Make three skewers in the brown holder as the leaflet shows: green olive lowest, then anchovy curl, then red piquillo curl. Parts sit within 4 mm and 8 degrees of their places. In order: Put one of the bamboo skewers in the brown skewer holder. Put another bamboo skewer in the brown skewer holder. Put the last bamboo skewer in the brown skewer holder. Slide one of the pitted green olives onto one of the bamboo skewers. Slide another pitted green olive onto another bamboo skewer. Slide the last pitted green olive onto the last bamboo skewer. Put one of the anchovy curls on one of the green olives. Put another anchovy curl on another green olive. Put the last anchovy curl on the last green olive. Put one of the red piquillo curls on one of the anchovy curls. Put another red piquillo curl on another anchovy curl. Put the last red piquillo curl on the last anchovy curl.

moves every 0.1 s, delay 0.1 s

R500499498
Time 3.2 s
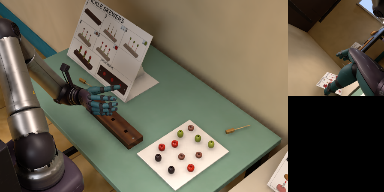C543 R479748520599483502495464407096t515488623i521606624m504606625r487607622l472604602e399691522

Rm500498500
Ri498500500m500481499r500489501l500498501
R500500499i496500500m500456485r500458494l502476507
Ri495500500m502444462r502436467l506446496
Rm502457456r503448447l507438468
Ri498500500m502481468r502476454l504461454
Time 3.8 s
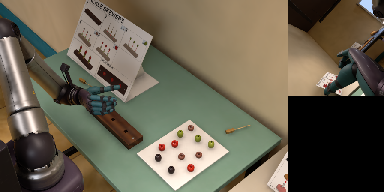C543 R479748520599483502495464407077t515488623i517605624m505554601r488551604l476565606e399692522

Rm501495486r501496475l502487462
Rm500499493r500500493l500501484
Rt500501500i499499500m500500495r500500496l501500495
R501498498t500511501i499489501r500500498l501500497
R501496498501501501500t500512501
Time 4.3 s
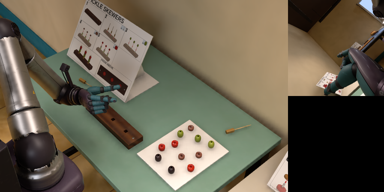C543 R479748520599483502495464407070t515489623i515604624m506544575r490540567l479539561e399692522

R501493497503504506500t500515501i500485501l500500499
R502491497505508512500t500513500i500487500
R503491497507511517500t500513500i500487500
R504491498509513518500t500513500i500488500
R505492497510515519500t500512500i500488500
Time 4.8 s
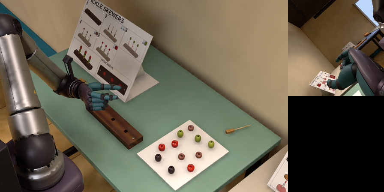C543 R480746519600496493492468406038t515510624i515582625m506544574r490540566l479539560e402685518

R506492497511515518500t500510500i500488500
R508494497512516517500t500509500i500495500
R510495497513516516500t500507500i500495500
R512497497514516515500t500503499i501494499
R514498497514516515500t501514496i502481495m500500497r500501498l500501498
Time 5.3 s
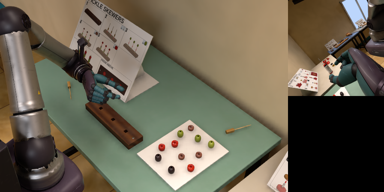C543 R482745518594523473477480405018t515524624i515570625m506544574r490540566l479539560e412675510

R515499497515517514500t500505499i500494499m500500499r500501500l500500499
R517500498515517513500t501513497i501490497m500500498r500501498l501500498
R519502498515518512500t499493502i498510503m500500502r500500501l501500501
R521504499516518512500i499509502
R523505499516518511500
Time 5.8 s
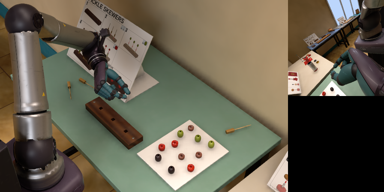C543 R488746517579546459457493410006t515532623i516562624m506543573r490541565l479539559e421671507

R524506499516518511500l500500501e524502502
R526508500516518510500
R527510500517518509500
R529511501517518508500
R531512501517519508500
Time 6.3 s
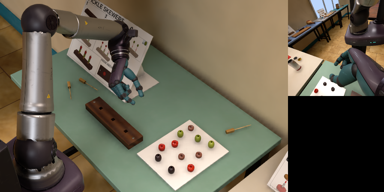C543 R497750517560566454436504423016t515525624i515568625m506544574r490541566l479539560e432671508

R533514502517519507500
R534515503517519507500
R535517503517519506500
R536518504517519506500
R538519504517519505500
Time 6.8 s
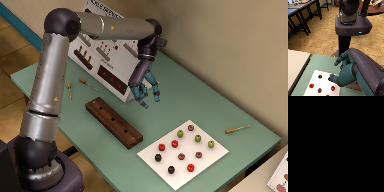C543 R508756518542580457419512443016t515525624i515568625m506544574r490541566l479539560e446676510

R539520505518519504500
R540522506518519504500
R541523506518519504500
R542524507518519503500e545526495
R543525508518519503500
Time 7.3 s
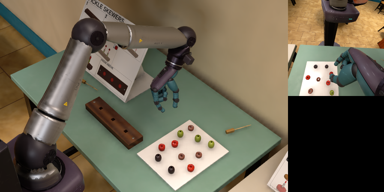C543 R525766522525592469405516473016t515525624i515568625m506544574r490541566l479539560e464683509

R543525509518519502500
R543526509519519501500
R543527509519519501500
R543528510519519500500
R543529511519518500500
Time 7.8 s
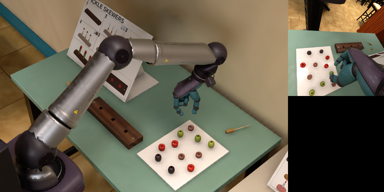C543 R540775526517598485401517500016t515525624i515568625m506544574r490541566l479539560e482695505

R544529511519518499500
R543529512519519498500
R542529512519519498500
R541529512520518497500
R541529512520518496500
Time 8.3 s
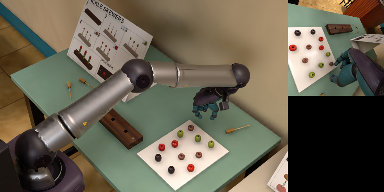C543 R558787532516599506405514529016t515525624i515568625m506544574r490541566l479539560e497709496

R539528513520518495500
R537528513520518494500
R535527513519517493500
R533526512519517492500
R529524512519517491500e508513489
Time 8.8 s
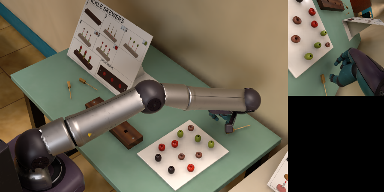C543 R575800538527592529418507556016t515525624i515568625m506544574r490541566l479539560e506721487

R526523511519517490500
R521520510517515490500
R518518508515513490500
R513513506511510492500
R508509505
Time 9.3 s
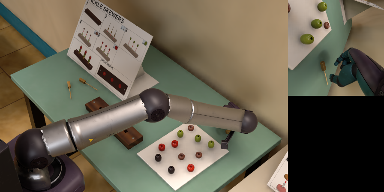C543 R586808543545579542432500573016t515525624i515568625m506544574r490541566l479539560e508725482

hold
hold
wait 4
R498499500
R498498500
hold
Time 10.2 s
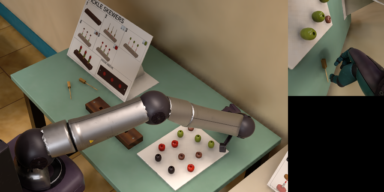C543 R588809544549576543435500576016t515525624i515568625m506544574r490541566l479539560e509726481

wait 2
R498500499
R496505500500499499500
R495510500
R495516501
R496518500
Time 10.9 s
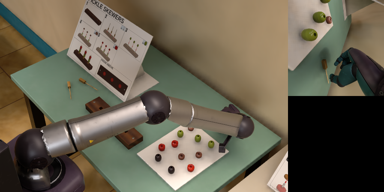C543 R587811544549575543434500575016t515525624i515568625m506544574r490541566l479539560e509726481

R497517500500499500500
R498514500
R498510500
R499506500
hold
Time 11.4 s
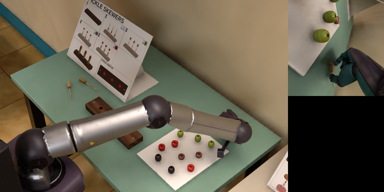C543 R587817544549576544433500575016t515525624i515568625m506544574r490541566l479539560e510731481

R499501499
hold
hold
Rt500505500i500496500
R498501498
Ri500495500
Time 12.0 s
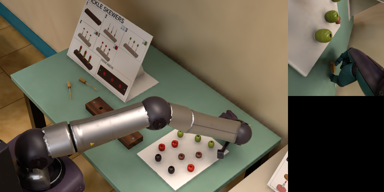C543 R587818544549575544433500575016t514525624i515568625m506544574r490541566l479539560e510731481

Rt501504500i501494500
Ri501494500
Rt501503500i501493499
Rt500503500i501492499
R500501499t500503500i501492499
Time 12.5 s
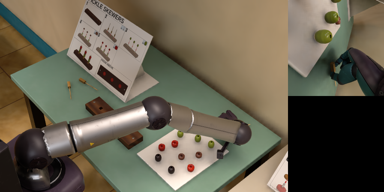C543 R586818544549575544433500575007t515532624i515564626m506543574r490541566l479539560e510731481

Rt500504500
Rt500504500i501493499
Rt500504500i501493499
R499501499t500501500i500497499
R498497499t501505498i501492497m500500499r500500499l500500499
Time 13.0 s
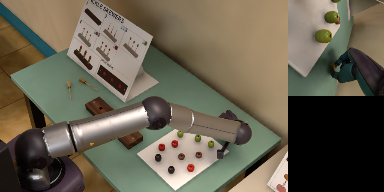C543 R586818544549575544433500575002t515535625i515560626m506544574r490541566l479539560e510731481

R497493499499502501500t501511496i502487495m500500497r500500497l500500497
R494485502498506504500t502514495i503485495l501500497
R490478507497510507500t501510497i501491497m500500497r500500497
R481470514496514510500t501506498i501495498m500500497r500500497l501501498
R472464521495517513500m500500497l500500498e478449522
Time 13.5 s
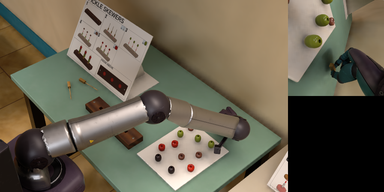C543 R585814545548579539439498579000t515536624i516558625m506544571r490540563l479539557e509726482

R462460527495519515500m500500497r500500497l500500498e471443526
R455460531495520515500t501507498i501493498m500500497r500500497l500500498e465443528
R448464532496521515500t501509498i501491498m500500497l500501498e461446527
R442468533496521515500t501510497i501490497m500500497r500501498l500501498
R437474531496521515500t502512496i502489496m500500497r500501498l500501498
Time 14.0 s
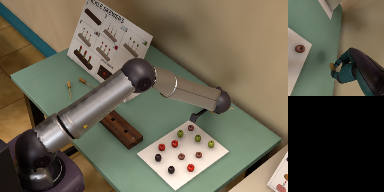C543 R571801554541588523460494591001t515536624i516558625m506544567r490540559l479540554e498704491

R434480529496520515500t502513495i502488495
R432488526497520515500t502514495i502487495m500501498r500501498
R431494523497521516500l500501499
R432501518497521515500r499501499e462476517
R435506514497521515500r499501499e464481517
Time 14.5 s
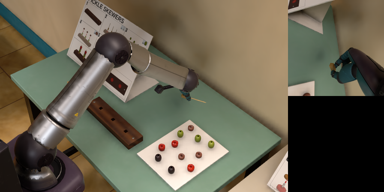C543 R544794566525596509489493599000t515536624i516558625m506545563r490542556l478541552e481688499

R440512509497521515500e470487515
R447516505497521514500e476492513
R458518502498519512500e483496511
R468516500498515509500
R478514498499510506500t502512496i502489496r500501500
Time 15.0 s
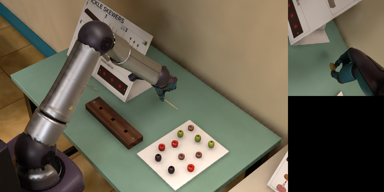C543 R520799570507600501519498598000t515536624i516558625m506545563r490542556l478542551e469682504

R486511497t502508498i501493498m500500499
R492508497t502506499i501495499m500499500r500500501
Rm500500501l501499501
Rt501506498r500499501
Rm500500502r500500501
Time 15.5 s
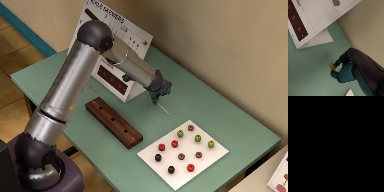C543 R514803569502600499527500596001t516536624i516559626m506545563r490543557l478541551e468682505

R500499499
hold
R500501499
R501505499
R501509499502500505500
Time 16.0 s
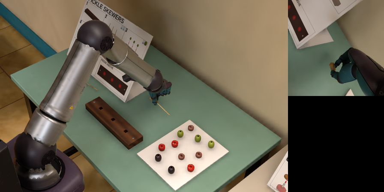C543 R514804569502600499527500596001t516536624i516559626m507545565r490542557l479541552e468682505

R500512500504500511500
R498512500506500518500
R497512500506500522500
R497512499507500523500
R498512499507500524500
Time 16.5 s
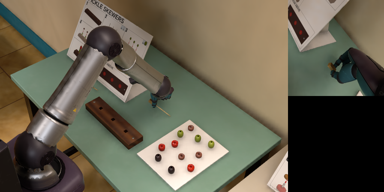C543 R513808570483598505527500596001t516536624i516559626m507545565r490542557l479541552e474687506

R498512499507500524500
R499513499507500524500
R499514499507500523500l500500501
R499514499507500523500e527539498
R500514499507500523500e526542498
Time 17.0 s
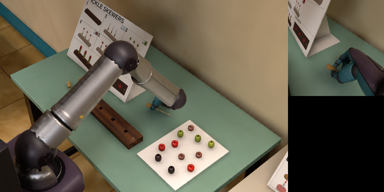C543 R511813570453587514527500596001t516536624i516559626m507545565r490542557l478541552e486699505

R500515499507500524500
R500511498505500519500
R499503498502501511500
R498493498498501501500
R496487499493502494500
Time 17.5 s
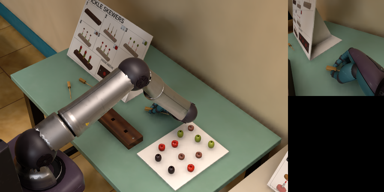C543 R510817570432571519528501596001t516536624i516559626m507545565r490543558l478541553e494713503

R494484498489502489500
R490481498485503485500
R488478496484504483500
R485477495483504481500t501506498i501492497
R483477492483505481500t501508498i501490497m500500499r500500499l500500499
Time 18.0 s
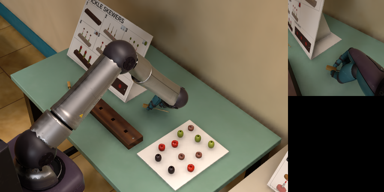C543 R508811569446584508532512594001t516536624i516559626m507545565r490543558l478541553e485700507

R481478490482505480500t501510497i502489496m500500498e440459514
R479479487482505480500t501511496i502489496e436463513
R478481485483505480500t501513496i502487496r500501499l500501499e433469513
R477483482483505480500t501513495i502487495
R477485480484505480500
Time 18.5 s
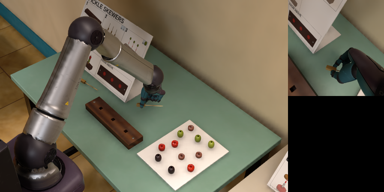C543 R502804565468594491542523588000t516536624i516558625m507545563r490543557l478541552e461683511

R476487478484505480500
R476490476484504479500
R476493474484504479500
R477496473484504479500
R479499473484505479500
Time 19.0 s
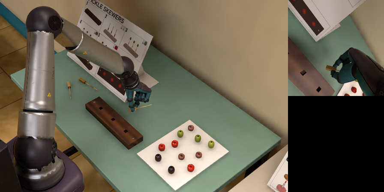C543 R493799554496595470556527578000t516536624i517558625m507545563r490543556l478542551e432678516

R480502473484504478500
R482504474484504478500
R484507476484503478500
R487508480486503479500
R491509485487502480500e430575502
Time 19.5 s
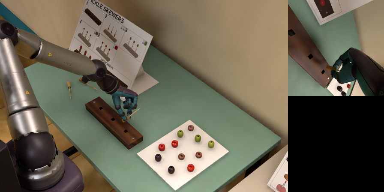C543 R486801543519584450568525569000t516536624i517558625m507545563r490543556l478542551e397693522

R494508489490502485500
R497507492494501490500t501509497i500491497m500501499
R499505495t501505499i500495499
Rm500500501r500499501l501499501
Rm500499502
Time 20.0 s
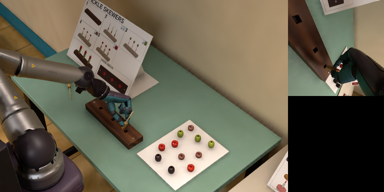C543 R484803540532574441574520565001t516536624i516559626m507545562r490543556l478542551e378714522

Ri501494498
hold
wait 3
R501500498
hold
hold
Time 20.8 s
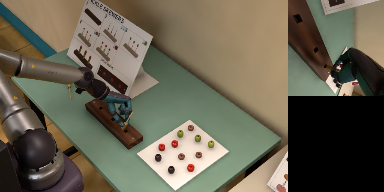C543 R484804540532574441574520565001t516536624i516559626m507544564r490542557l478541552e378715522

R501500498
hold
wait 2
R500501499499500499500
R500503499497498497500
R499505499496497496500
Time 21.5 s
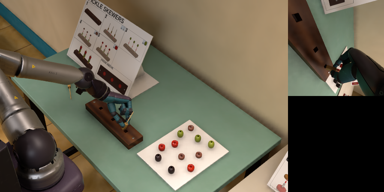C543 R485804539532574441574520565001t516536624i516559626m507544564r490542557l478541552e378715523

R499505499
R500504499
R500503499
R501503499
hold
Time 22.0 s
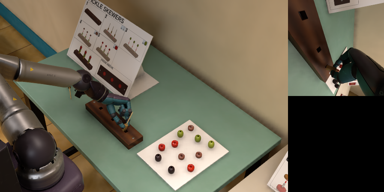C543 R485806539536571439573520566001t516536624i516559626m507544564r490542557l478541552e376720523

R500502499
R500502498
R500503498
R500503498
R500499499t501508498i501492498
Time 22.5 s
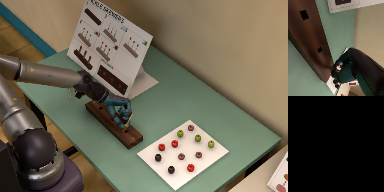C543 R485807539536571439573520566001t515536624i516559626m507544564r490542557l478541552e376720523

hold
Rm500501499r500501499l500501499
Ri501491497
hold
hold
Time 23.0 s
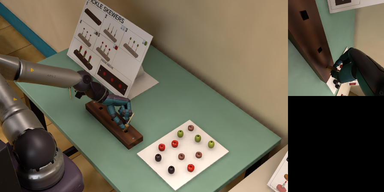C543 R485807539536571439573520566001t516536624i516559626m507545564r490543557l478542551e376720523

Rt500506498i501494498
R502499498m500499501r500500501l501499501
R504499498r500499501
R506499498
R506500498
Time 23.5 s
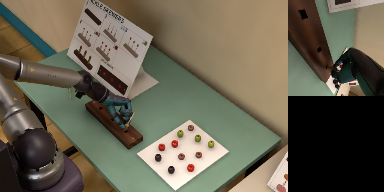C543 R485806539536571439573520566001t515536624i516558626m507544564r490542557l479541552e376720523

R505500498500500499500
R502501498499500497500
R499501499499500493500
R496502499499500489500
R494502499499500486500
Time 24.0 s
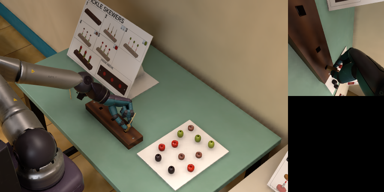C543 R487807539539568438573517566001t515536624i516558626m507544564r490542557l479541552e376723523

R494502499499500484500
R493503500499500483500
R494503500499500485500
R495504500499500489500
R496504499
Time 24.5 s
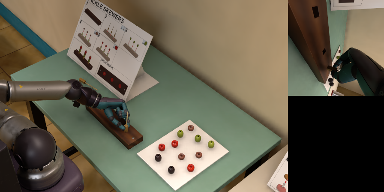C543 R484808539552558437576502565000t515536624i516558626m507544564r490542557l479541552e364744515

R498504499500500497500
R498504500
R499504499
R499504499
R500504499
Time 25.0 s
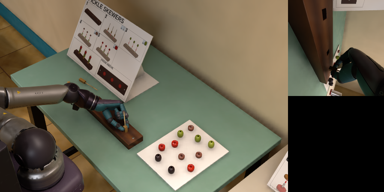C543 R484809539555555437576499565001t515536624i516559626m507544564r490542557l479541552e362751512

R500504499
hold
hold
hold
R500499499i501494498m500500501
R500498499t500502499i500497499
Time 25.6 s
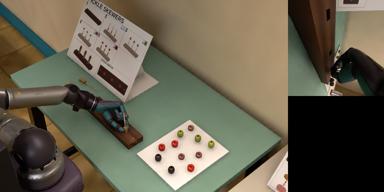C543 R484811539555555437576500565001t515536624i516559626m507544564r490542557l479541552e362752512

R500497499t500499500i500501500m500500499
R500496499t500497500i500502500m500500499
R499494501502500501500t500496500i499504500
R499493503504501503500t500492500i499508500m500499503r500500502l500499502
R497490506508501506500t500494500i499506500m500499505r500500504
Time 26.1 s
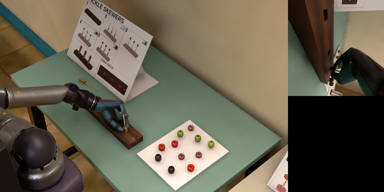C543 R483809540554556438576499565006t515533624i515562626m507544564r490542557l479541552e362751512

R496488507512502509500m500500504r500499503l500499505
R493485510516502511500m500498504
R490484512519503512500m500499504r500500502l500499504
R487483514520503512500r500500502e505448500
R484483516521503512500l500500502e506450497
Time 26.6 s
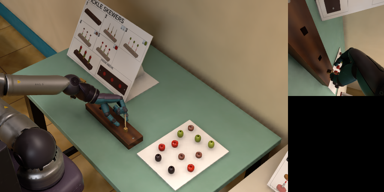C543 R481806544546571447577498563012t515528624i515567626m507542570r490541561l478540557e364736515

R481484518521502512500m499501502r500500502l501500501e505451493
R479485519522503512500e505453491
R476486520522503512500r500500502e504457488
R474487522522503512500m500501502e504461487
R472488522522504511500r500499501e502466485
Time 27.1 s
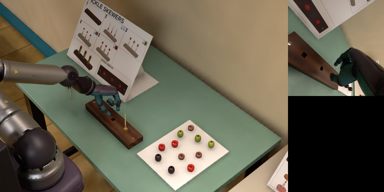C543 R472800553529592472581492558013t515527624i515568626m506543573r490541565l479539559e366716513

R470490523522504511500r500499501
R469492523522505510500
R468494524522505510500
R467495524522505510500
R466497524522506510500
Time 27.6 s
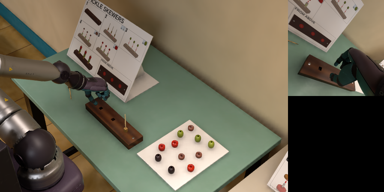C543 R459797564514599500586488550013t515527624i515568626m506543574r490540566l479539559e367704507

R466499523522506511500
R466501523521507511500
R467502522521507511500
R467504522521508510500
R468506521521508510500
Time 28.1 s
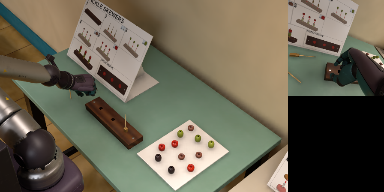C543 R445797575501596528591487538013t515527624i515568626m506543574r490540566l479539559e367697503

R469508520521508510500
R472509519521509511500
R473510518520509512500
R475511517520509512500
R476512516519509512500
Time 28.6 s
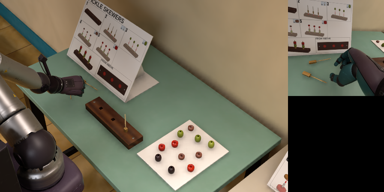C543 R432800584493584555597492524013t515527624i515568626m506543574r490540566l479539559e375692505

R479514515516508510500
R482514515511505508500
R487513513507503505500
R492510510
hold
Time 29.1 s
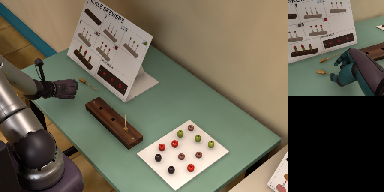C543 R425805591490572569599500515013t515527624i515568626m506543574r490540566l479539559e376696511

R499503502500500500500
hold
hold
hold
R500499506500499500500
R499501515
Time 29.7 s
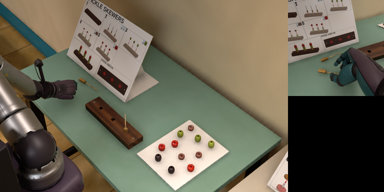C543 R424807593490571569599500514013t515527624i515568626m506543574r490540566l479539559e376698512

R499507526500497500500
R499514531500496500500
R499520528500495500500
R499522520501496500500
R499520511501497500500
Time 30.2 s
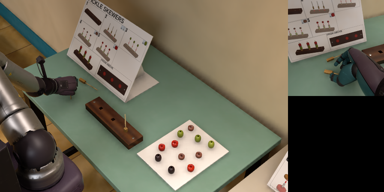C543 R423809601488571569598500517013t515527624i515568626m506543574r490540566l479539559e377703517

R500517505
R500511502
R500507500500499500500
R500504499
hold
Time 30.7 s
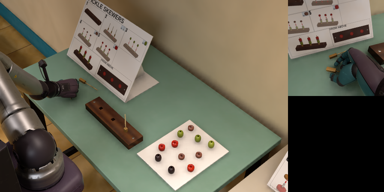C543 R423817605486571569598500521013t515527624i515568626m506543574r490540566l479539559e379709521

hold
hold
Rt500504501i501493500
hold
Rt500504500
Rt500506500i501493500
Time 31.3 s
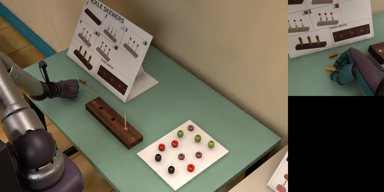C543 R423818605485571569598500521011t515529625i515565626m506544574r490540566l479539559e379709521

Rt500506500i501494500
Ri501494500
Rt499502499i500497499
Rt501512495i502487495m500500498r500500499l500500499
Rt502522491i504478490m500500497r500500497l500500497
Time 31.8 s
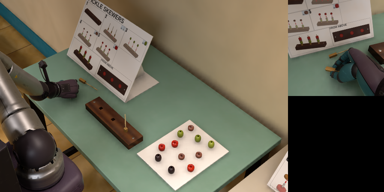C543 R423818605485571569598500521002t516533625i516557627m506544575r490540566l479539559e379709521

Rt501518494i503483493
R501498499t501513496i503487495m500500497r500500497
R501495498499499499500m500500497r500500497l501501498e497499497
R503492498498499499500m500500497l501501498e498495496
R505488497494497499500i501487495m500500497r499500497l501501498e500490495
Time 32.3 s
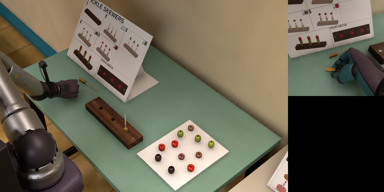C543 R423818605485571569598500521000t515534624i517556626m506544571r491540562l479539556e379709521

R509485496490494498500m500500497r499500497l500500498
R514482493485492497500
R520480489481490496500m500500497r500501498l500500498
R526479485479489495500
R531479481478488495500
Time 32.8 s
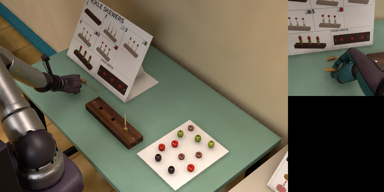C543 R427812603483581556596501529001t515534624i517556626m506544566r490540558l479540553e381703519

R535481477477489494500t502514496m500501498r500501499l500501499
R538482474477489494500
R539483470478489493500
R540484467478489493500m500500499r500501499l500501499
R541486464478489493500
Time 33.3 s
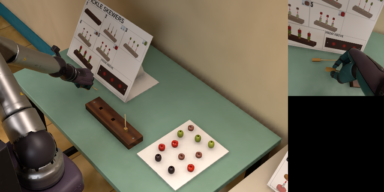C543 R440806594483595526590504543001t515534624i517556626m506545563r490542557l478541551e384695517

R540488462478489492500
R538489461478489492500
R537491459478490491500
R534493459478490491500e499504502
R532494460478490490500
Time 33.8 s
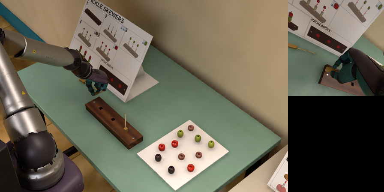C543 R455802579491600497584509553001t515534624i517556626m506545563r490542556l478542551e389691516

R529497462478490490500t503515495i502486495r499501500
R525499464478490490500t503514495i501488495
R521502467478491489500
R517504471479491489500i502487495
R512507478481492489500t502513496
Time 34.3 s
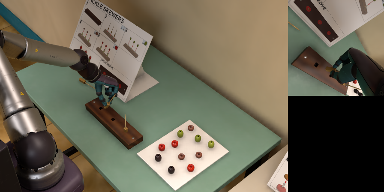C543 R467800563506594467578516561001t516535624i516556626m506545563r490543556l478542551e387695518

R509508484484493490500
R505508490489495493500
R503507494
hold
hold
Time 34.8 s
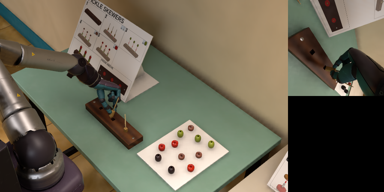C543 R472803555523582448574520564001t516535624i517557626m506545563r490543556l478542551e382704520

R500501498
hold
hold
hold
R500500499501500500500
R500502499502499500500
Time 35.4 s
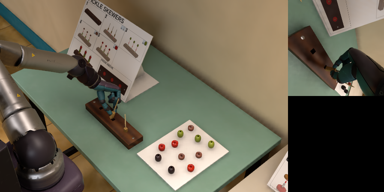C543 R472804555523582447574520564001t516535624i517557626m506545563r490543556l478542551e381705521

R499503499
R499503499
R499503499501499500500
R500503498
R500503498
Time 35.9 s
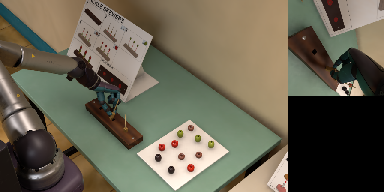C543 R472805555524583449573519566001t516535624i517557626m506545563r490543556l478542551e381705521

R501502499
R501502499
R500499499
hold
hold
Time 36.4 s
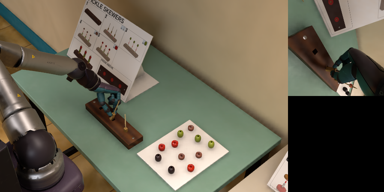C543 R472806555524583449573519566001t516535624i517557626m506545563r490543556l478542551e382706521

hold
hold
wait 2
R503499499500500499500
R505499498
R507499498
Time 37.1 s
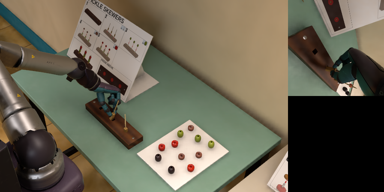C543 R472806555524583449573519566001t516535624i517557626m506545563r490543556l478542551e381706521

R507499498
R505500498
R503500498500500499500
R500501499499500495500
R497501499499500490500
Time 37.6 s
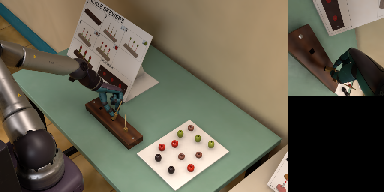C543 R475805555525582449573518566001t516535624i517557626m506545563r490543556l478542551e382706522

R494502499499500486500t501514496i502486495
R493503499499500484500t502517494i502483493
R492504500499500484500t502520493i503480492
R493503500499500484500t503519493
R493503500499500487500t502512496i502487495r500500499
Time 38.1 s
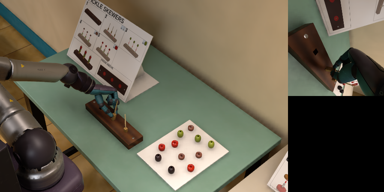C543 R473806555540575448575506565000t515535624i516556626m506545563r490543556l478542551e370720518

R495503499499500491500
R497504499
R499504499
R499504499
R499504499
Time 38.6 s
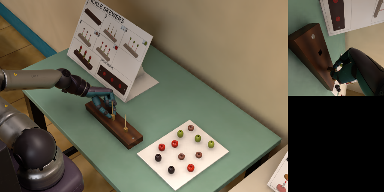C543 R471808555547570447576499565001t516535624i516556625m506545563r490543556l478542551e364732515

R500504499
R500504499
hold
hold
hold
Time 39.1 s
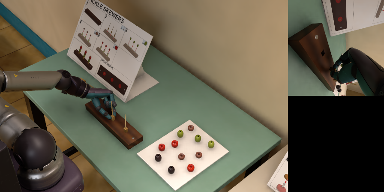C543 R471809555547570447576499565001t516535624i516556625m506545563r490543556l478542551e364733515

Rt501511496i502489496
R500498499t501505499i501495499
R500497499t500499500i500501500
R500496499t500497500i500503500
R499495501502500501500t500495500i499504500
R497494503504499503500t500492500i499510500m500499504r500499504l500499503
R496492506508498506500t500495500i499508500r500499503
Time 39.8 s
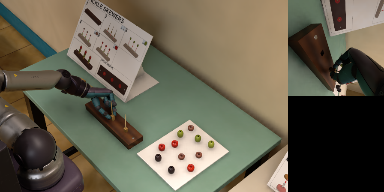C543 R471809555547571447576499565005t516532624i516559626m506545563r490543556l478542551e364732515

R495491507511498509500t499497500m500499508r500498507l501498506
R495491509515497512500r500499504l501499503
R495492511517497514500r500500504
R494494514518497515500m500500502r500500502l500500502
R495494517518497515500m500500502r500500502
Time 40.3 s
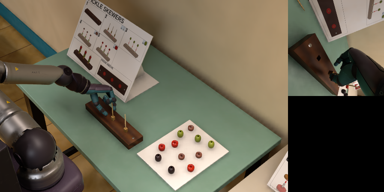C543 R469806559539583460574498567014t515526624i515567626m507543571r490541562l478540556e367719515

R494496519518497516500t500501500m500500502r500500502
R493496521519497516500m500500502r500500502l500500502
R493497523518497517500
R492497525518497517500r500499501l501500501
R492498526518497517500l501499501
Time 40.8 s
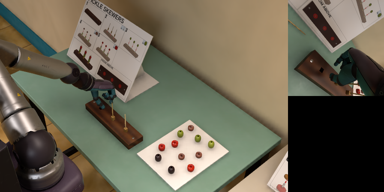C543 R465806568520597484572497570013t515527624i515567626m507543573r490541565l478540559e384697517

R491498527518498517500
R491497529518498517500
R490496530518498518500
R490496531517497518500
R489496531517497518500
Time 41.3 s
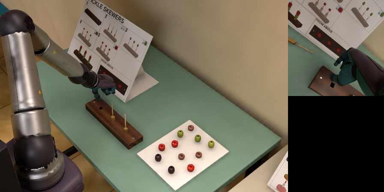C543 R461806579500600505570497571013t515527624i515567626m507543574r490540566l479539560e415681518

R489497530517497519500
R488498529517497519500
R489499528517497520500
R489499526516496520500
R489501524516496520500
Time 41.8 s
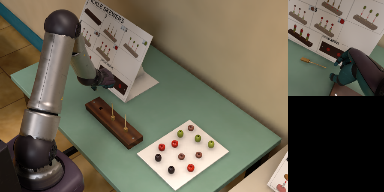C543 R456805592475593527568497573013t515527624i515567626m507543574r490540566l479539560e448682516

R490502521515496520500
R491504517514497518500
R493505513511497516500
R494506509508498511500
R495506505
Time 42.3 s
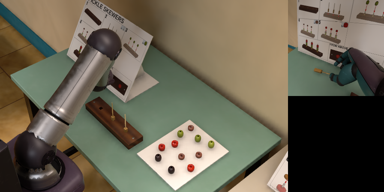C543 R451805603450575543565499576013t515527624i515567626m507543574r490540566l479539560e476696511

hold
hold
hold
hold
R494500504
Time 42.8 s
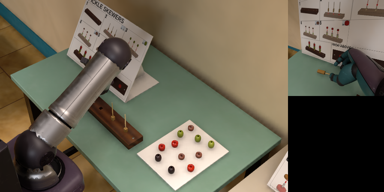C543 R449807605446571545564500577013t515527624i515567626m507543574r490540566l479539560e481701511

R487502509
R477508516
R473515520
R475520519
R481521514
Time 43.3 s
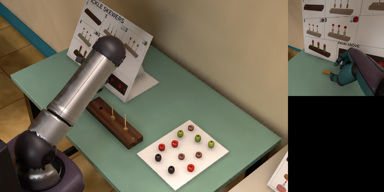C543 R443810610445571545564500577013t515527624i515567626m507543574r490540566l479539560e477703516

R489520507
R495517503
R498512501
R499508500
hold
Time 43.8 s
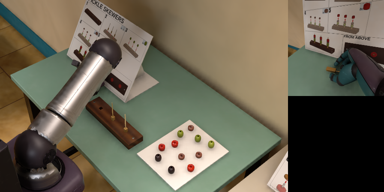C543 R439817613445571545564500577013t515527624i515567626m507543574r490540566l479539560e473710522

hold
hold
Rt499505500i500494500
hold
Ri500493500
Rt500505500i501493500
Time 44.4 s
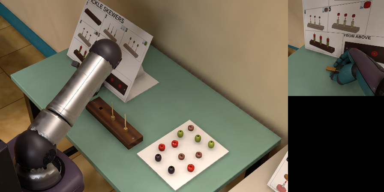C543 R439818613446571545564500577009t516530625i515564626m507543574r490540566l479539560e473711523

Rt499505500i501493500
Rt499505500i501492500
hold
Rt500511496i502488495m500500499r500500499l500500499
Rt501521491i504478489m500500497r500500497l501500497
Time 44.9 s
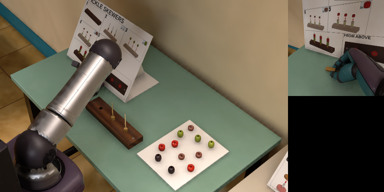C543 R439818613446571545564500577002t516534625i516557627m507543574r490540566l479539560e473711523

Rt503530486i506471484
Rt502529487i505473486m500500497r500500497
R501496499499500499500t501522492i503480491m500500497r500500497l501500497
R501492498498500498500t500513496i502487495m500500497
R501486498494500496500m500500497r500500497
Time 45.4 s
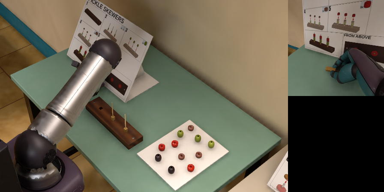C543 R439818613446571545564500577000t516535624i517556626m507543570r490540562l479539556e473711523

R502482497490499494500m500500497r500501497l500500498
R503476496485499491500m500500497l500500498
R505472493481499488500m500500497r500501497l500501498
R507468490480499486500t502517494i503484494
R509466486479499486500t502520493i503481493m500501498r500501498l500501499
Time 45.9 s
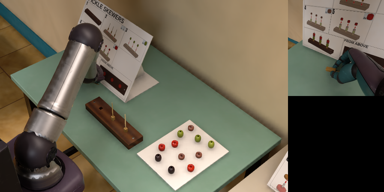C543 R440811611454583530563507577000t515534624i516556626m507543565r490541558l479540552e459697523

R511466482479500486500t503522492i504479491l500501499
R513468478479500485500t503525490i505476489m500501499r500501499
R514472474479500484500t503527489i505473487m500501499r499501499l500501499
R516476470480500484500t504528488i506472486
R517482466480500483500r499501499l500501500
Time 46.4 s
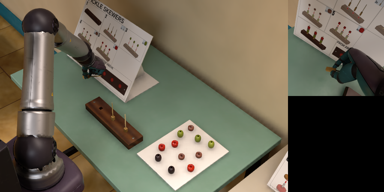C543 R446800602471596504565516574000t516535624i516556626m507545563r490542556l478541551e429683520

R518488463480500483500
R517494460479500483500
R517499459479500482500
R516505458480500482500
R515509459480499482500
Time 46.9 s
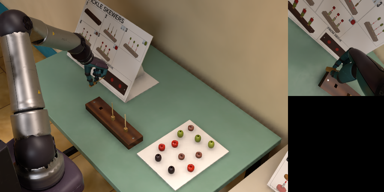C543 R452796589491598480569520570000t516535624i516556626m507545563r489543556l478542551e410682517

R514513462481499482500
R512515466481498482500
R508515474483498483500
R505513481486498486500t503525490i505475488
R503510488490498490500t502522491i504478490r500501500
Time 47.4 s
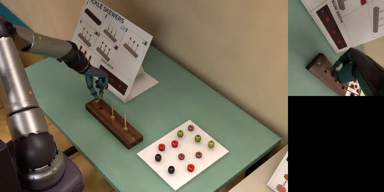C543 R458802573516587454573521565000t516535624i516556626m507545563r489543556l478542551e397690520

R502507492494499494500t502514495i503486494l500500499
R501504495t502513496i502487495
hold
Ri501486495l501500500
hold
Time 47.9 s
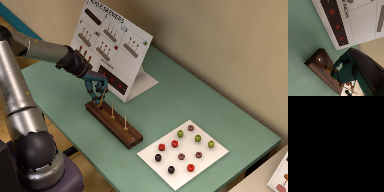C543 R459804570523582448574520565001t516535624i516557626m507545563r490543556l478542550e392696521

hold
R500500499
R501502500500499499500
R501503500
R501503500
R501502499
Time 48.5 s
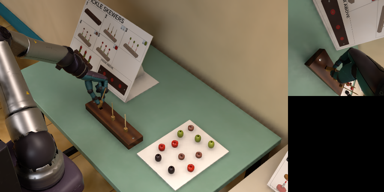C543 R459805570524582448573520565001t516535624i516557626m507545563r490543556l478542550e392697522

R500502498
R500502498
R500503498
R500503499
hold
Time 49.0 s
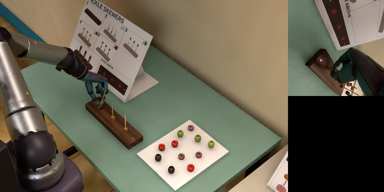C543 R460806570524582448573520565001t516535624i516557626m507545563r490543556l478542550e391698522

R500499499t502515495i503484494
Rt503516494i503483493
hold
hold
hold
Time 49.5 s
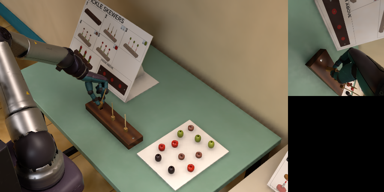C543 R460806570524582448573520565001t516535624i516556626m507545563r490543556l478542550e391698522

hold
Rt502513496i503487495
R502499498i502487495
R504499498500500501500
R506499497
R507499498
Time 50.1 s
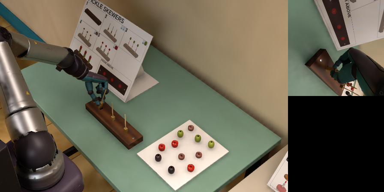C543 R460806570524582448573520565001t516535624i516556626m507545563r490543556l478542550e392698522

R505499498501500499500
R502500498500500498500
R499500499500500494500
R497501499499500490500
R495502499499500486500
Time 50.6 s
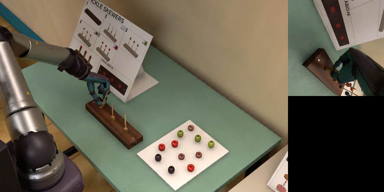C543 R462806570525582448574519565001t516535624i516556626m507545563r490543556l478542550e391698523

R493503499499500484500
R492503500499500483500
R493503500499500484500
R494503500499500488500
R496503499
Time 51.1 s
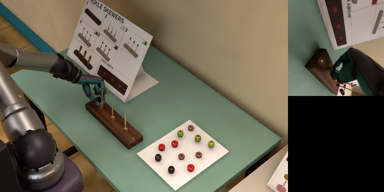C543 R460807570541574447576504565001t516535624i516556626m507545563r490543556l478542550e379710521

R498504499500500496500
R498504499
R499504499
R499504499
R500504499
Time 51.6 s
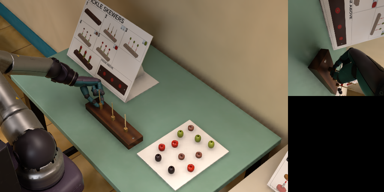C543 R459808570546571447576499565001t516535624i516556626m507545563r490543556l478542550e375715521

R500503499
R500502499
hold
hold
hold
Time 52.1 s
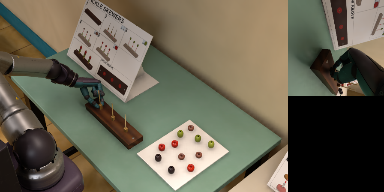C543 R459810570546571447576499565001t516535624i516556626m507545563r490543556l478542550e375716521

Rt501510497i502490497
R500498499t500503499i500496499
R500497499t500499500i500501500
R500494499t500497500i499503500
R498489500t500495500i499505500
R497482500501500501500t500483500i499518499m500499505r500498503l501498502
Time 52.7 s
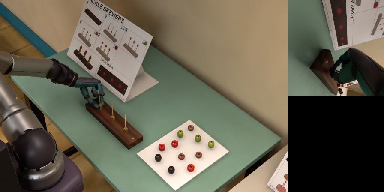C543 R458810570546571447576499565003t516533624i516558626m507545563r490543556l478542550e375716521

R497470497506501502500t499482500i499521499m500499504r500499503l501498505
R499459492512501503500t499486500i500516499m500499508r500499505l500499504
R506451483518502504500m499500506r500499503l500499506
R514449473522504505500m499500506r501497504
R525453464524505506500m500500504r500498504l501499504
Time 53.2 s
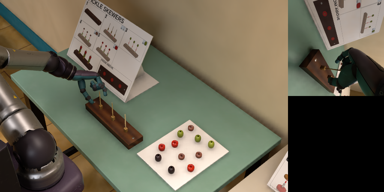C543 R458798569544577454577495564032t515515625i515579625m507544570r490542561l478540555e374706515

R534460457524506506500r500499504
R543468451524506507500m500500501r500500502
R549476448524506507500r500500502
R555484448524506508500
R559491449523507508500
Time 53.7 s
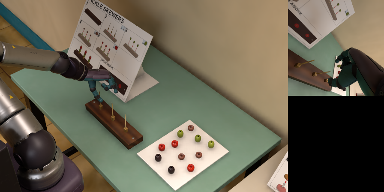C543 R471783554533592479582482554033t515514624i515579625m506544574r490540565l479539559e376688503

R562498451522507509500
R564504454521507509500
R563509459521506509500
R562512464520506509500e592483519
R559514469519506509500e595491515
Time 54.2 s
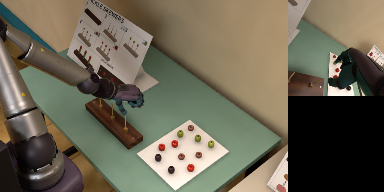C543 R495783537520598506589479540033t515514624i515579625m506544574r490540566l479539559e400676508

R556517473518506510500e595499510
R556521476519505511500e599506506
R558525479521505512500
R557529482522505513500
R554531486522505514500
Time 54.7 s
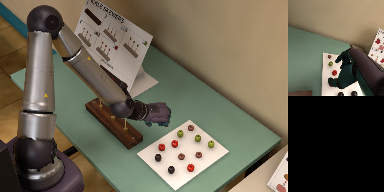C543 R517790528508595530594483528033t515514624i515579625m506544574r490540566l479539559e438676512

R547531490522504514500
R540529493522504514500
R530526496520503514500e561533486
R521521498518502512500
R512515500513501509500
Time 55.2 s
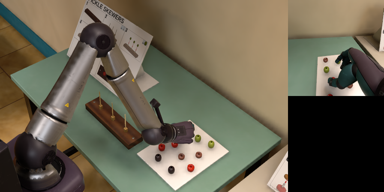C543 R535802526493582557598495519033t515514624i515579625m506544574r490540566l479539559e472688508

R506510501
hold
R501502501
hold
hold
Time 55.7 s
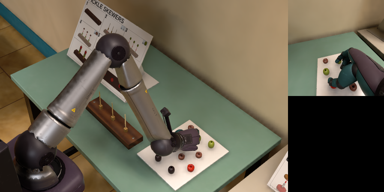C543 R539806526488574566598500518033t515514624i515579625m506544574r490540566l479539559e480694506

hold
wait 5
R496505510t500505500i500495500
R494511521500501500500
R493519525t500505500
R494523522t500504500i500496500
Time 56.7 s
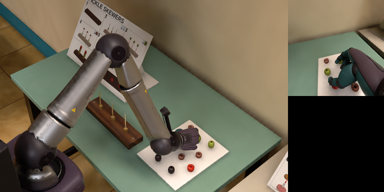C543 R538807528488574566598500518030t515516625i515577625m506544574r490540566l479539559e480694507

R496520514t500504500i500496500
R497514508t500504500
Rt500505500i500496500
R500503500t500505500i500496500
Rt500505500
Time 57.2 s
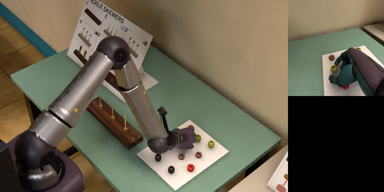C543 R536814535488574566598501517020t515523625i515571625m506544574r490540566l479539559e480700511

R499499499t500505500i500496500
R497495499500501499500t500505500i500496500
R494489499t500505500
R486481500501504499500t500505500i500496500e482483504
R476475500501506499500t500503500i500498500
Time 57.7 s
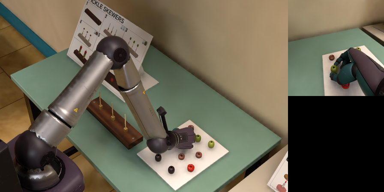C543 R536814535489575566599500517011t515529625i516566625m506544574r490540566l479539559e479699511

R463468500501507498500t500505499i500495499r500501499
R453465500500507498500t501510497i501490497m500500497r500500497l500501498
R446464500500507499500t501514495i502486495l501500497
R442464500500506500500m500500497r500500497l501500497e444459494
R441465500500506501500t501514496i502486496m500500497r500500497l501500498
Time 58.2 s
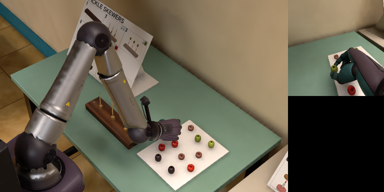C543 R522802536497574567600498508007t515532624i515565625m506544572r490540564l479539558e465686512

R440466500500505501500m500500497r500500497l500500498
R440468501500505501500m500500497r500500497l500500498
R440470501500504501500m500500497r500500497l500500498
R446476501500504502500
R454483501500504502500m500500497r500501498l500501498
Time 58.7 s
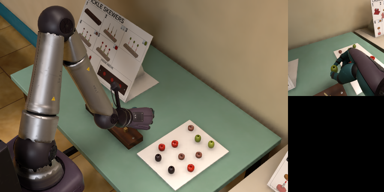C543 R499788536501574567600498500007t515533624i516564625m506544568r490540560l479539554e441670505

R468493501
R480500501m500500497r500501498
R490502500
Rt502514496m500501498r499501499l500501499
hold
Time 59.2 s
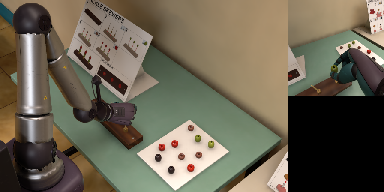C543 R486785537503575567600500496007t515533624i516564625m506544564r491540557l479540552e429665500

hold
R499502499501500501500r500502499l500501499
R498505500
R498507500501499501500
R498508500
R499509499e501509513
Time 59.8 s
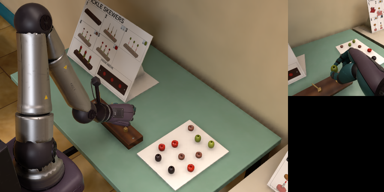C543 R485786537502574567600501496007t515533624i516564625m506545563r490543556l478542551e430666502

R500512498e501512517
R500519499e503520526
R500527498e509528535
R500532498e510534539
R500534498e512537539
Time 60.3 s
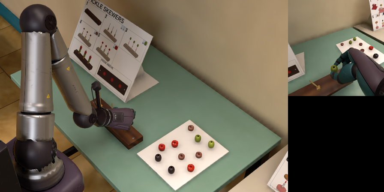C543 R485791537501574567600501497007t515533624i516564625m506545563r490543556l478542551e431673510

R500530499e509534532
R500525499e507528526
R500518498
R500512498
hold
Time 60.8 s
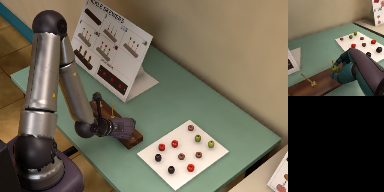C543 R485804537501574567600501497007t515533624i516564625m506545563r490543556l478542551e435686522

hold
R500501498
hold
hold
R500500499t502510497i501489497
R500499499t500504499i500496499
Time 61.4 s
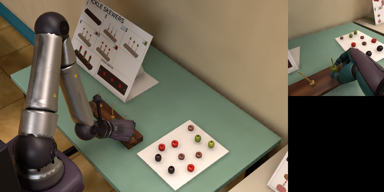C543 R485805537501574567600501497007t515533624i516564625m506545563r490543556l478542551e435688524

R500498499t500499500i500501500
R500497498500501500500t499497500i500503500
R500495493500503500500t500495500i501505500
R502492486501505500500t500481499i500517500m500499505r500498504l500498504
R506488475503510499500t500484500i500514500m500499506r500499504l500499503
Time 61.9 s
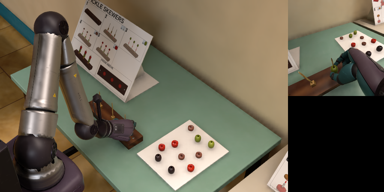C543 R485805537502574567600501496012t515529625i515568625m506545563r490543556l478542551e435687523

R513485465504514498500i500508500m500500506r500498507l501498506
R525484458504518497500t500497500m500500506
R538485457504521497500i500498500m500500505r500500504l500500503e517497495
R550488463504522498500m500499505r500500502l500500502e521498495
R558492471503522498500r500500502l500500502
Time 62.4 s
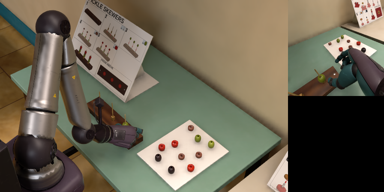C543 R492799525517571568597499477033t515514624i516580625m506544572r490541563l479540557e438685521

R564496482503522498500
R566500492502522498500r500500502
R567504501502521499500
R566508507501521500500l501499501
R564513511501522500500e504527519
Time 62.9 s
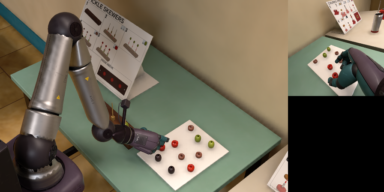C543 R517798518538568563586498449032t515514624i515579625m506543574r490541566l478540559e447686520

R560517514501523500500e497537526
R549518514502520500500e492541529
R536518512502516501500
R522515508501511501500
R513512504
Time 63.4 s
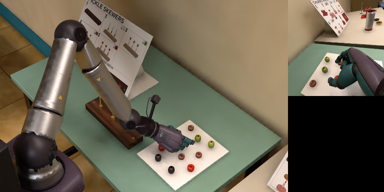C543 R539804522553567552570499429032t515514624i515579625m506543574r490541566l479539560e447698529

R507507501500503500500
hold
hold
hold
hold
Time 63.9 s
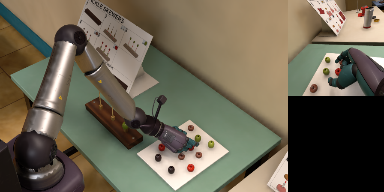C543 R544807523557567548564500424032t515514624i515579625m506543574r490541566l479539560e446704532

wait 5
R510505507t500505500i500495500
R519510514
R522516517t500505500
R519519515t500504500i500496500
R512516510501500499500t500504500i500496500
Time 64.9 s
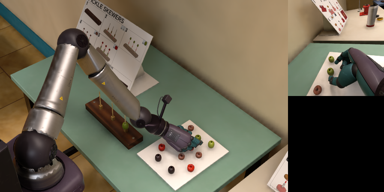C543 R550811527557567548564500423025t515519624i516574625m506543574r490541566l479539560e447709533

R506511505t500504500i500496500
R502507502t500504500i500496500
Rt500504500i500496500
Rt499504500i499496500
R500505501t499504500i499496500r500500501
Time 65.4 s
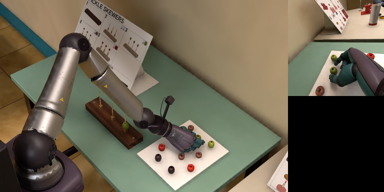C543 R552813529558567548564499423016t515525624i516568625m506543574r490540565l479539560e448714535

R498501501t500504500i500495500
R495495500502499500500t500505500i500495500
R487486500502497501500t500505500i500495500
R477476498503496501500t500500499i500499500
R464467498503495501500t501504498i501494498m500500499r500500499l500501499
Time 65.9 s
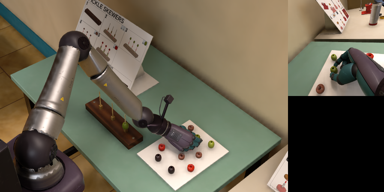C543 R550812529556567549566500424009t515529625i515564626m506543574r490540566l479539560e448712534

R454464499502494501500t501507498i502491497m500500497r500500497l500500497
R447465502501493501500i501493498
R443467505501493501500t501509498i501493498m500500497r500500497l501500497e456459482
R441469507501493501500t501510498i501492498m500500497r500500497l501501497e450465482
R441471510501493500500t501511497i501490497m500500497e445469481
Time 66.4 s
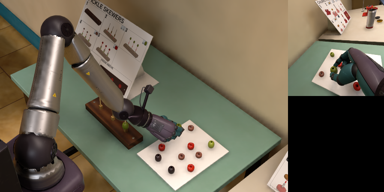C543 R531798530551567555572503430008t515530624i516562625m506543571r490540563l479539557e438693527

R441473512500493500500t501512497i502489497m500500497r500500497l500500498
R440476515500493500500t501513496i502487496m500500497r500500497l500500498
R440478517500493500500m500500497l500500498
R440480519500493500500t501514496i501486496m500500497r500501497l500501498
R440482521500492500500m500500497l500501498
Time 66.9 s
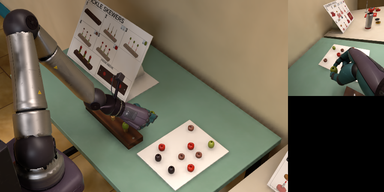C543 R509789536546567559577503437007t515531624i516562625m507544567r490540559l479540553e415682519

R440485523500491500500
R441488525500490499500e461489469
R443492527500489499500m500501499r499501499l500501499e468491473
R449498525499488498500t501512497i502489496m500501499
R458503521499489498500t501507498i501493497m500501499
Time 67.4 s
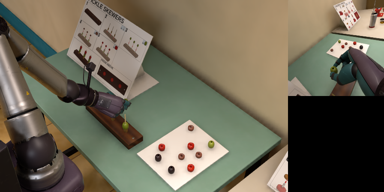C543 R482783547538566565586502448007t515531624i515561626m507544564r490541556l478541551e397676506

R471506514499492499500t501506499i501494498r500501500l500500501
R483507508m500500501r500501501
R492506503500498500500
Rm500500502r500500501
hold
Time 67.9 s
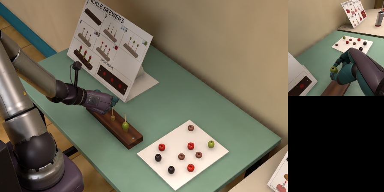C543 R472785552533567567590500456008t515530624i515562625m507544564r490542557l478541552e392677504

hold
R500499499
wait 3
R501501499501500501500
R501503499
R501506499501499501500
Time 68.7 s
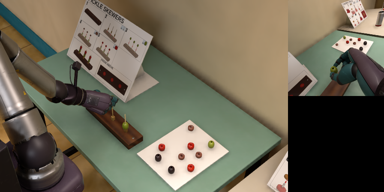C543 R472785552533567567590500456008t515530624i515562625m507545565r490542557l478541552e391678504

R501507499
R501509499
R501512499
R500519499
R500527499e492526521
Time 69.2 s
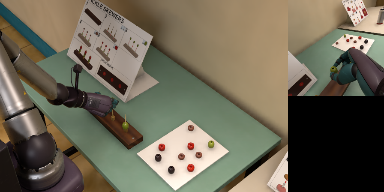C543 R472788552531566568590501457008t515530624i515562625m507545565r490542557l478541552e391680507

R500532498e492531525
R500534498e493533525
R501529498
R501525498
R501517499
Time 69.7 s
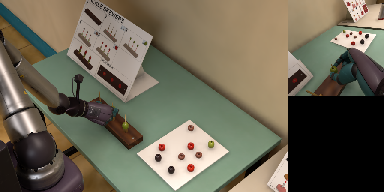C543 R472799552532566568590501457008t515530624i515562625m507545565r490542557l478541552e388692516

R500512499
R500507498
hold
Rt499508498i501492498
Rt499510497i501491497m500500499l501500500
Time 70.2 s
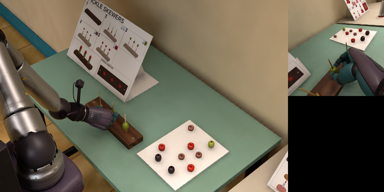C543 R472805552532566568590501457009t516530625i516562625m507545565r490542557l478541552e388696520

Rt499511497i502490497r500501499
Rt499513496i502488496m500500498l501500499
Rt499506499i500494499m500500499r500500499
R500500499t500500501i499500500m500500501r500499501l499500500
R500499499t500498500i499502500
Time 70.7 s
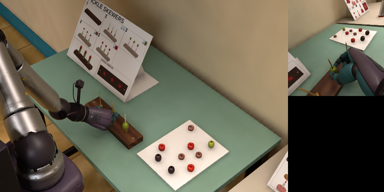C543 R472805552532566568590501457008t517530624i516562625m507545563r490543557l478541551e388696520

R500498499t500496500i500504500r500500501l500500501
R500493498t499490499i500511500m500500502r500500502l501500501
R498487496t499484499i500517500m500498504l500500503
R496475493t499488500i500513500m500498505r500497504l501498505
R497462489t499494500m499500506r500497504l500499503e499464469
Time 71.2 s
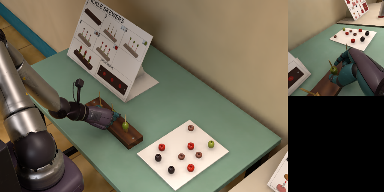C543 R472803552531566568590501457023t516520624i515573625m507544566r490542559l478541553e388695519

R506452484501501499500i500501500m499501506r500498504e505457465
R521450477502502499500l501499503e515458468
R537459474502502498500r500500502e528466482
R551473473502501498500e541478499
R559488473502500498500r500501501
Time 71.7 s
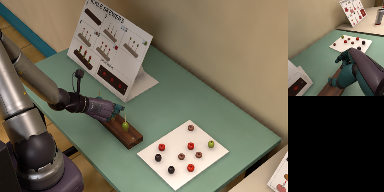C543 R476787546533565568590501456033t515514624i515579625m506544574r490539564l479539558e392679507

R564499473r500501501l500500501
R566507473r500501501
R568512473501499500500
R568515472
R568518471500498500500e580520517
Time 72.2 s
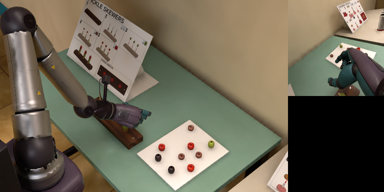C543 R499785537534564569590500456033t515514624i515579625m506544574r490540565l479539560e418677515

R567519471500498500500e577524512
R566521471e575527507
R566522471500498500500e574528501
R567523470499497500500e572529495
R566524470499496500500e569530490
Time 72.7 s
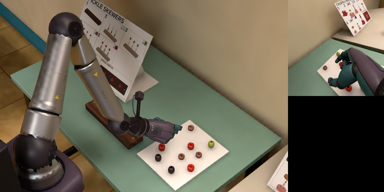C543 R529793525532563570591500458033t515514624i515579625m506544574r490540566l479539560e450686520

R566525470498496501500e566531485
R561525473498496501500e559531483
R553524477498495501500e550528483
R540520484498496501500
R526515491
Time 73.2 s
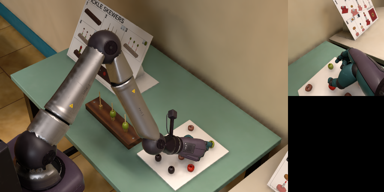C543 R554804515528565571593500463033t515514624i515579625m506544574r490540566l479539560e475698514

R514509496
hold
hold
hold
hold
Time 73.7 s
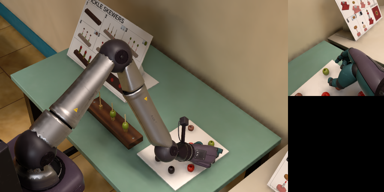C543 R561808513526566570594500465033t515514624i515579625m506544574r490540566l479539560e481703512

hold
hold
R499499500
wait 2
R503504512500499500500t500505500i500495500
R507509523
R508515528t500505500i500495500
R507518523t500504500i500495500
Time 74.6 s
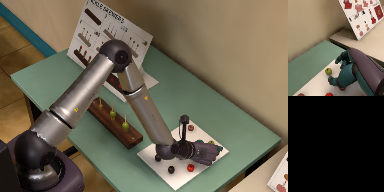C543 R562809517525566571594500466027t515518624i515576625m506544574r490540566l479539560e481704513

R504516515t500504500i500495500
R502511508t500504500i500495500
R501505504500500499500t500504500i500495500
R500502501t500504500i500495500
Rt500505500i500495500
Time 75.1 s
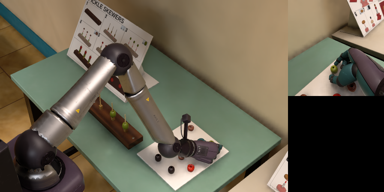C543 R564815522525566571594500466018t515523625i516569626m506544574r490540566l479539560e481709515

R499499499t500505500i500495500
R497495500t500505500i500494500e496499503
R492490500501500499500t500505500i500494500
R483483502502500497500t500501499i500498499
R471478503503499496500t501507498i501493498m500500499r500500499l500500499
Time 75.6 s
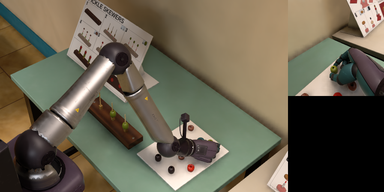C543 R563813523526566571594499466011t515528625i515563626m506544574r490540566l479539560e480709516

R457474506504499495500t501512496i502488496m500500497r500500497l501500497
R446471507504499495500t501515496i502486496e463476513
R438471510504499496500m500500497r500500497e456475514
R434472511503499496500t501514496m500500497r500500497l501500497
R433475513i502486495m500500497
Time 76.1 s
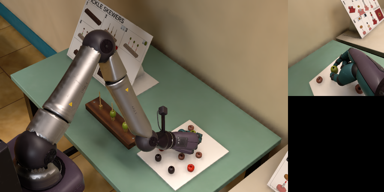C543 R544802526529561574594495467009t515529624i516562626m506544571r490540562l479539557e469701520

R433476515502499498500t502514496m500500497r500500497
R434478517502498498500m500500497r500500497l500500498e446474504
R434479518e443475501
R434480520m500500497r500501498l500501498e440475497
R434480522e439474491
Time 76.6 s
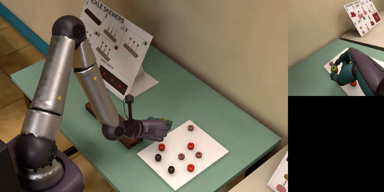C543 R517793533530558576595493468008t515530624i516562625m506544567r491540558l479539553e448690523

R435482525501498500500m500500497e439474486
R436483527m500501498r499501499l500501499e439475481
R437484529500498501500e442477476
R437485532
R438487534499498502500r500501499l500501499
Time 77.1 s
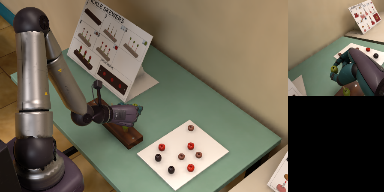C543 R492786544528558576595493470009t515530624i516562625m506545563r490541557l479541552e423680517

R439489537498498503500
R442492540497497504500
R445495543497497505500r500502499
R453499541496497506500
R462503536495497507500
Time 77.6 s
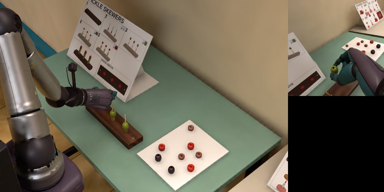C543 R468783559524561575596496473009t515530624i516562625m506545563r490543556l478542551e407673507

R474505524496497505500e492501497
R485506514e493503501
R493505505499499502500
hold
hold
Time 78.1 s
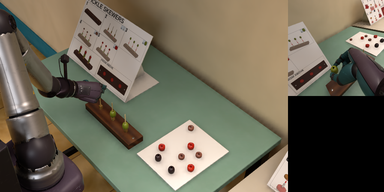C543 R459785568518566573597500476009t515530624i516562625m506545563r490543555l478542551e403673505

R500499499
R500499499
hold
R501501499t503514496
R501503499
R502505499
R501506499
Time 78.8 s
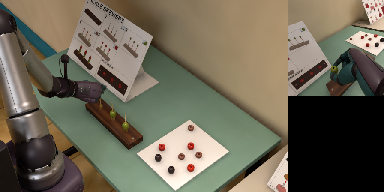C543 R459785568518566573597501476009t516529624i516562625m506545563r490543555l478542551e403673506

R501508499
R500509499
R500515499
R500523498
R501530498
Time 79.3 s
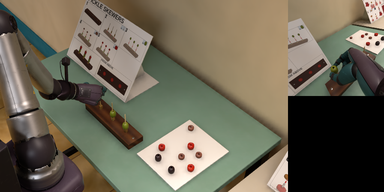C543 R459789568518566573597501476009t516529624i516561625m506545563r490543555l478542551e402676509

R501533499
R501532499
R500527498
R500521498
R500515498
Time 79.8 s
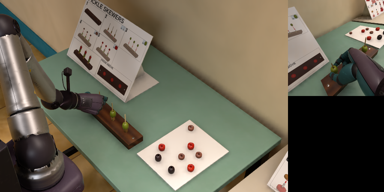C543 R459801568518566573597500476009t516529624i516561625m506545563r490543555l478542551e401686518

R500509498
hold
R500501499
hold
hold
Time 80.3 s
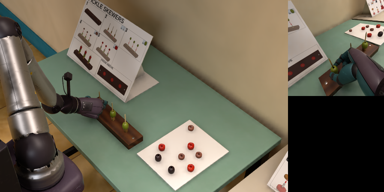C543 R459805568518566573597501476009t516529624i516561625m506545563r490543555l478542551e400690521

hold
hold
R501500498
hold
hold
hold
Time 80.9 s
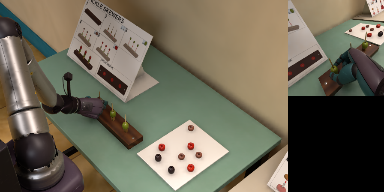C543 R460806568518566573597501476009t516529624i516561625m506545563r490543555l478542551e401690521

R500498498t500511497i501490497
Rt500504499i500497499
R500496499t500499500i500501500
R500495499t500497500i500503500
R498490498t500495500i500504500e496492493
R496482496t500484500i500516500m500498503r500498504l500498504e496485487
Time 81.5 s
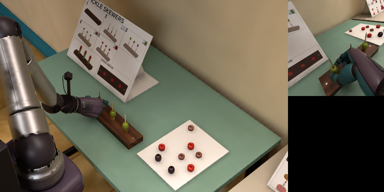C543 R459805568518566573597501476012t516528624i516564626m506545563r490543555l478542551e401690521

R496469493t500488500m500499503l500499503e499472476
R498457488i500510500m500498508r500498507l501498506e504462465
R507450480501504499500t499498500i499503500m500499507
R518449471501509498500m500500506r500500502l500500503
R532458465501514497500m500501504r500500502l500500502
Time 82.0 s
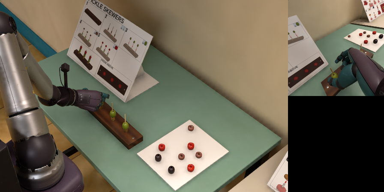C543 R460790564519566573597500474032t515514624i515579626m506543571r490541563l479539557e401679511

R544470462501517497500r500500502l500500502
R554483462500518497500
R559491464500518497500r500500502e515500507
R563499467500517497500e515507517
R565504470500516498500r500499501e518513523
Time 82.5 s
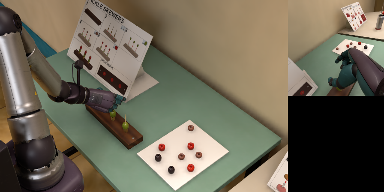C543 R479781549538564567588497453032t515514624i515579626m506544574r490541565l479539559e408670503

R566508473500515499500e523517527
R567511476499515500500e527519529
R567514479499515501500e531523531
R567517483499515501500
R567522486499514502500
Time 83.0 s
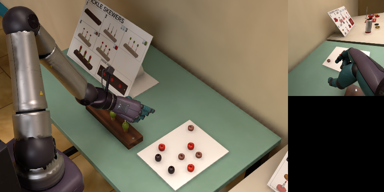C543 R503784540550564558578496437032t515514624i515579626m506544574r490540566l479539559e417677514

R566526490499515503500
R563532496499515504500
R557537501499516505500
R546539505500514505500
R533538507500512505500
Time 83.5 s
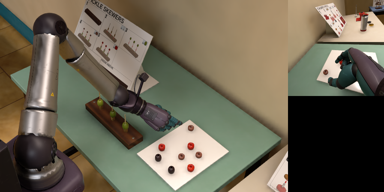C543 R532797538559568544562498421032t515514624i515579626m506544574r490540566l479539559e434690526

R520530506500508504500
R511521504
R505511501500502501500
hold
hold
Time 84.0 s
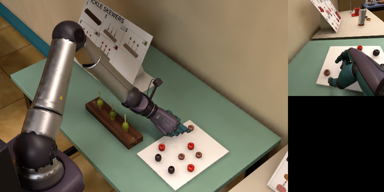C543 R539807540560570539554500416032t515514624i515579626m506544574r490540566l479539559e445699529

R500500499
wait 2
R510505505t500505500i500495500
R519511511
R522518513t500505500i500494500
R519521512t500504500i500494500
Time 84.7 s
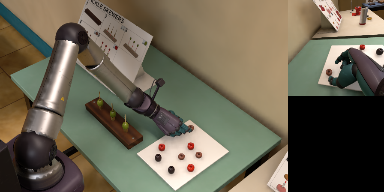C543 R541809541560570538554500416027t515517624i515576626m506544574r490540566l479539559e448701530

R512519507t500504500i500494500
R507514504501500499500t500504500i500493500
Rt500504500i500493500e500512505
Rt500504500i500493500
Rt500504500i501493500
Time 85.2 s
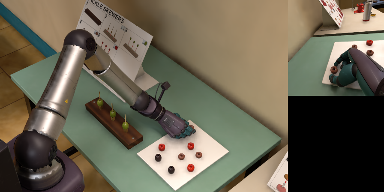C543 R546816545561570539554500416016t515524624i515566626m506544574r490540566l479539559e453709532

R500499499t500504500i501493500
R498495499t500505500i501493500
R495489500t500503499i500496498
R487481501500499500500t501508498i501491497m500500498r500500499l500500499
R479473502t501513496i502487494m500500497r500500497l500500497
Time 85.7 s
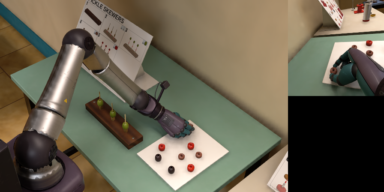C543 R546814545561569539554500416011t515526625i516560626m506544574r490540566l479539559e452708532

R466467502500497500500t501515496i502486495l501500497
R455463501500497501500t501515496i502486495m500500497r500500497
R447463498500496501500t502515496m500500497r500500497l501501498e461459483
R444464496500497500500m500500497l500500498
R442467494500497500500m500500497r500500497l500500498
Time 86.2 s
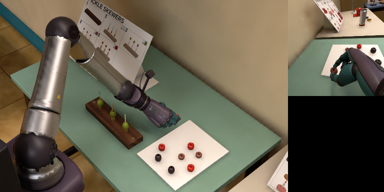C543 R530801546559570541557500418009t514528624i516559625m506544570r490540561l479540555e442694527

R440469492500497500500m500500497r500500497l500500498
R439472490500497500500
R439474487500496500500m500500497r500501498l500501498
R438477486500496500500
R439480484500496500500
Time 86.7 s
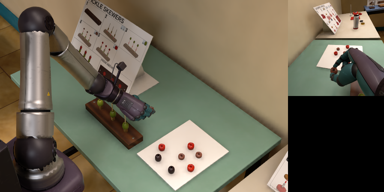C543 R506789543557570544561500421009t515528624i516559625m506544566r491540558l479540552e426679517

R445487484500497500500m500501498r499501499l500501499
R454494485500497500500e479487482
R468500489e484495491
R480504492m500500499r500501499e488500498
hold
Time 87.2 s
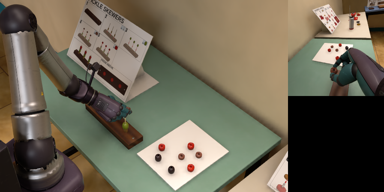C543 R487785538555570546564500424009t515528624i516559625m507545563r490541557l478542551e417671507

hold
hold
hold
R500502498
R500504498
R500506498
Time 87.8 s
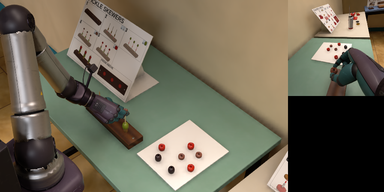C543 R485786537555570546565500424009t515528624i516559625m507545563r490542556l478542551e416671507

R500508498
R500509499
R500511499
R500517499
R500523498t503514496r500501499
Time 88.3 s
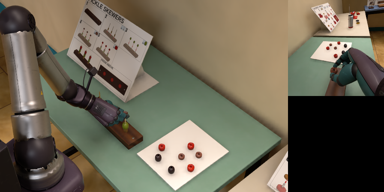C543 R485789537555570546565500424009t515528624i516559625m507545563r490542556l478542551e415674510

R500524498
R500521498
R500515499
R500511499
hold
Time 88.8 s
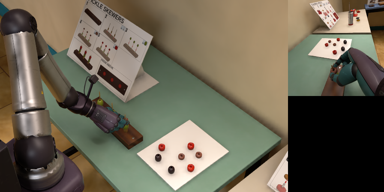C543 R484798537555570546565500424009t516528624i516559625m507545563r490543556l478542551e414681518

hold
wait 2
Rt501507499i501493498
R500498498t499500500i500499500
R500497498t500498500i500502500
R500495498t500496500i499504500
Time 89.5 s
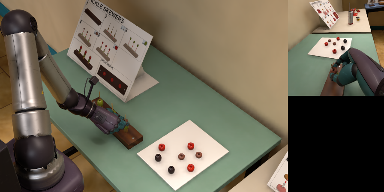C543 R484800537555570546565500424010t515527624i516560626m507545563r490543556l478542551e413683519

R499491497t501490500i500514500m500500502r500499502l500499501
R497485494500501501500t500484500i499520499m500498506r500498506l500499504
R495474490499503502500t500490500i500515499m500499505r500498506l500499503
R497464484498506504500t500497500i500507500m500500506r500497504l501499505
R507463476497510506500m500500506r500500504l500500503e519463459
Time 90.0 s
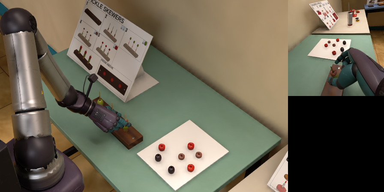C543 R484795536555570546564500423033t515513624i515578625m507544567r490541560l478540554e414678515

R521470468496514509500i500499500l500500503e526469464
R536487465496516509500i500499500r500501504l500500502
R546502466496516510500m500500502r500500502
R552514470496514509500
R555519472496513508500l500499501
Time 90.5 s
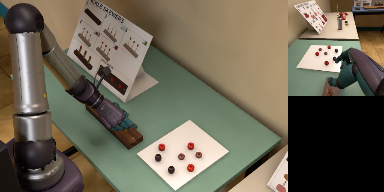C543 R492786524553578532549502413031t515515624i515579625m507544574r490540566l478540558e424668504

R556522474496512508500
R557523475496513508500
R558524477496514509500l501500501
R557524479496514509500e554525511
R549523483496513509500
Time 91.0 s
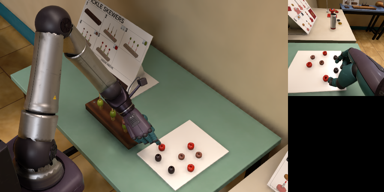C543 R514795514549586518532502405031t515515624i515579625m507544575r490540566l478539559e443674510

R539521487497512508500
R525517492498508506500
R515513495499505503500
R507508497
hold
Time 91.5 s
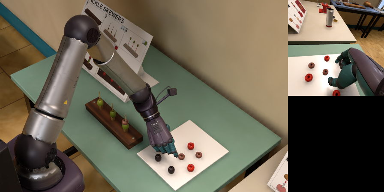C543 R529803509542591507518500402031t515515624i515579625m507544575r490540566l479539560e459683512

hold
hold
hold
R507507501t499505500i500495500
R514514503
R516524503i500495500
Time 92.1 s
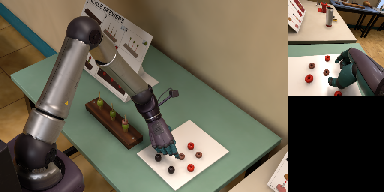C543 R530805509542591507517500401030t515516624i515578625m507544575r490540566l479539560e460684513

R514528503t500504500i500495500
R509525501t500504500i500495500
R505518500i500495500
Rt500504500i500494500
Rt500504500i500494500
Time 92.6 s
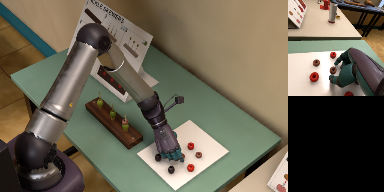C543 R535814510542591507517500401019t515522624i515570626m507544575r490540566l479539560e466693517

Rt500504500i500494500
R500499499t500504500i500494500
R499495501500499500500t500504500i501494500
R496490503500498500500t500505500i501494500e491493500
R491481509500494499500i501495498m500500499
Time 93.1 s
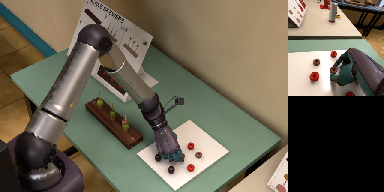C543 R535815510542591507517500401012t515527624i515563626m507544575r490540566l479539560e466693517

R484474515500490498500t501509497i501491496m500500497r500500498l500500498
R474467524499485498500t502514495i502486494r500500497
R466462530499483498500t502515495m500500497l501500497
R459461535499482498500m500500497r500500497l501500497
R454463537500483498500i502487496m500500497r500500497e457470487
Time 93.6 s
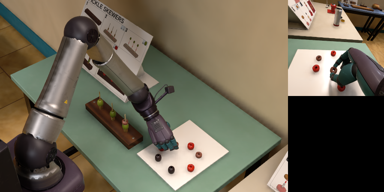C543 R528805517542590513531499405008t515529624i516560625m507544572r490540563l479539558e456685515

R451467537500484499500t501509498i501491497m500500497l500500498e459473486
R449470536500484499500t501505499i501494499m500500497r500500497l500500498
R447472535500484500500m500500497l500500498
R445475535500484500500m500500497r499501498l500501498
R443478534500484501500
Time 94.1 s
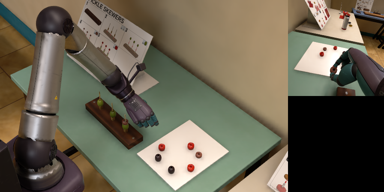C543 R509791533539589522552498415009t515528624i516561626m507544567r491540559l479539554e440673509

R441481533500483501500l500501499
R440485531500482502500r500502499
R440489529500481503500e477490487
R447495525500483503500
R456500519500487502500
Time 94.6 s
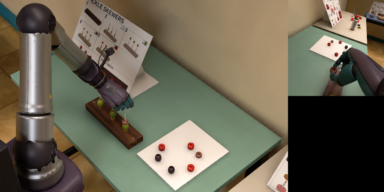C543 R485784547532590530571499430009t515528624i516561626m507544565r490542558l478541553e430667502

R470504512500492502500
R481506507
hold
hold
hold
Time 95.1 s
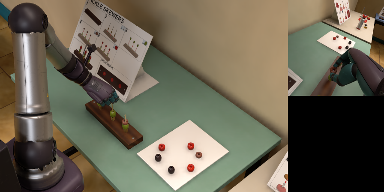C543 R472785553526591533579500439009t515528624i516561626m507544565r490542558l479540553e426667502

R500500499
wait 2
R501502498
R501504497500500499500
R501506497
R500507498
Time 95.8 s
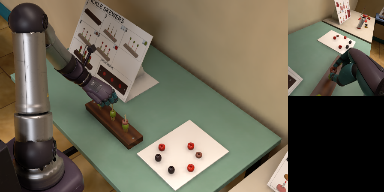C543 R472786553525591533579500439009t515528624i516561626m507544565r490542558l479540553e426667503

R500508498
R500511498
R501517498
R501522499
R501523499
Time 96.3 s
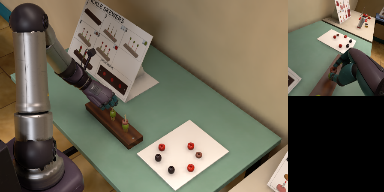C543 R472790552526591533579500439009t515528624i516561626m507544565r490542558l479540553e425670506

R500521499
R500516498
R500511498
hold
hold
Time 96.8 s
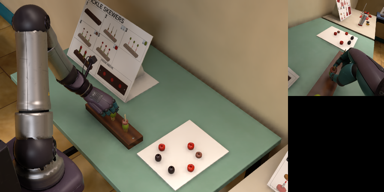C543 R472799552526591533579499439009t515528624i516561626m507544565r490542558l479540553e425675512

hold
R500500499
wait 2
R500499499t501503500i500497499
R500498499t500501500i500499500
R500496499t500498500i500502500
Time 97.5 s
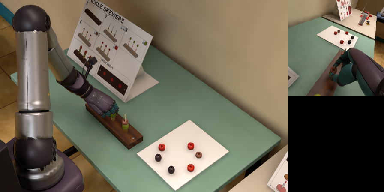C543 R472799552526591533579500439010t515527624i516561626m507544565r490542558l479540553e425675513

R500495498t500496500i500504500
R498491494500501500500t500490499i500514499m500500502r500500502l500500502
R496487488501503500500t500485500i499518500m500498504r500500503l500499504
R495477480501508499500t500491500i500514500m500498504r500500504
R498470471502513498500i500506500m499500506r500500503l500500503
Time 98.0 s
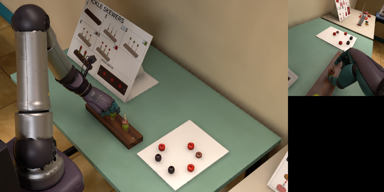C543 R472796551527590533578500437029t515516624i515576626m507543568r490542560l478540555e425673511

R507466465503518497500t500501500m499501505r500498504l500500502e499479471
R517468459503521496500r500498504
R529474458503523496500l500500502
R539481458503524495500m500500501
R548489461503524495500r500500501l501500501
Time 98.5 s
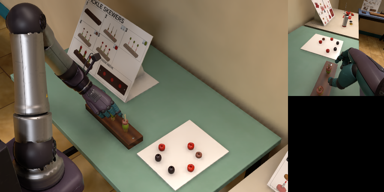C543 R476785538537588529562499422031t515515624i515579626m506543573r490540565l478540558e425666500

R555495464502524494500
R559502468502523494500l501499501
R562507472502523494500e522518524
R563513476502523494500
R564517480502523493500
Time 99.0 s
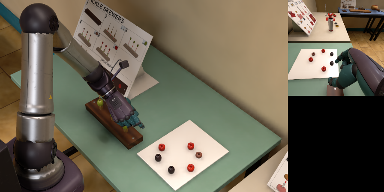C543 R500784523553583516530499405031t515515624i515579625m506543574r490540566l479539560e433668503

R563521483501523493500
R562525487501523493500
R558528490501523493500
R554530493501523493500
R548532495500523492500e540555528
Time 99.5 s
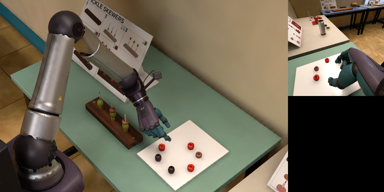C543 R525793517563578498498499400031t515515624i515579625m506543574r490540566l479539560e447682516

R542532497500523492500e542555521
R533530498499520493500e542549512
R525526498499517495500e540540503
R516520498500511496500e532528498
R510514498500507498500e521518497
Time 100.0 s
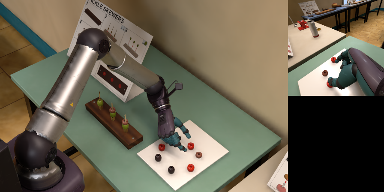C543 R540805516566572478469499405031t515515624i515579626m506543574r490540566l479539560e464702524

Re512509497
hold
hold
hold
R512505495t500505500i500495500
R522511491500499499500
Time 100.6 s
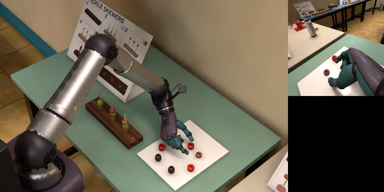C543 R542807516566571475465500406031t515515624i515579626m506543574r490540566l479539560e470706523

R526519489i500495500
R522522491t500504500i500495500
R514519494i500495500
R508513497t500503500i500495500
R504507498t500504500i500495500
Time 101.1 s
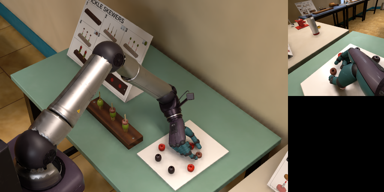C543 R550814513567570476466500406022t515521624i516572626m506543574r490540566l479539560e475713522

Rt500504500i500495500
Rt500504500i500495500
R499499499t500504500i500494500
R498495501t500504500i500494500
R497489504501499500500t499504500i500494500
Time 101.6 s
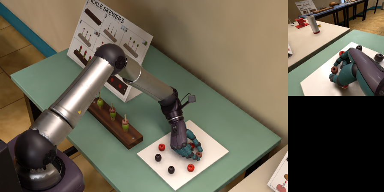C543 R551816512567570476466500406014t516525624i516565626m506543574r490540566l479539560e476715522

R493481510501495500500t499500500i500497500
R488474515500489500500t500505499i500494498m500500499r500500499l500500499
R478467524500484500500t501510497i501490496m500500497r500500497l500500497e468465504
R469463532500480500500t502514496i502488495l501500497e459460504
R461463537500479500500m500500497r500500497e455460503
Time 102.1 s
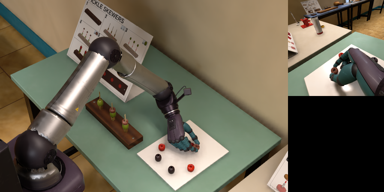C543 R548809517569570483475500403009t515527624i516560625m506543573r490540565l479539559e471707522

R456465539500479500500t501514496i502488496m500500497r500500497l501501497e454462500
R452470539500480500500t501513497m500500497
R449472538500481500500m500500497r500500497
R447475537500481500500m500500497r500500497l500500498
R446477536500482500500
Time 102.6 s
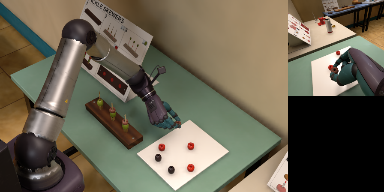C543 R531795534571570503504500400008t515529624i516560625m506544569r490540561l479540555e453692522

R444479535500482500500m500500497r500501497l500500498
R443481534500482500500e462480492
R441482533500482500500m500500497l500501499e463482492
R440484531500482500500e464484491
R439486529500482500500m500501498r499501499l500501499
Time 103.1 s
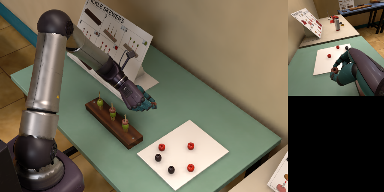C543 R508787549568570521529500404008t515529624i516560625m506544565r491541557l479540552e437682519

R438487527500481500500
R437489526500480500500
R436491524500480500500r500502499l500501499
R435495521500482500500
R436499519500485500500
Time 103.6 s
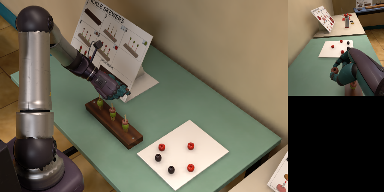C543 R483782561560571538553500415008t515529624i516560625m506545563r490542556l478541551e425677514

R443505514500490500500e475504501
R453510509e478508506
R468513504
R481512500
R492508498
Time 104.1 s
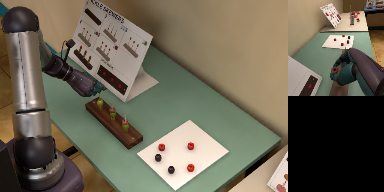C543 R461784568555570545564500423008t515529624i516560625m506545563r490543556l478542551e416678515

hold
hold
hold
hold
R501501500500499500500
R501503501
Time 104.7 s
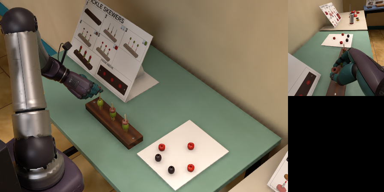C543 R459786568555570545564500423008t515529624i516560625m506545563r490543556l478542551e415679516

R501505501
R501507500
R501508499
R501511498
R500517498
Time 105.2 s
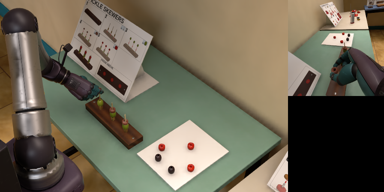C543 R459789568554571546565500424008t515529624i516560625m506545563r490543556l478542551e415681517

R500522498
R500523499
R500520499
R500515499
R500511499
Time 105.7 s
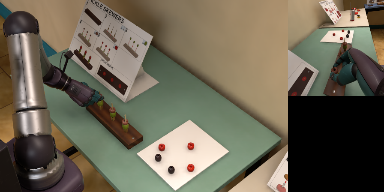C543 R459797568554570546565500424008t515529624i516560625m506545563r490543556l478542551e414686522

R500506499
hold
hold
hold
Rt501510498i501491498
R500498498t500503499i500497499
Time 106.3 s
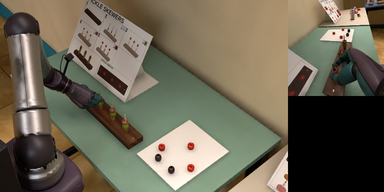C543 R459799568554570546565500424008t515529624i516560625m506545563r490543556l478542551e414688523

R500497498t500499500i500501500
R500495498t500496500i500503500
R500489499500501501500t500495500i500505500
R501482500500503501500t500484500i500518500m500499505r500498504l500498504
R509470500500507503500t500488500i500516500m500499504r500499504l500499503
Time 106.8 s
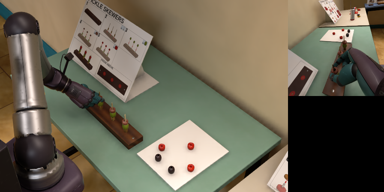C543 R459798568554571546565500424014t515526624i516564625m506545563r490543556l478542551e414687523

R520462500500512505500m500499509r500498507l501498506
R538463497500515506500t500498500m500500506r500500504l500499502e526481486
R554471492500517506500m500500506r500500504l500500502
R564484485499516504500r500500502l500500502
R568493479500515503500m500500502r500500502
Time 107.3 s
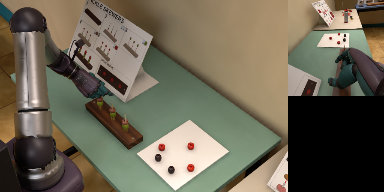C543 R469786567556574537552503415033t515514624i515579626m506544572r490541563l478540556e422680518

R567503472500514502500
R566508468500513501500r500499501l500500502
R563513463500511501500r500499501e527506503
R561515460500511500500r500499501
R557517456500510499500l501499501
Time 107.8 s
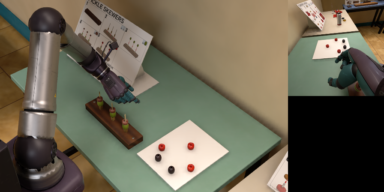C543 R493786558560576526536504407033t515514624i515579626m506544574r490541565l478540558e435680517

R555519454500510499500
R553522452500510498500
R551523451500510498500
R548526450499511497500e526521510
R545527450499511497500e525525511
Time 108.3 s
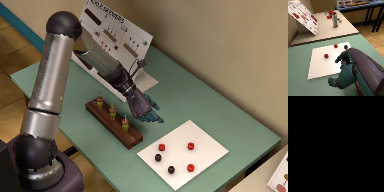C543 R518795539564575517521503402033t515514624i515579626m506544574r490540566l479539560e446685519

R539527456499511496500
R532525465499510495500
R522520477499508496500
R514514487499505497500
R507508494
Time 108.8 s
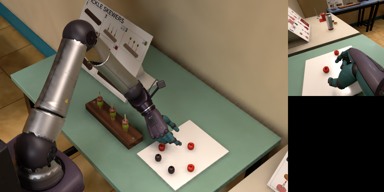C543 R533804524569572507508501400033t515514624i515579626m506544574r490540566l479539560e455695524

hold
R501501498
hold
hold
R512505499t500505500i499495500
R522511500499501500500
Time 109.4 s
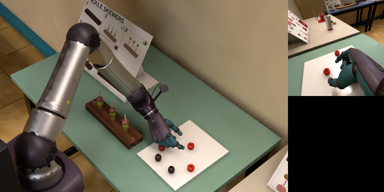C543 R535807521571571504505500400033t515514624i515579626m506544574r490540566l479539560e457698525

R527518500t500505500i500495500
R523522500t500504500i500494500
R515519499t500504500i500494500
R508513499t500504500i500494500
Rt500504500i500494500
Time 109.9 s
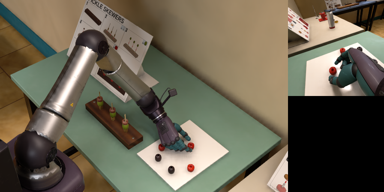C543 R543813522571571502504499400023t515520624i515573626m506544574r490540566l479539560e463705526

Rt500504500i500494500
R500501499t500505500i500494500
R500500499t500505500i501494500
R498495500t500505500i501494500
R496489502t500505500
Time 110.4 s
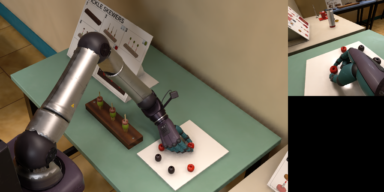C543 R544816522571571503504499400012t515526625i515563626m506544574r490540566l479539560e464707526

R488481506500498500500t500505499i500494498l500500499
R480474509500495500500t501510497i501489496m500500497r500500498l500500498
R468468513500492500500t501515495i502485494r500500497l501500497e469468496
R458464516500490500500m500500497e461463494
R451464518500490500500t501516495i502486495m500500497r500500497l501501497
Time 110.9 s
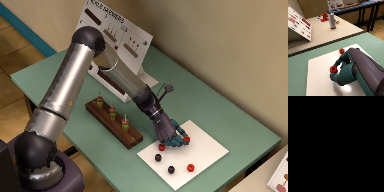C543 R539808525570571506508500400009t515528624i516560625m506544572r490540564l479539558e459700525

R447465518500490500500t502515496m500500497r500500497
R444468517501490500500m500500497l500500498
R443469515500490500500m500500497r500500497l500500498
R441471513500490500500
R440473512500490500500m500500497r500501497l500501498
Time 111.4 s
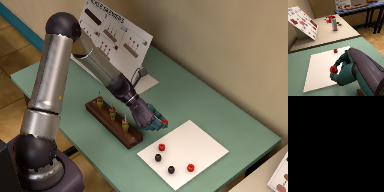C543 R520796532569571515521500402008t515529624i516560625m506544568r490540561l479539555e442685520

R439476510500489500500e463474479
R439479507500488500500m500500497l500501498
R444486504500489500500r499501499
R453492501500491500500
R467499499500494500500m500501498r499501499l500501499
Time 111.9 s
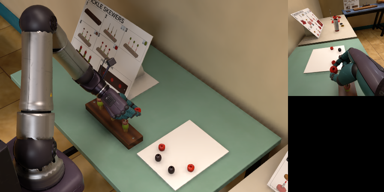C543 R493785537566571526538500407009t515529624i516560625m507544564r490541557l479541552e428674512

R480503498
R490504498
Rr500502499
hold
hold
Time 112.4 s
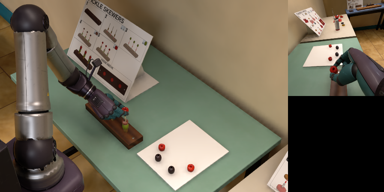C543 R485786537564571530542500409009t515529624i516560625m507545562r490542556l478542551e424673510

hold
R500501499
R500504499501500500500
R500506499
R500507498
R500509498
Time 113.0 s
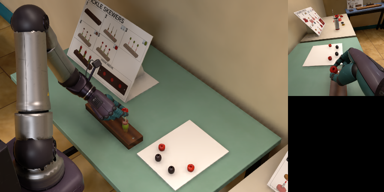C543 R484787537564571530542500409009t515529624i516560625m507545562r490543556l478542551e424674511

R500511498
R500515499
R500519499
R500518499
R500515499
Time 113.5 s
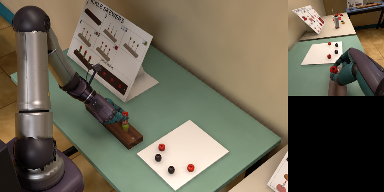C543 R484792537564570530542500409009t515529624i516560625m507545562r490543556l478542551e424677515

R500509499
hold
hold
hold
hold
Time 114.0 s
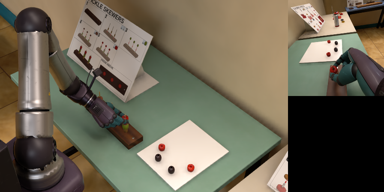C543 R484796537564570530542500409009t515529624i516560625m507545562r490543556l478542551e424680518

R500499498t501508498i501493498
R500498498t499500500i500499500
R500497498t500498500i500502500
R500495499t500496500i500504500
R498490498t501490500i500512500m500500502r500499502l500499501
R497483495500499500500t501484500i500519500m500499507r500496504l501497503
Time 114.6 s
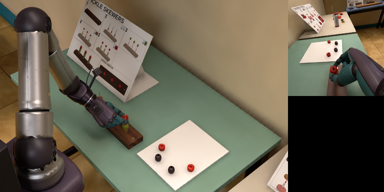C543 R484795537564571530542500409014t515525624i515564625m507545562r490543556l478542551e424680518

R499472487500497500500t500490500i500514500m500499506r500499505l501498505
R505465477500493500500m500500506r500499503
R520472464500491499500m500500506r500501505l500500502e501472466
R535487454500489499500l500501503e504482477
R545503449500490499500e509496495
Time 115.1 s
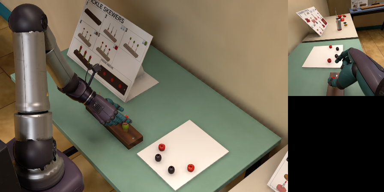C543 R487785530562570535549500413033t515514624i515579626m507544572r490541562l478539556e424671508

R549514449500491500500r500500502l500500503e514506509
R547519452500492501500
R545520455499493501500m500500501r500499501
R542520458499494501500r500499501
R541519460499494500500l501500501
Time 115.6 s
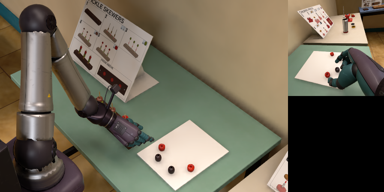C543 R505791512557570542560500420033t515514624i515579626m507544574r490541565l478539559e430672510

R542519461500494500500
R544520461500493501500
R547521460500492501500
R549522460500491501500
R546523466500491500500
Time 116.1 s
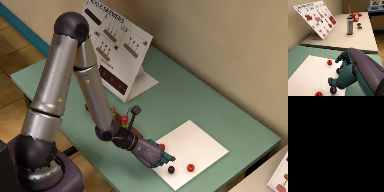C543 R523799497553571547567499425033t515514624i515579626m507544574r490540566l479539560e452681514

R540522474500491500500
R529519484500493500500
R519514492
R509508497
R503504499500499500500
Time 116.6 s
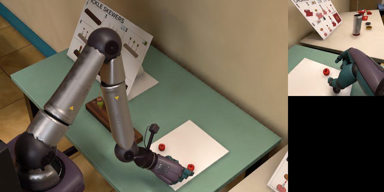C543 R536806489548571552574500432033t515514624i515579626m507544574r490540566l479539560e474691509

hold
R500500500
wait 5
R499499500
hold
hold
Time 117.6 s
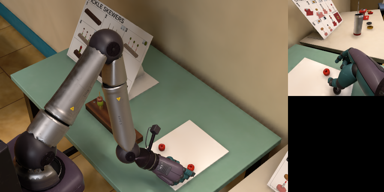C543 R537807489547571552574500433033t515514624i515579626m507544574r490540566l479539560e475692508

hold
hold
R508505507t500505500i500495500
R515512515
R518519519t500505500i500495500
R515522516t500504500i500495500e506523514
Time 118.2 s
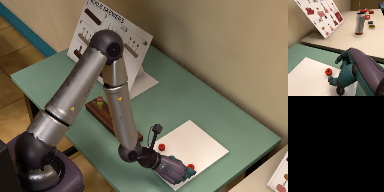C543 R540809492547571552574500433027t515518624i515575626m507544574r490540566l479539560e476693509

R509519510t500504500i500495500e505520511
R505514505t500504500i500495500e504515508
R502508502t500504500i500495500e502508504
Rt500504500i500495500e501504502
Rt500504500i500495500
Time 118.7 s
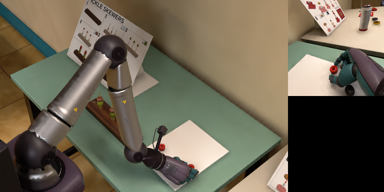C543 R543816496547571552574500433018t515523624i516568626m507544574r490540566l479539560e478700513

R499499499t500504500i500494500
R499494500t499505500i500494500
R497488502t499505500i500494500
R493477508500498500500t500501500i500498500
R486469513500497501500t501506498i501493497m500499499r500500499l500500499
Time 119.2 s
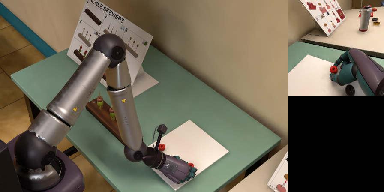C543 R543814496548571552574500433011t515527625i515562626m507544574r490540566l479539560e477699513

R476462522500496501500t502511497i502488496m500500497r500500497l500500497
R465459529500495500500t502515496i503486495e450458499
R456461535500494500500i502487496m500500497r500500497e441461501
R451464538501494500500t501515496i502486496m500500497r500500497l501501498
R448469539501495500500m500500497l501501498
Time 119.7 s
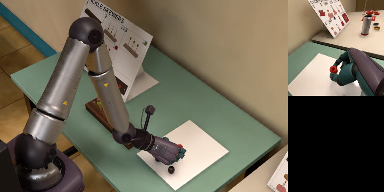C543 R531799507544572554578500438009t515529624i516560625m507544571r490540563l479539557e462684512

R447472540500495500500i502486495m500500497r500500497l501501498
R445476541500495500500t502514496m500500497r500500497l500500498
R444479541500495500500
R444481542500495500500m500500497r500501497l500500498
R444484542500495500500
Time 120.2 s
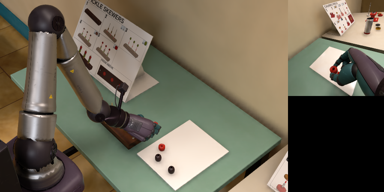C543 R509788524540571557582500443009t515529624i516560625m507544567r490540559l479540554e436673510

R443486543500495500500m500500497l500501498e449490484
R443488543501495501500e456492484
R443491543501494501500m500501498r499501499
R444494542501493501500
R450500537500492500500
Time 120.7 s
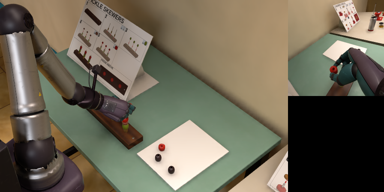C543 R486783542536571560586500449009t515529624i516560625m507545563r490541557l478541552e416668503

R459504530500493500500r500502499l500501499
R472508520500495500500
R483508511
R491506504500498500500
R496503501
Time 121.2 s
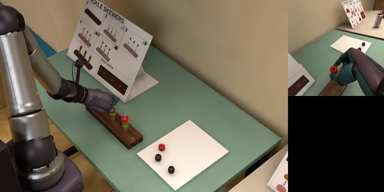C543 R473785552531571563590500455009t515529624i516560625m507545563r490543556l478542551e410670504

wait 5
R501499498
hold
hold
hold
R501501498
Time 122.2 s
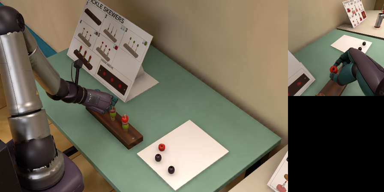C543 R472786552531571563590500456009t515529624i516560625m507545563r490543556l478542551e409670504

R501503498
R501506498
R501507499
R501509499
R500511499
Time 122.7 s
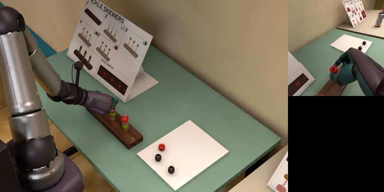C543 R472788552531571563590500456009t515529624i516560625m507545563r490543556l478542551e409672506

R500516499
R500519499e493517517
R500518499e493517516
R500515498e494513512
Re497508508
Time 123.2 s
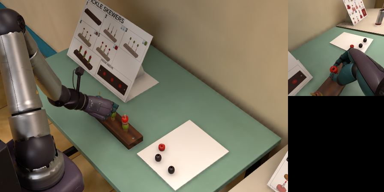C543 R472795552531571563590500456009t515529624i516560625m507545563r490543556l478542551e407677512

hold
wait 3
Rt501507498i501493498
R500498499t499500500i500499500
R500497499t500498500i500502500
R500495499t500496500i500504500
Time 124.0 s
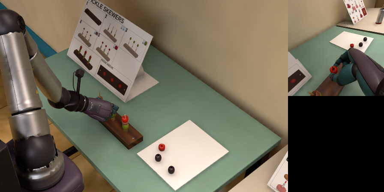C543 R472796552531571563590500456011t515527624i515561626m507545563r490543556l478542551e406679514

R500490496t501490500i500513500m500500502r500499502l500499501
R500484494500500501500t500484500i499519500m500501504r500496504l501497503
R503475490497499502500t500490500i500515500m499499506r500499505l501498506
R509468485493497503500i500507500m499500506r500499503l501499504
R523466479489495504500m499499505r500500506l500500503
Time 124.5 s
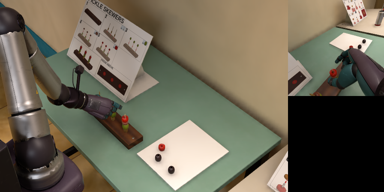C543 R472790550529573562590500457034t515513624i515580626m506545568r490541560l478540555e408674509

R536469473486494505500t500501500m500499505l500500502
R548480468485493505500r500499505
R553491464485493505500r500500502l500500502
R555503462486494505500m500500501
R554511461487494504500
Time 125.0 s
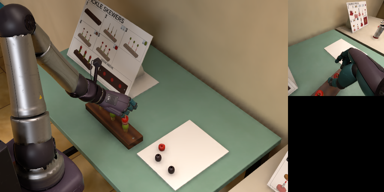C543 R486782541520584550593499464032t515514624i515580626m506544574r490540566l478540558e420663494

R553519460488495504500l501500501
R551525460488495504500
R548531461487495505500
R545534463487495505500l500499501
R538535471487494504500
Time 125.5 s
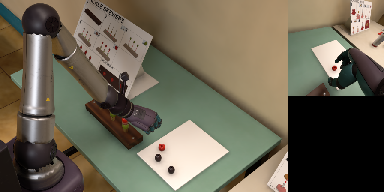C543 R508791524511593534596499473032t515514624i515580626m506544574r490540566l479540559e435665499

R529533479489495504500
R518526489492496503500
R510518495495498501500
R504510498
hold
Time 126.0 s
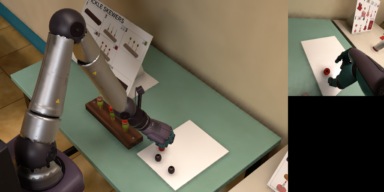C543 R518803517505597523598500478032t515514624i515580626m506544574r490540566l478539560e451673505

hold
hold
hold
R501507503t500505500i500495500
R502516507
R502526508t500505500i500494500
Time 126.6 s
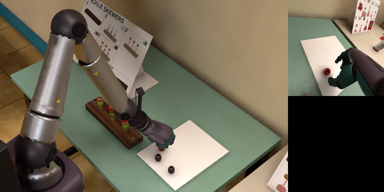C543 R518804517505597522598500478029t515516624i515577626m506544574r490540566l478539560e452674506

R502531507500499501500t500504500i500494500
R501527504t500504500i500493500
R501519502t500504500i500493499
R500510500t500504500i500493499
Rt500504500i500494500
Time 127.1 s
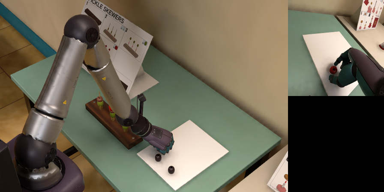C543 R519814520504598522598501479019t515522624i516569626m506544574r490540566l478539560e459682511

Rt500504500
R500499500t500505500i500496500
R499496501501500499500t499505500i500494500
R498491505501499497500t499502500i500494500
R494483512503498494500t500504499i501494498l500500499
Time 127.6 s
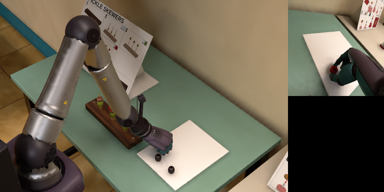C543 R519815520505597522598500479011t515527625i515562626m506544574r490540566l478539560e459682512

R489476522505496491500t501510497i501490496m500500497r500500497l501501498
R481470533506495490500t502516495i502487494l501501497
R474466543506494490500i502488496m500500497r500500497
R467465548505495492500t501516496i502487496m500500497r500500497l501500497
R462466550504495494500t501515496i502486496m500500497r500500497
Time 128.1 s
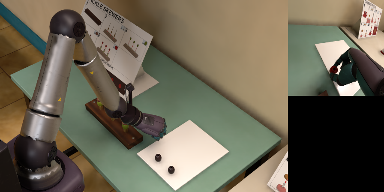C543 R513804532514595529598490485009t516529624i516561625m506544571r490540563l479540557e449678512

R457468550503496496500t501514496m500500497l500500498
R453469548503496497500m500500497r500500497l500500498
R450471545502496499500
R447472542500496501500m500500497r500501497l500501498
R444475539499497502500
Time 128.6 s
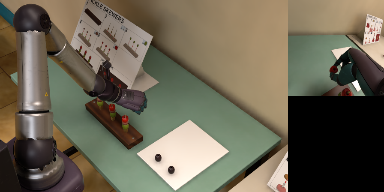C543 R495792552518593533598485490008t516529624i515561626m506544567r490540559l479540554e426673510

R440477535497497504500m500500497l500501498
R437481530496497506500m500500497r500501499
R436486525494497509500
R444493519492497511500
R454499513491497511500m500501500r499501499l500501499
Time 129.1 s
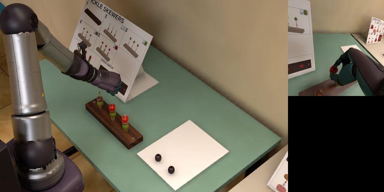C543 R471784565510595530599491494008t516529624i515561626m506544563r490542557l478541551e419667502

R469503507493498509500
R481506503
R490505501
hold
hold
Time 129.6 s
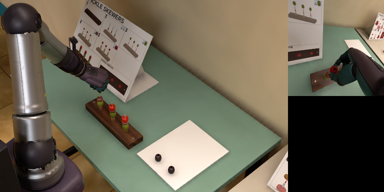C543 R460785568501597522600500497009t516529624i515561626m506545563r490542556l478542551e422666501

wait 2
R500501498
R500504498501500500500
R500506498
R500507499
R500509499
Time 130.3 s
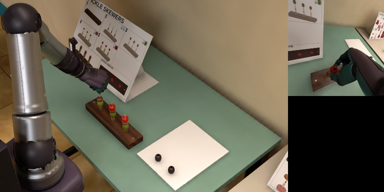C543 R460787568500597523600500497009t516529624i515561626m506545563r490542556l478542551e422667502

R500511499
R500515498
R500518498e492511514
R500518498
R500515499
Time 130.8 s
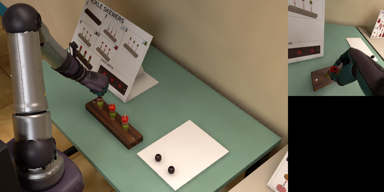C543 R460791568500597523600500497009t516529624i515561626m506545563r490542556l478542551e421669506

hold
hold
hold
hold
Rt500510497i502488496r500501500
R500498499t500503499i501496499r500501500
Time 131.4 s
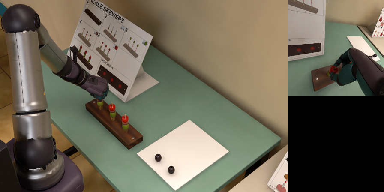C543 R460796568500597523600500497009t516529624i515561626m506545563r490542556l478542551e419672508

R500497498t500499500i500501500r500499500
R500495498t500497500i499504500r500499500
R500490496t500496500i499505500
R500484494t500487500i500515499m500498503r500499504l500499504
R500471493t500491500i500512499m500499503l500499503
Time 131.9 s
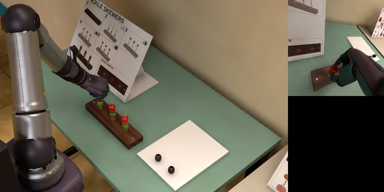C543 R460795568501597523600500497014t515526624i515564626m506545563r490542556l478542551e419671507

R501458493t500495500i500508500m500499507r500499507l501498506
R501445497m500500506r500499505l500499502
R501439502m500500506r500499504l500500502
R500442504m500500505r500500502l500500502e506481463
R500450504r500500502
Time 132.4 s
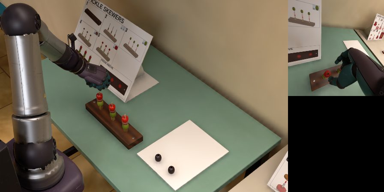C543 R460778567501597523600500497027t515518624i515576626m506544571r490540564l478540556e423662495

R499464502
R500476500l501500502
R501487499
R500493499
Rl500499501
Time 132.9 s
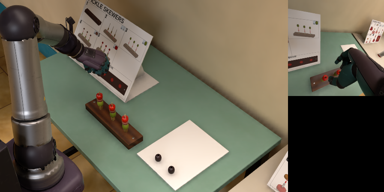C543 R460764568500597523600500497027t515518624i515576626m506544574r490540566l479540559e424658486

hold
hold
hold
hold
hold
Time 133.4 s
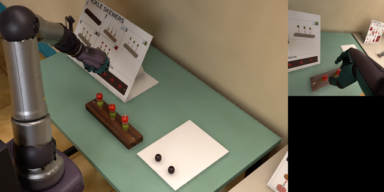C543 R460763568501597523600500497027t515518624i515576626m506544574r490540566l478539560e424658485

hold
hold
hold
hold
hold
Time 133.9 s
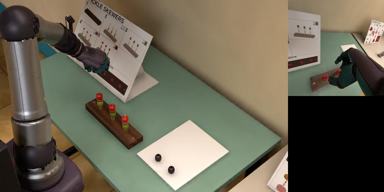C543 R460763568501597523600500497027t515518624i515576626m506544574r490540566l478539560e424658486

done
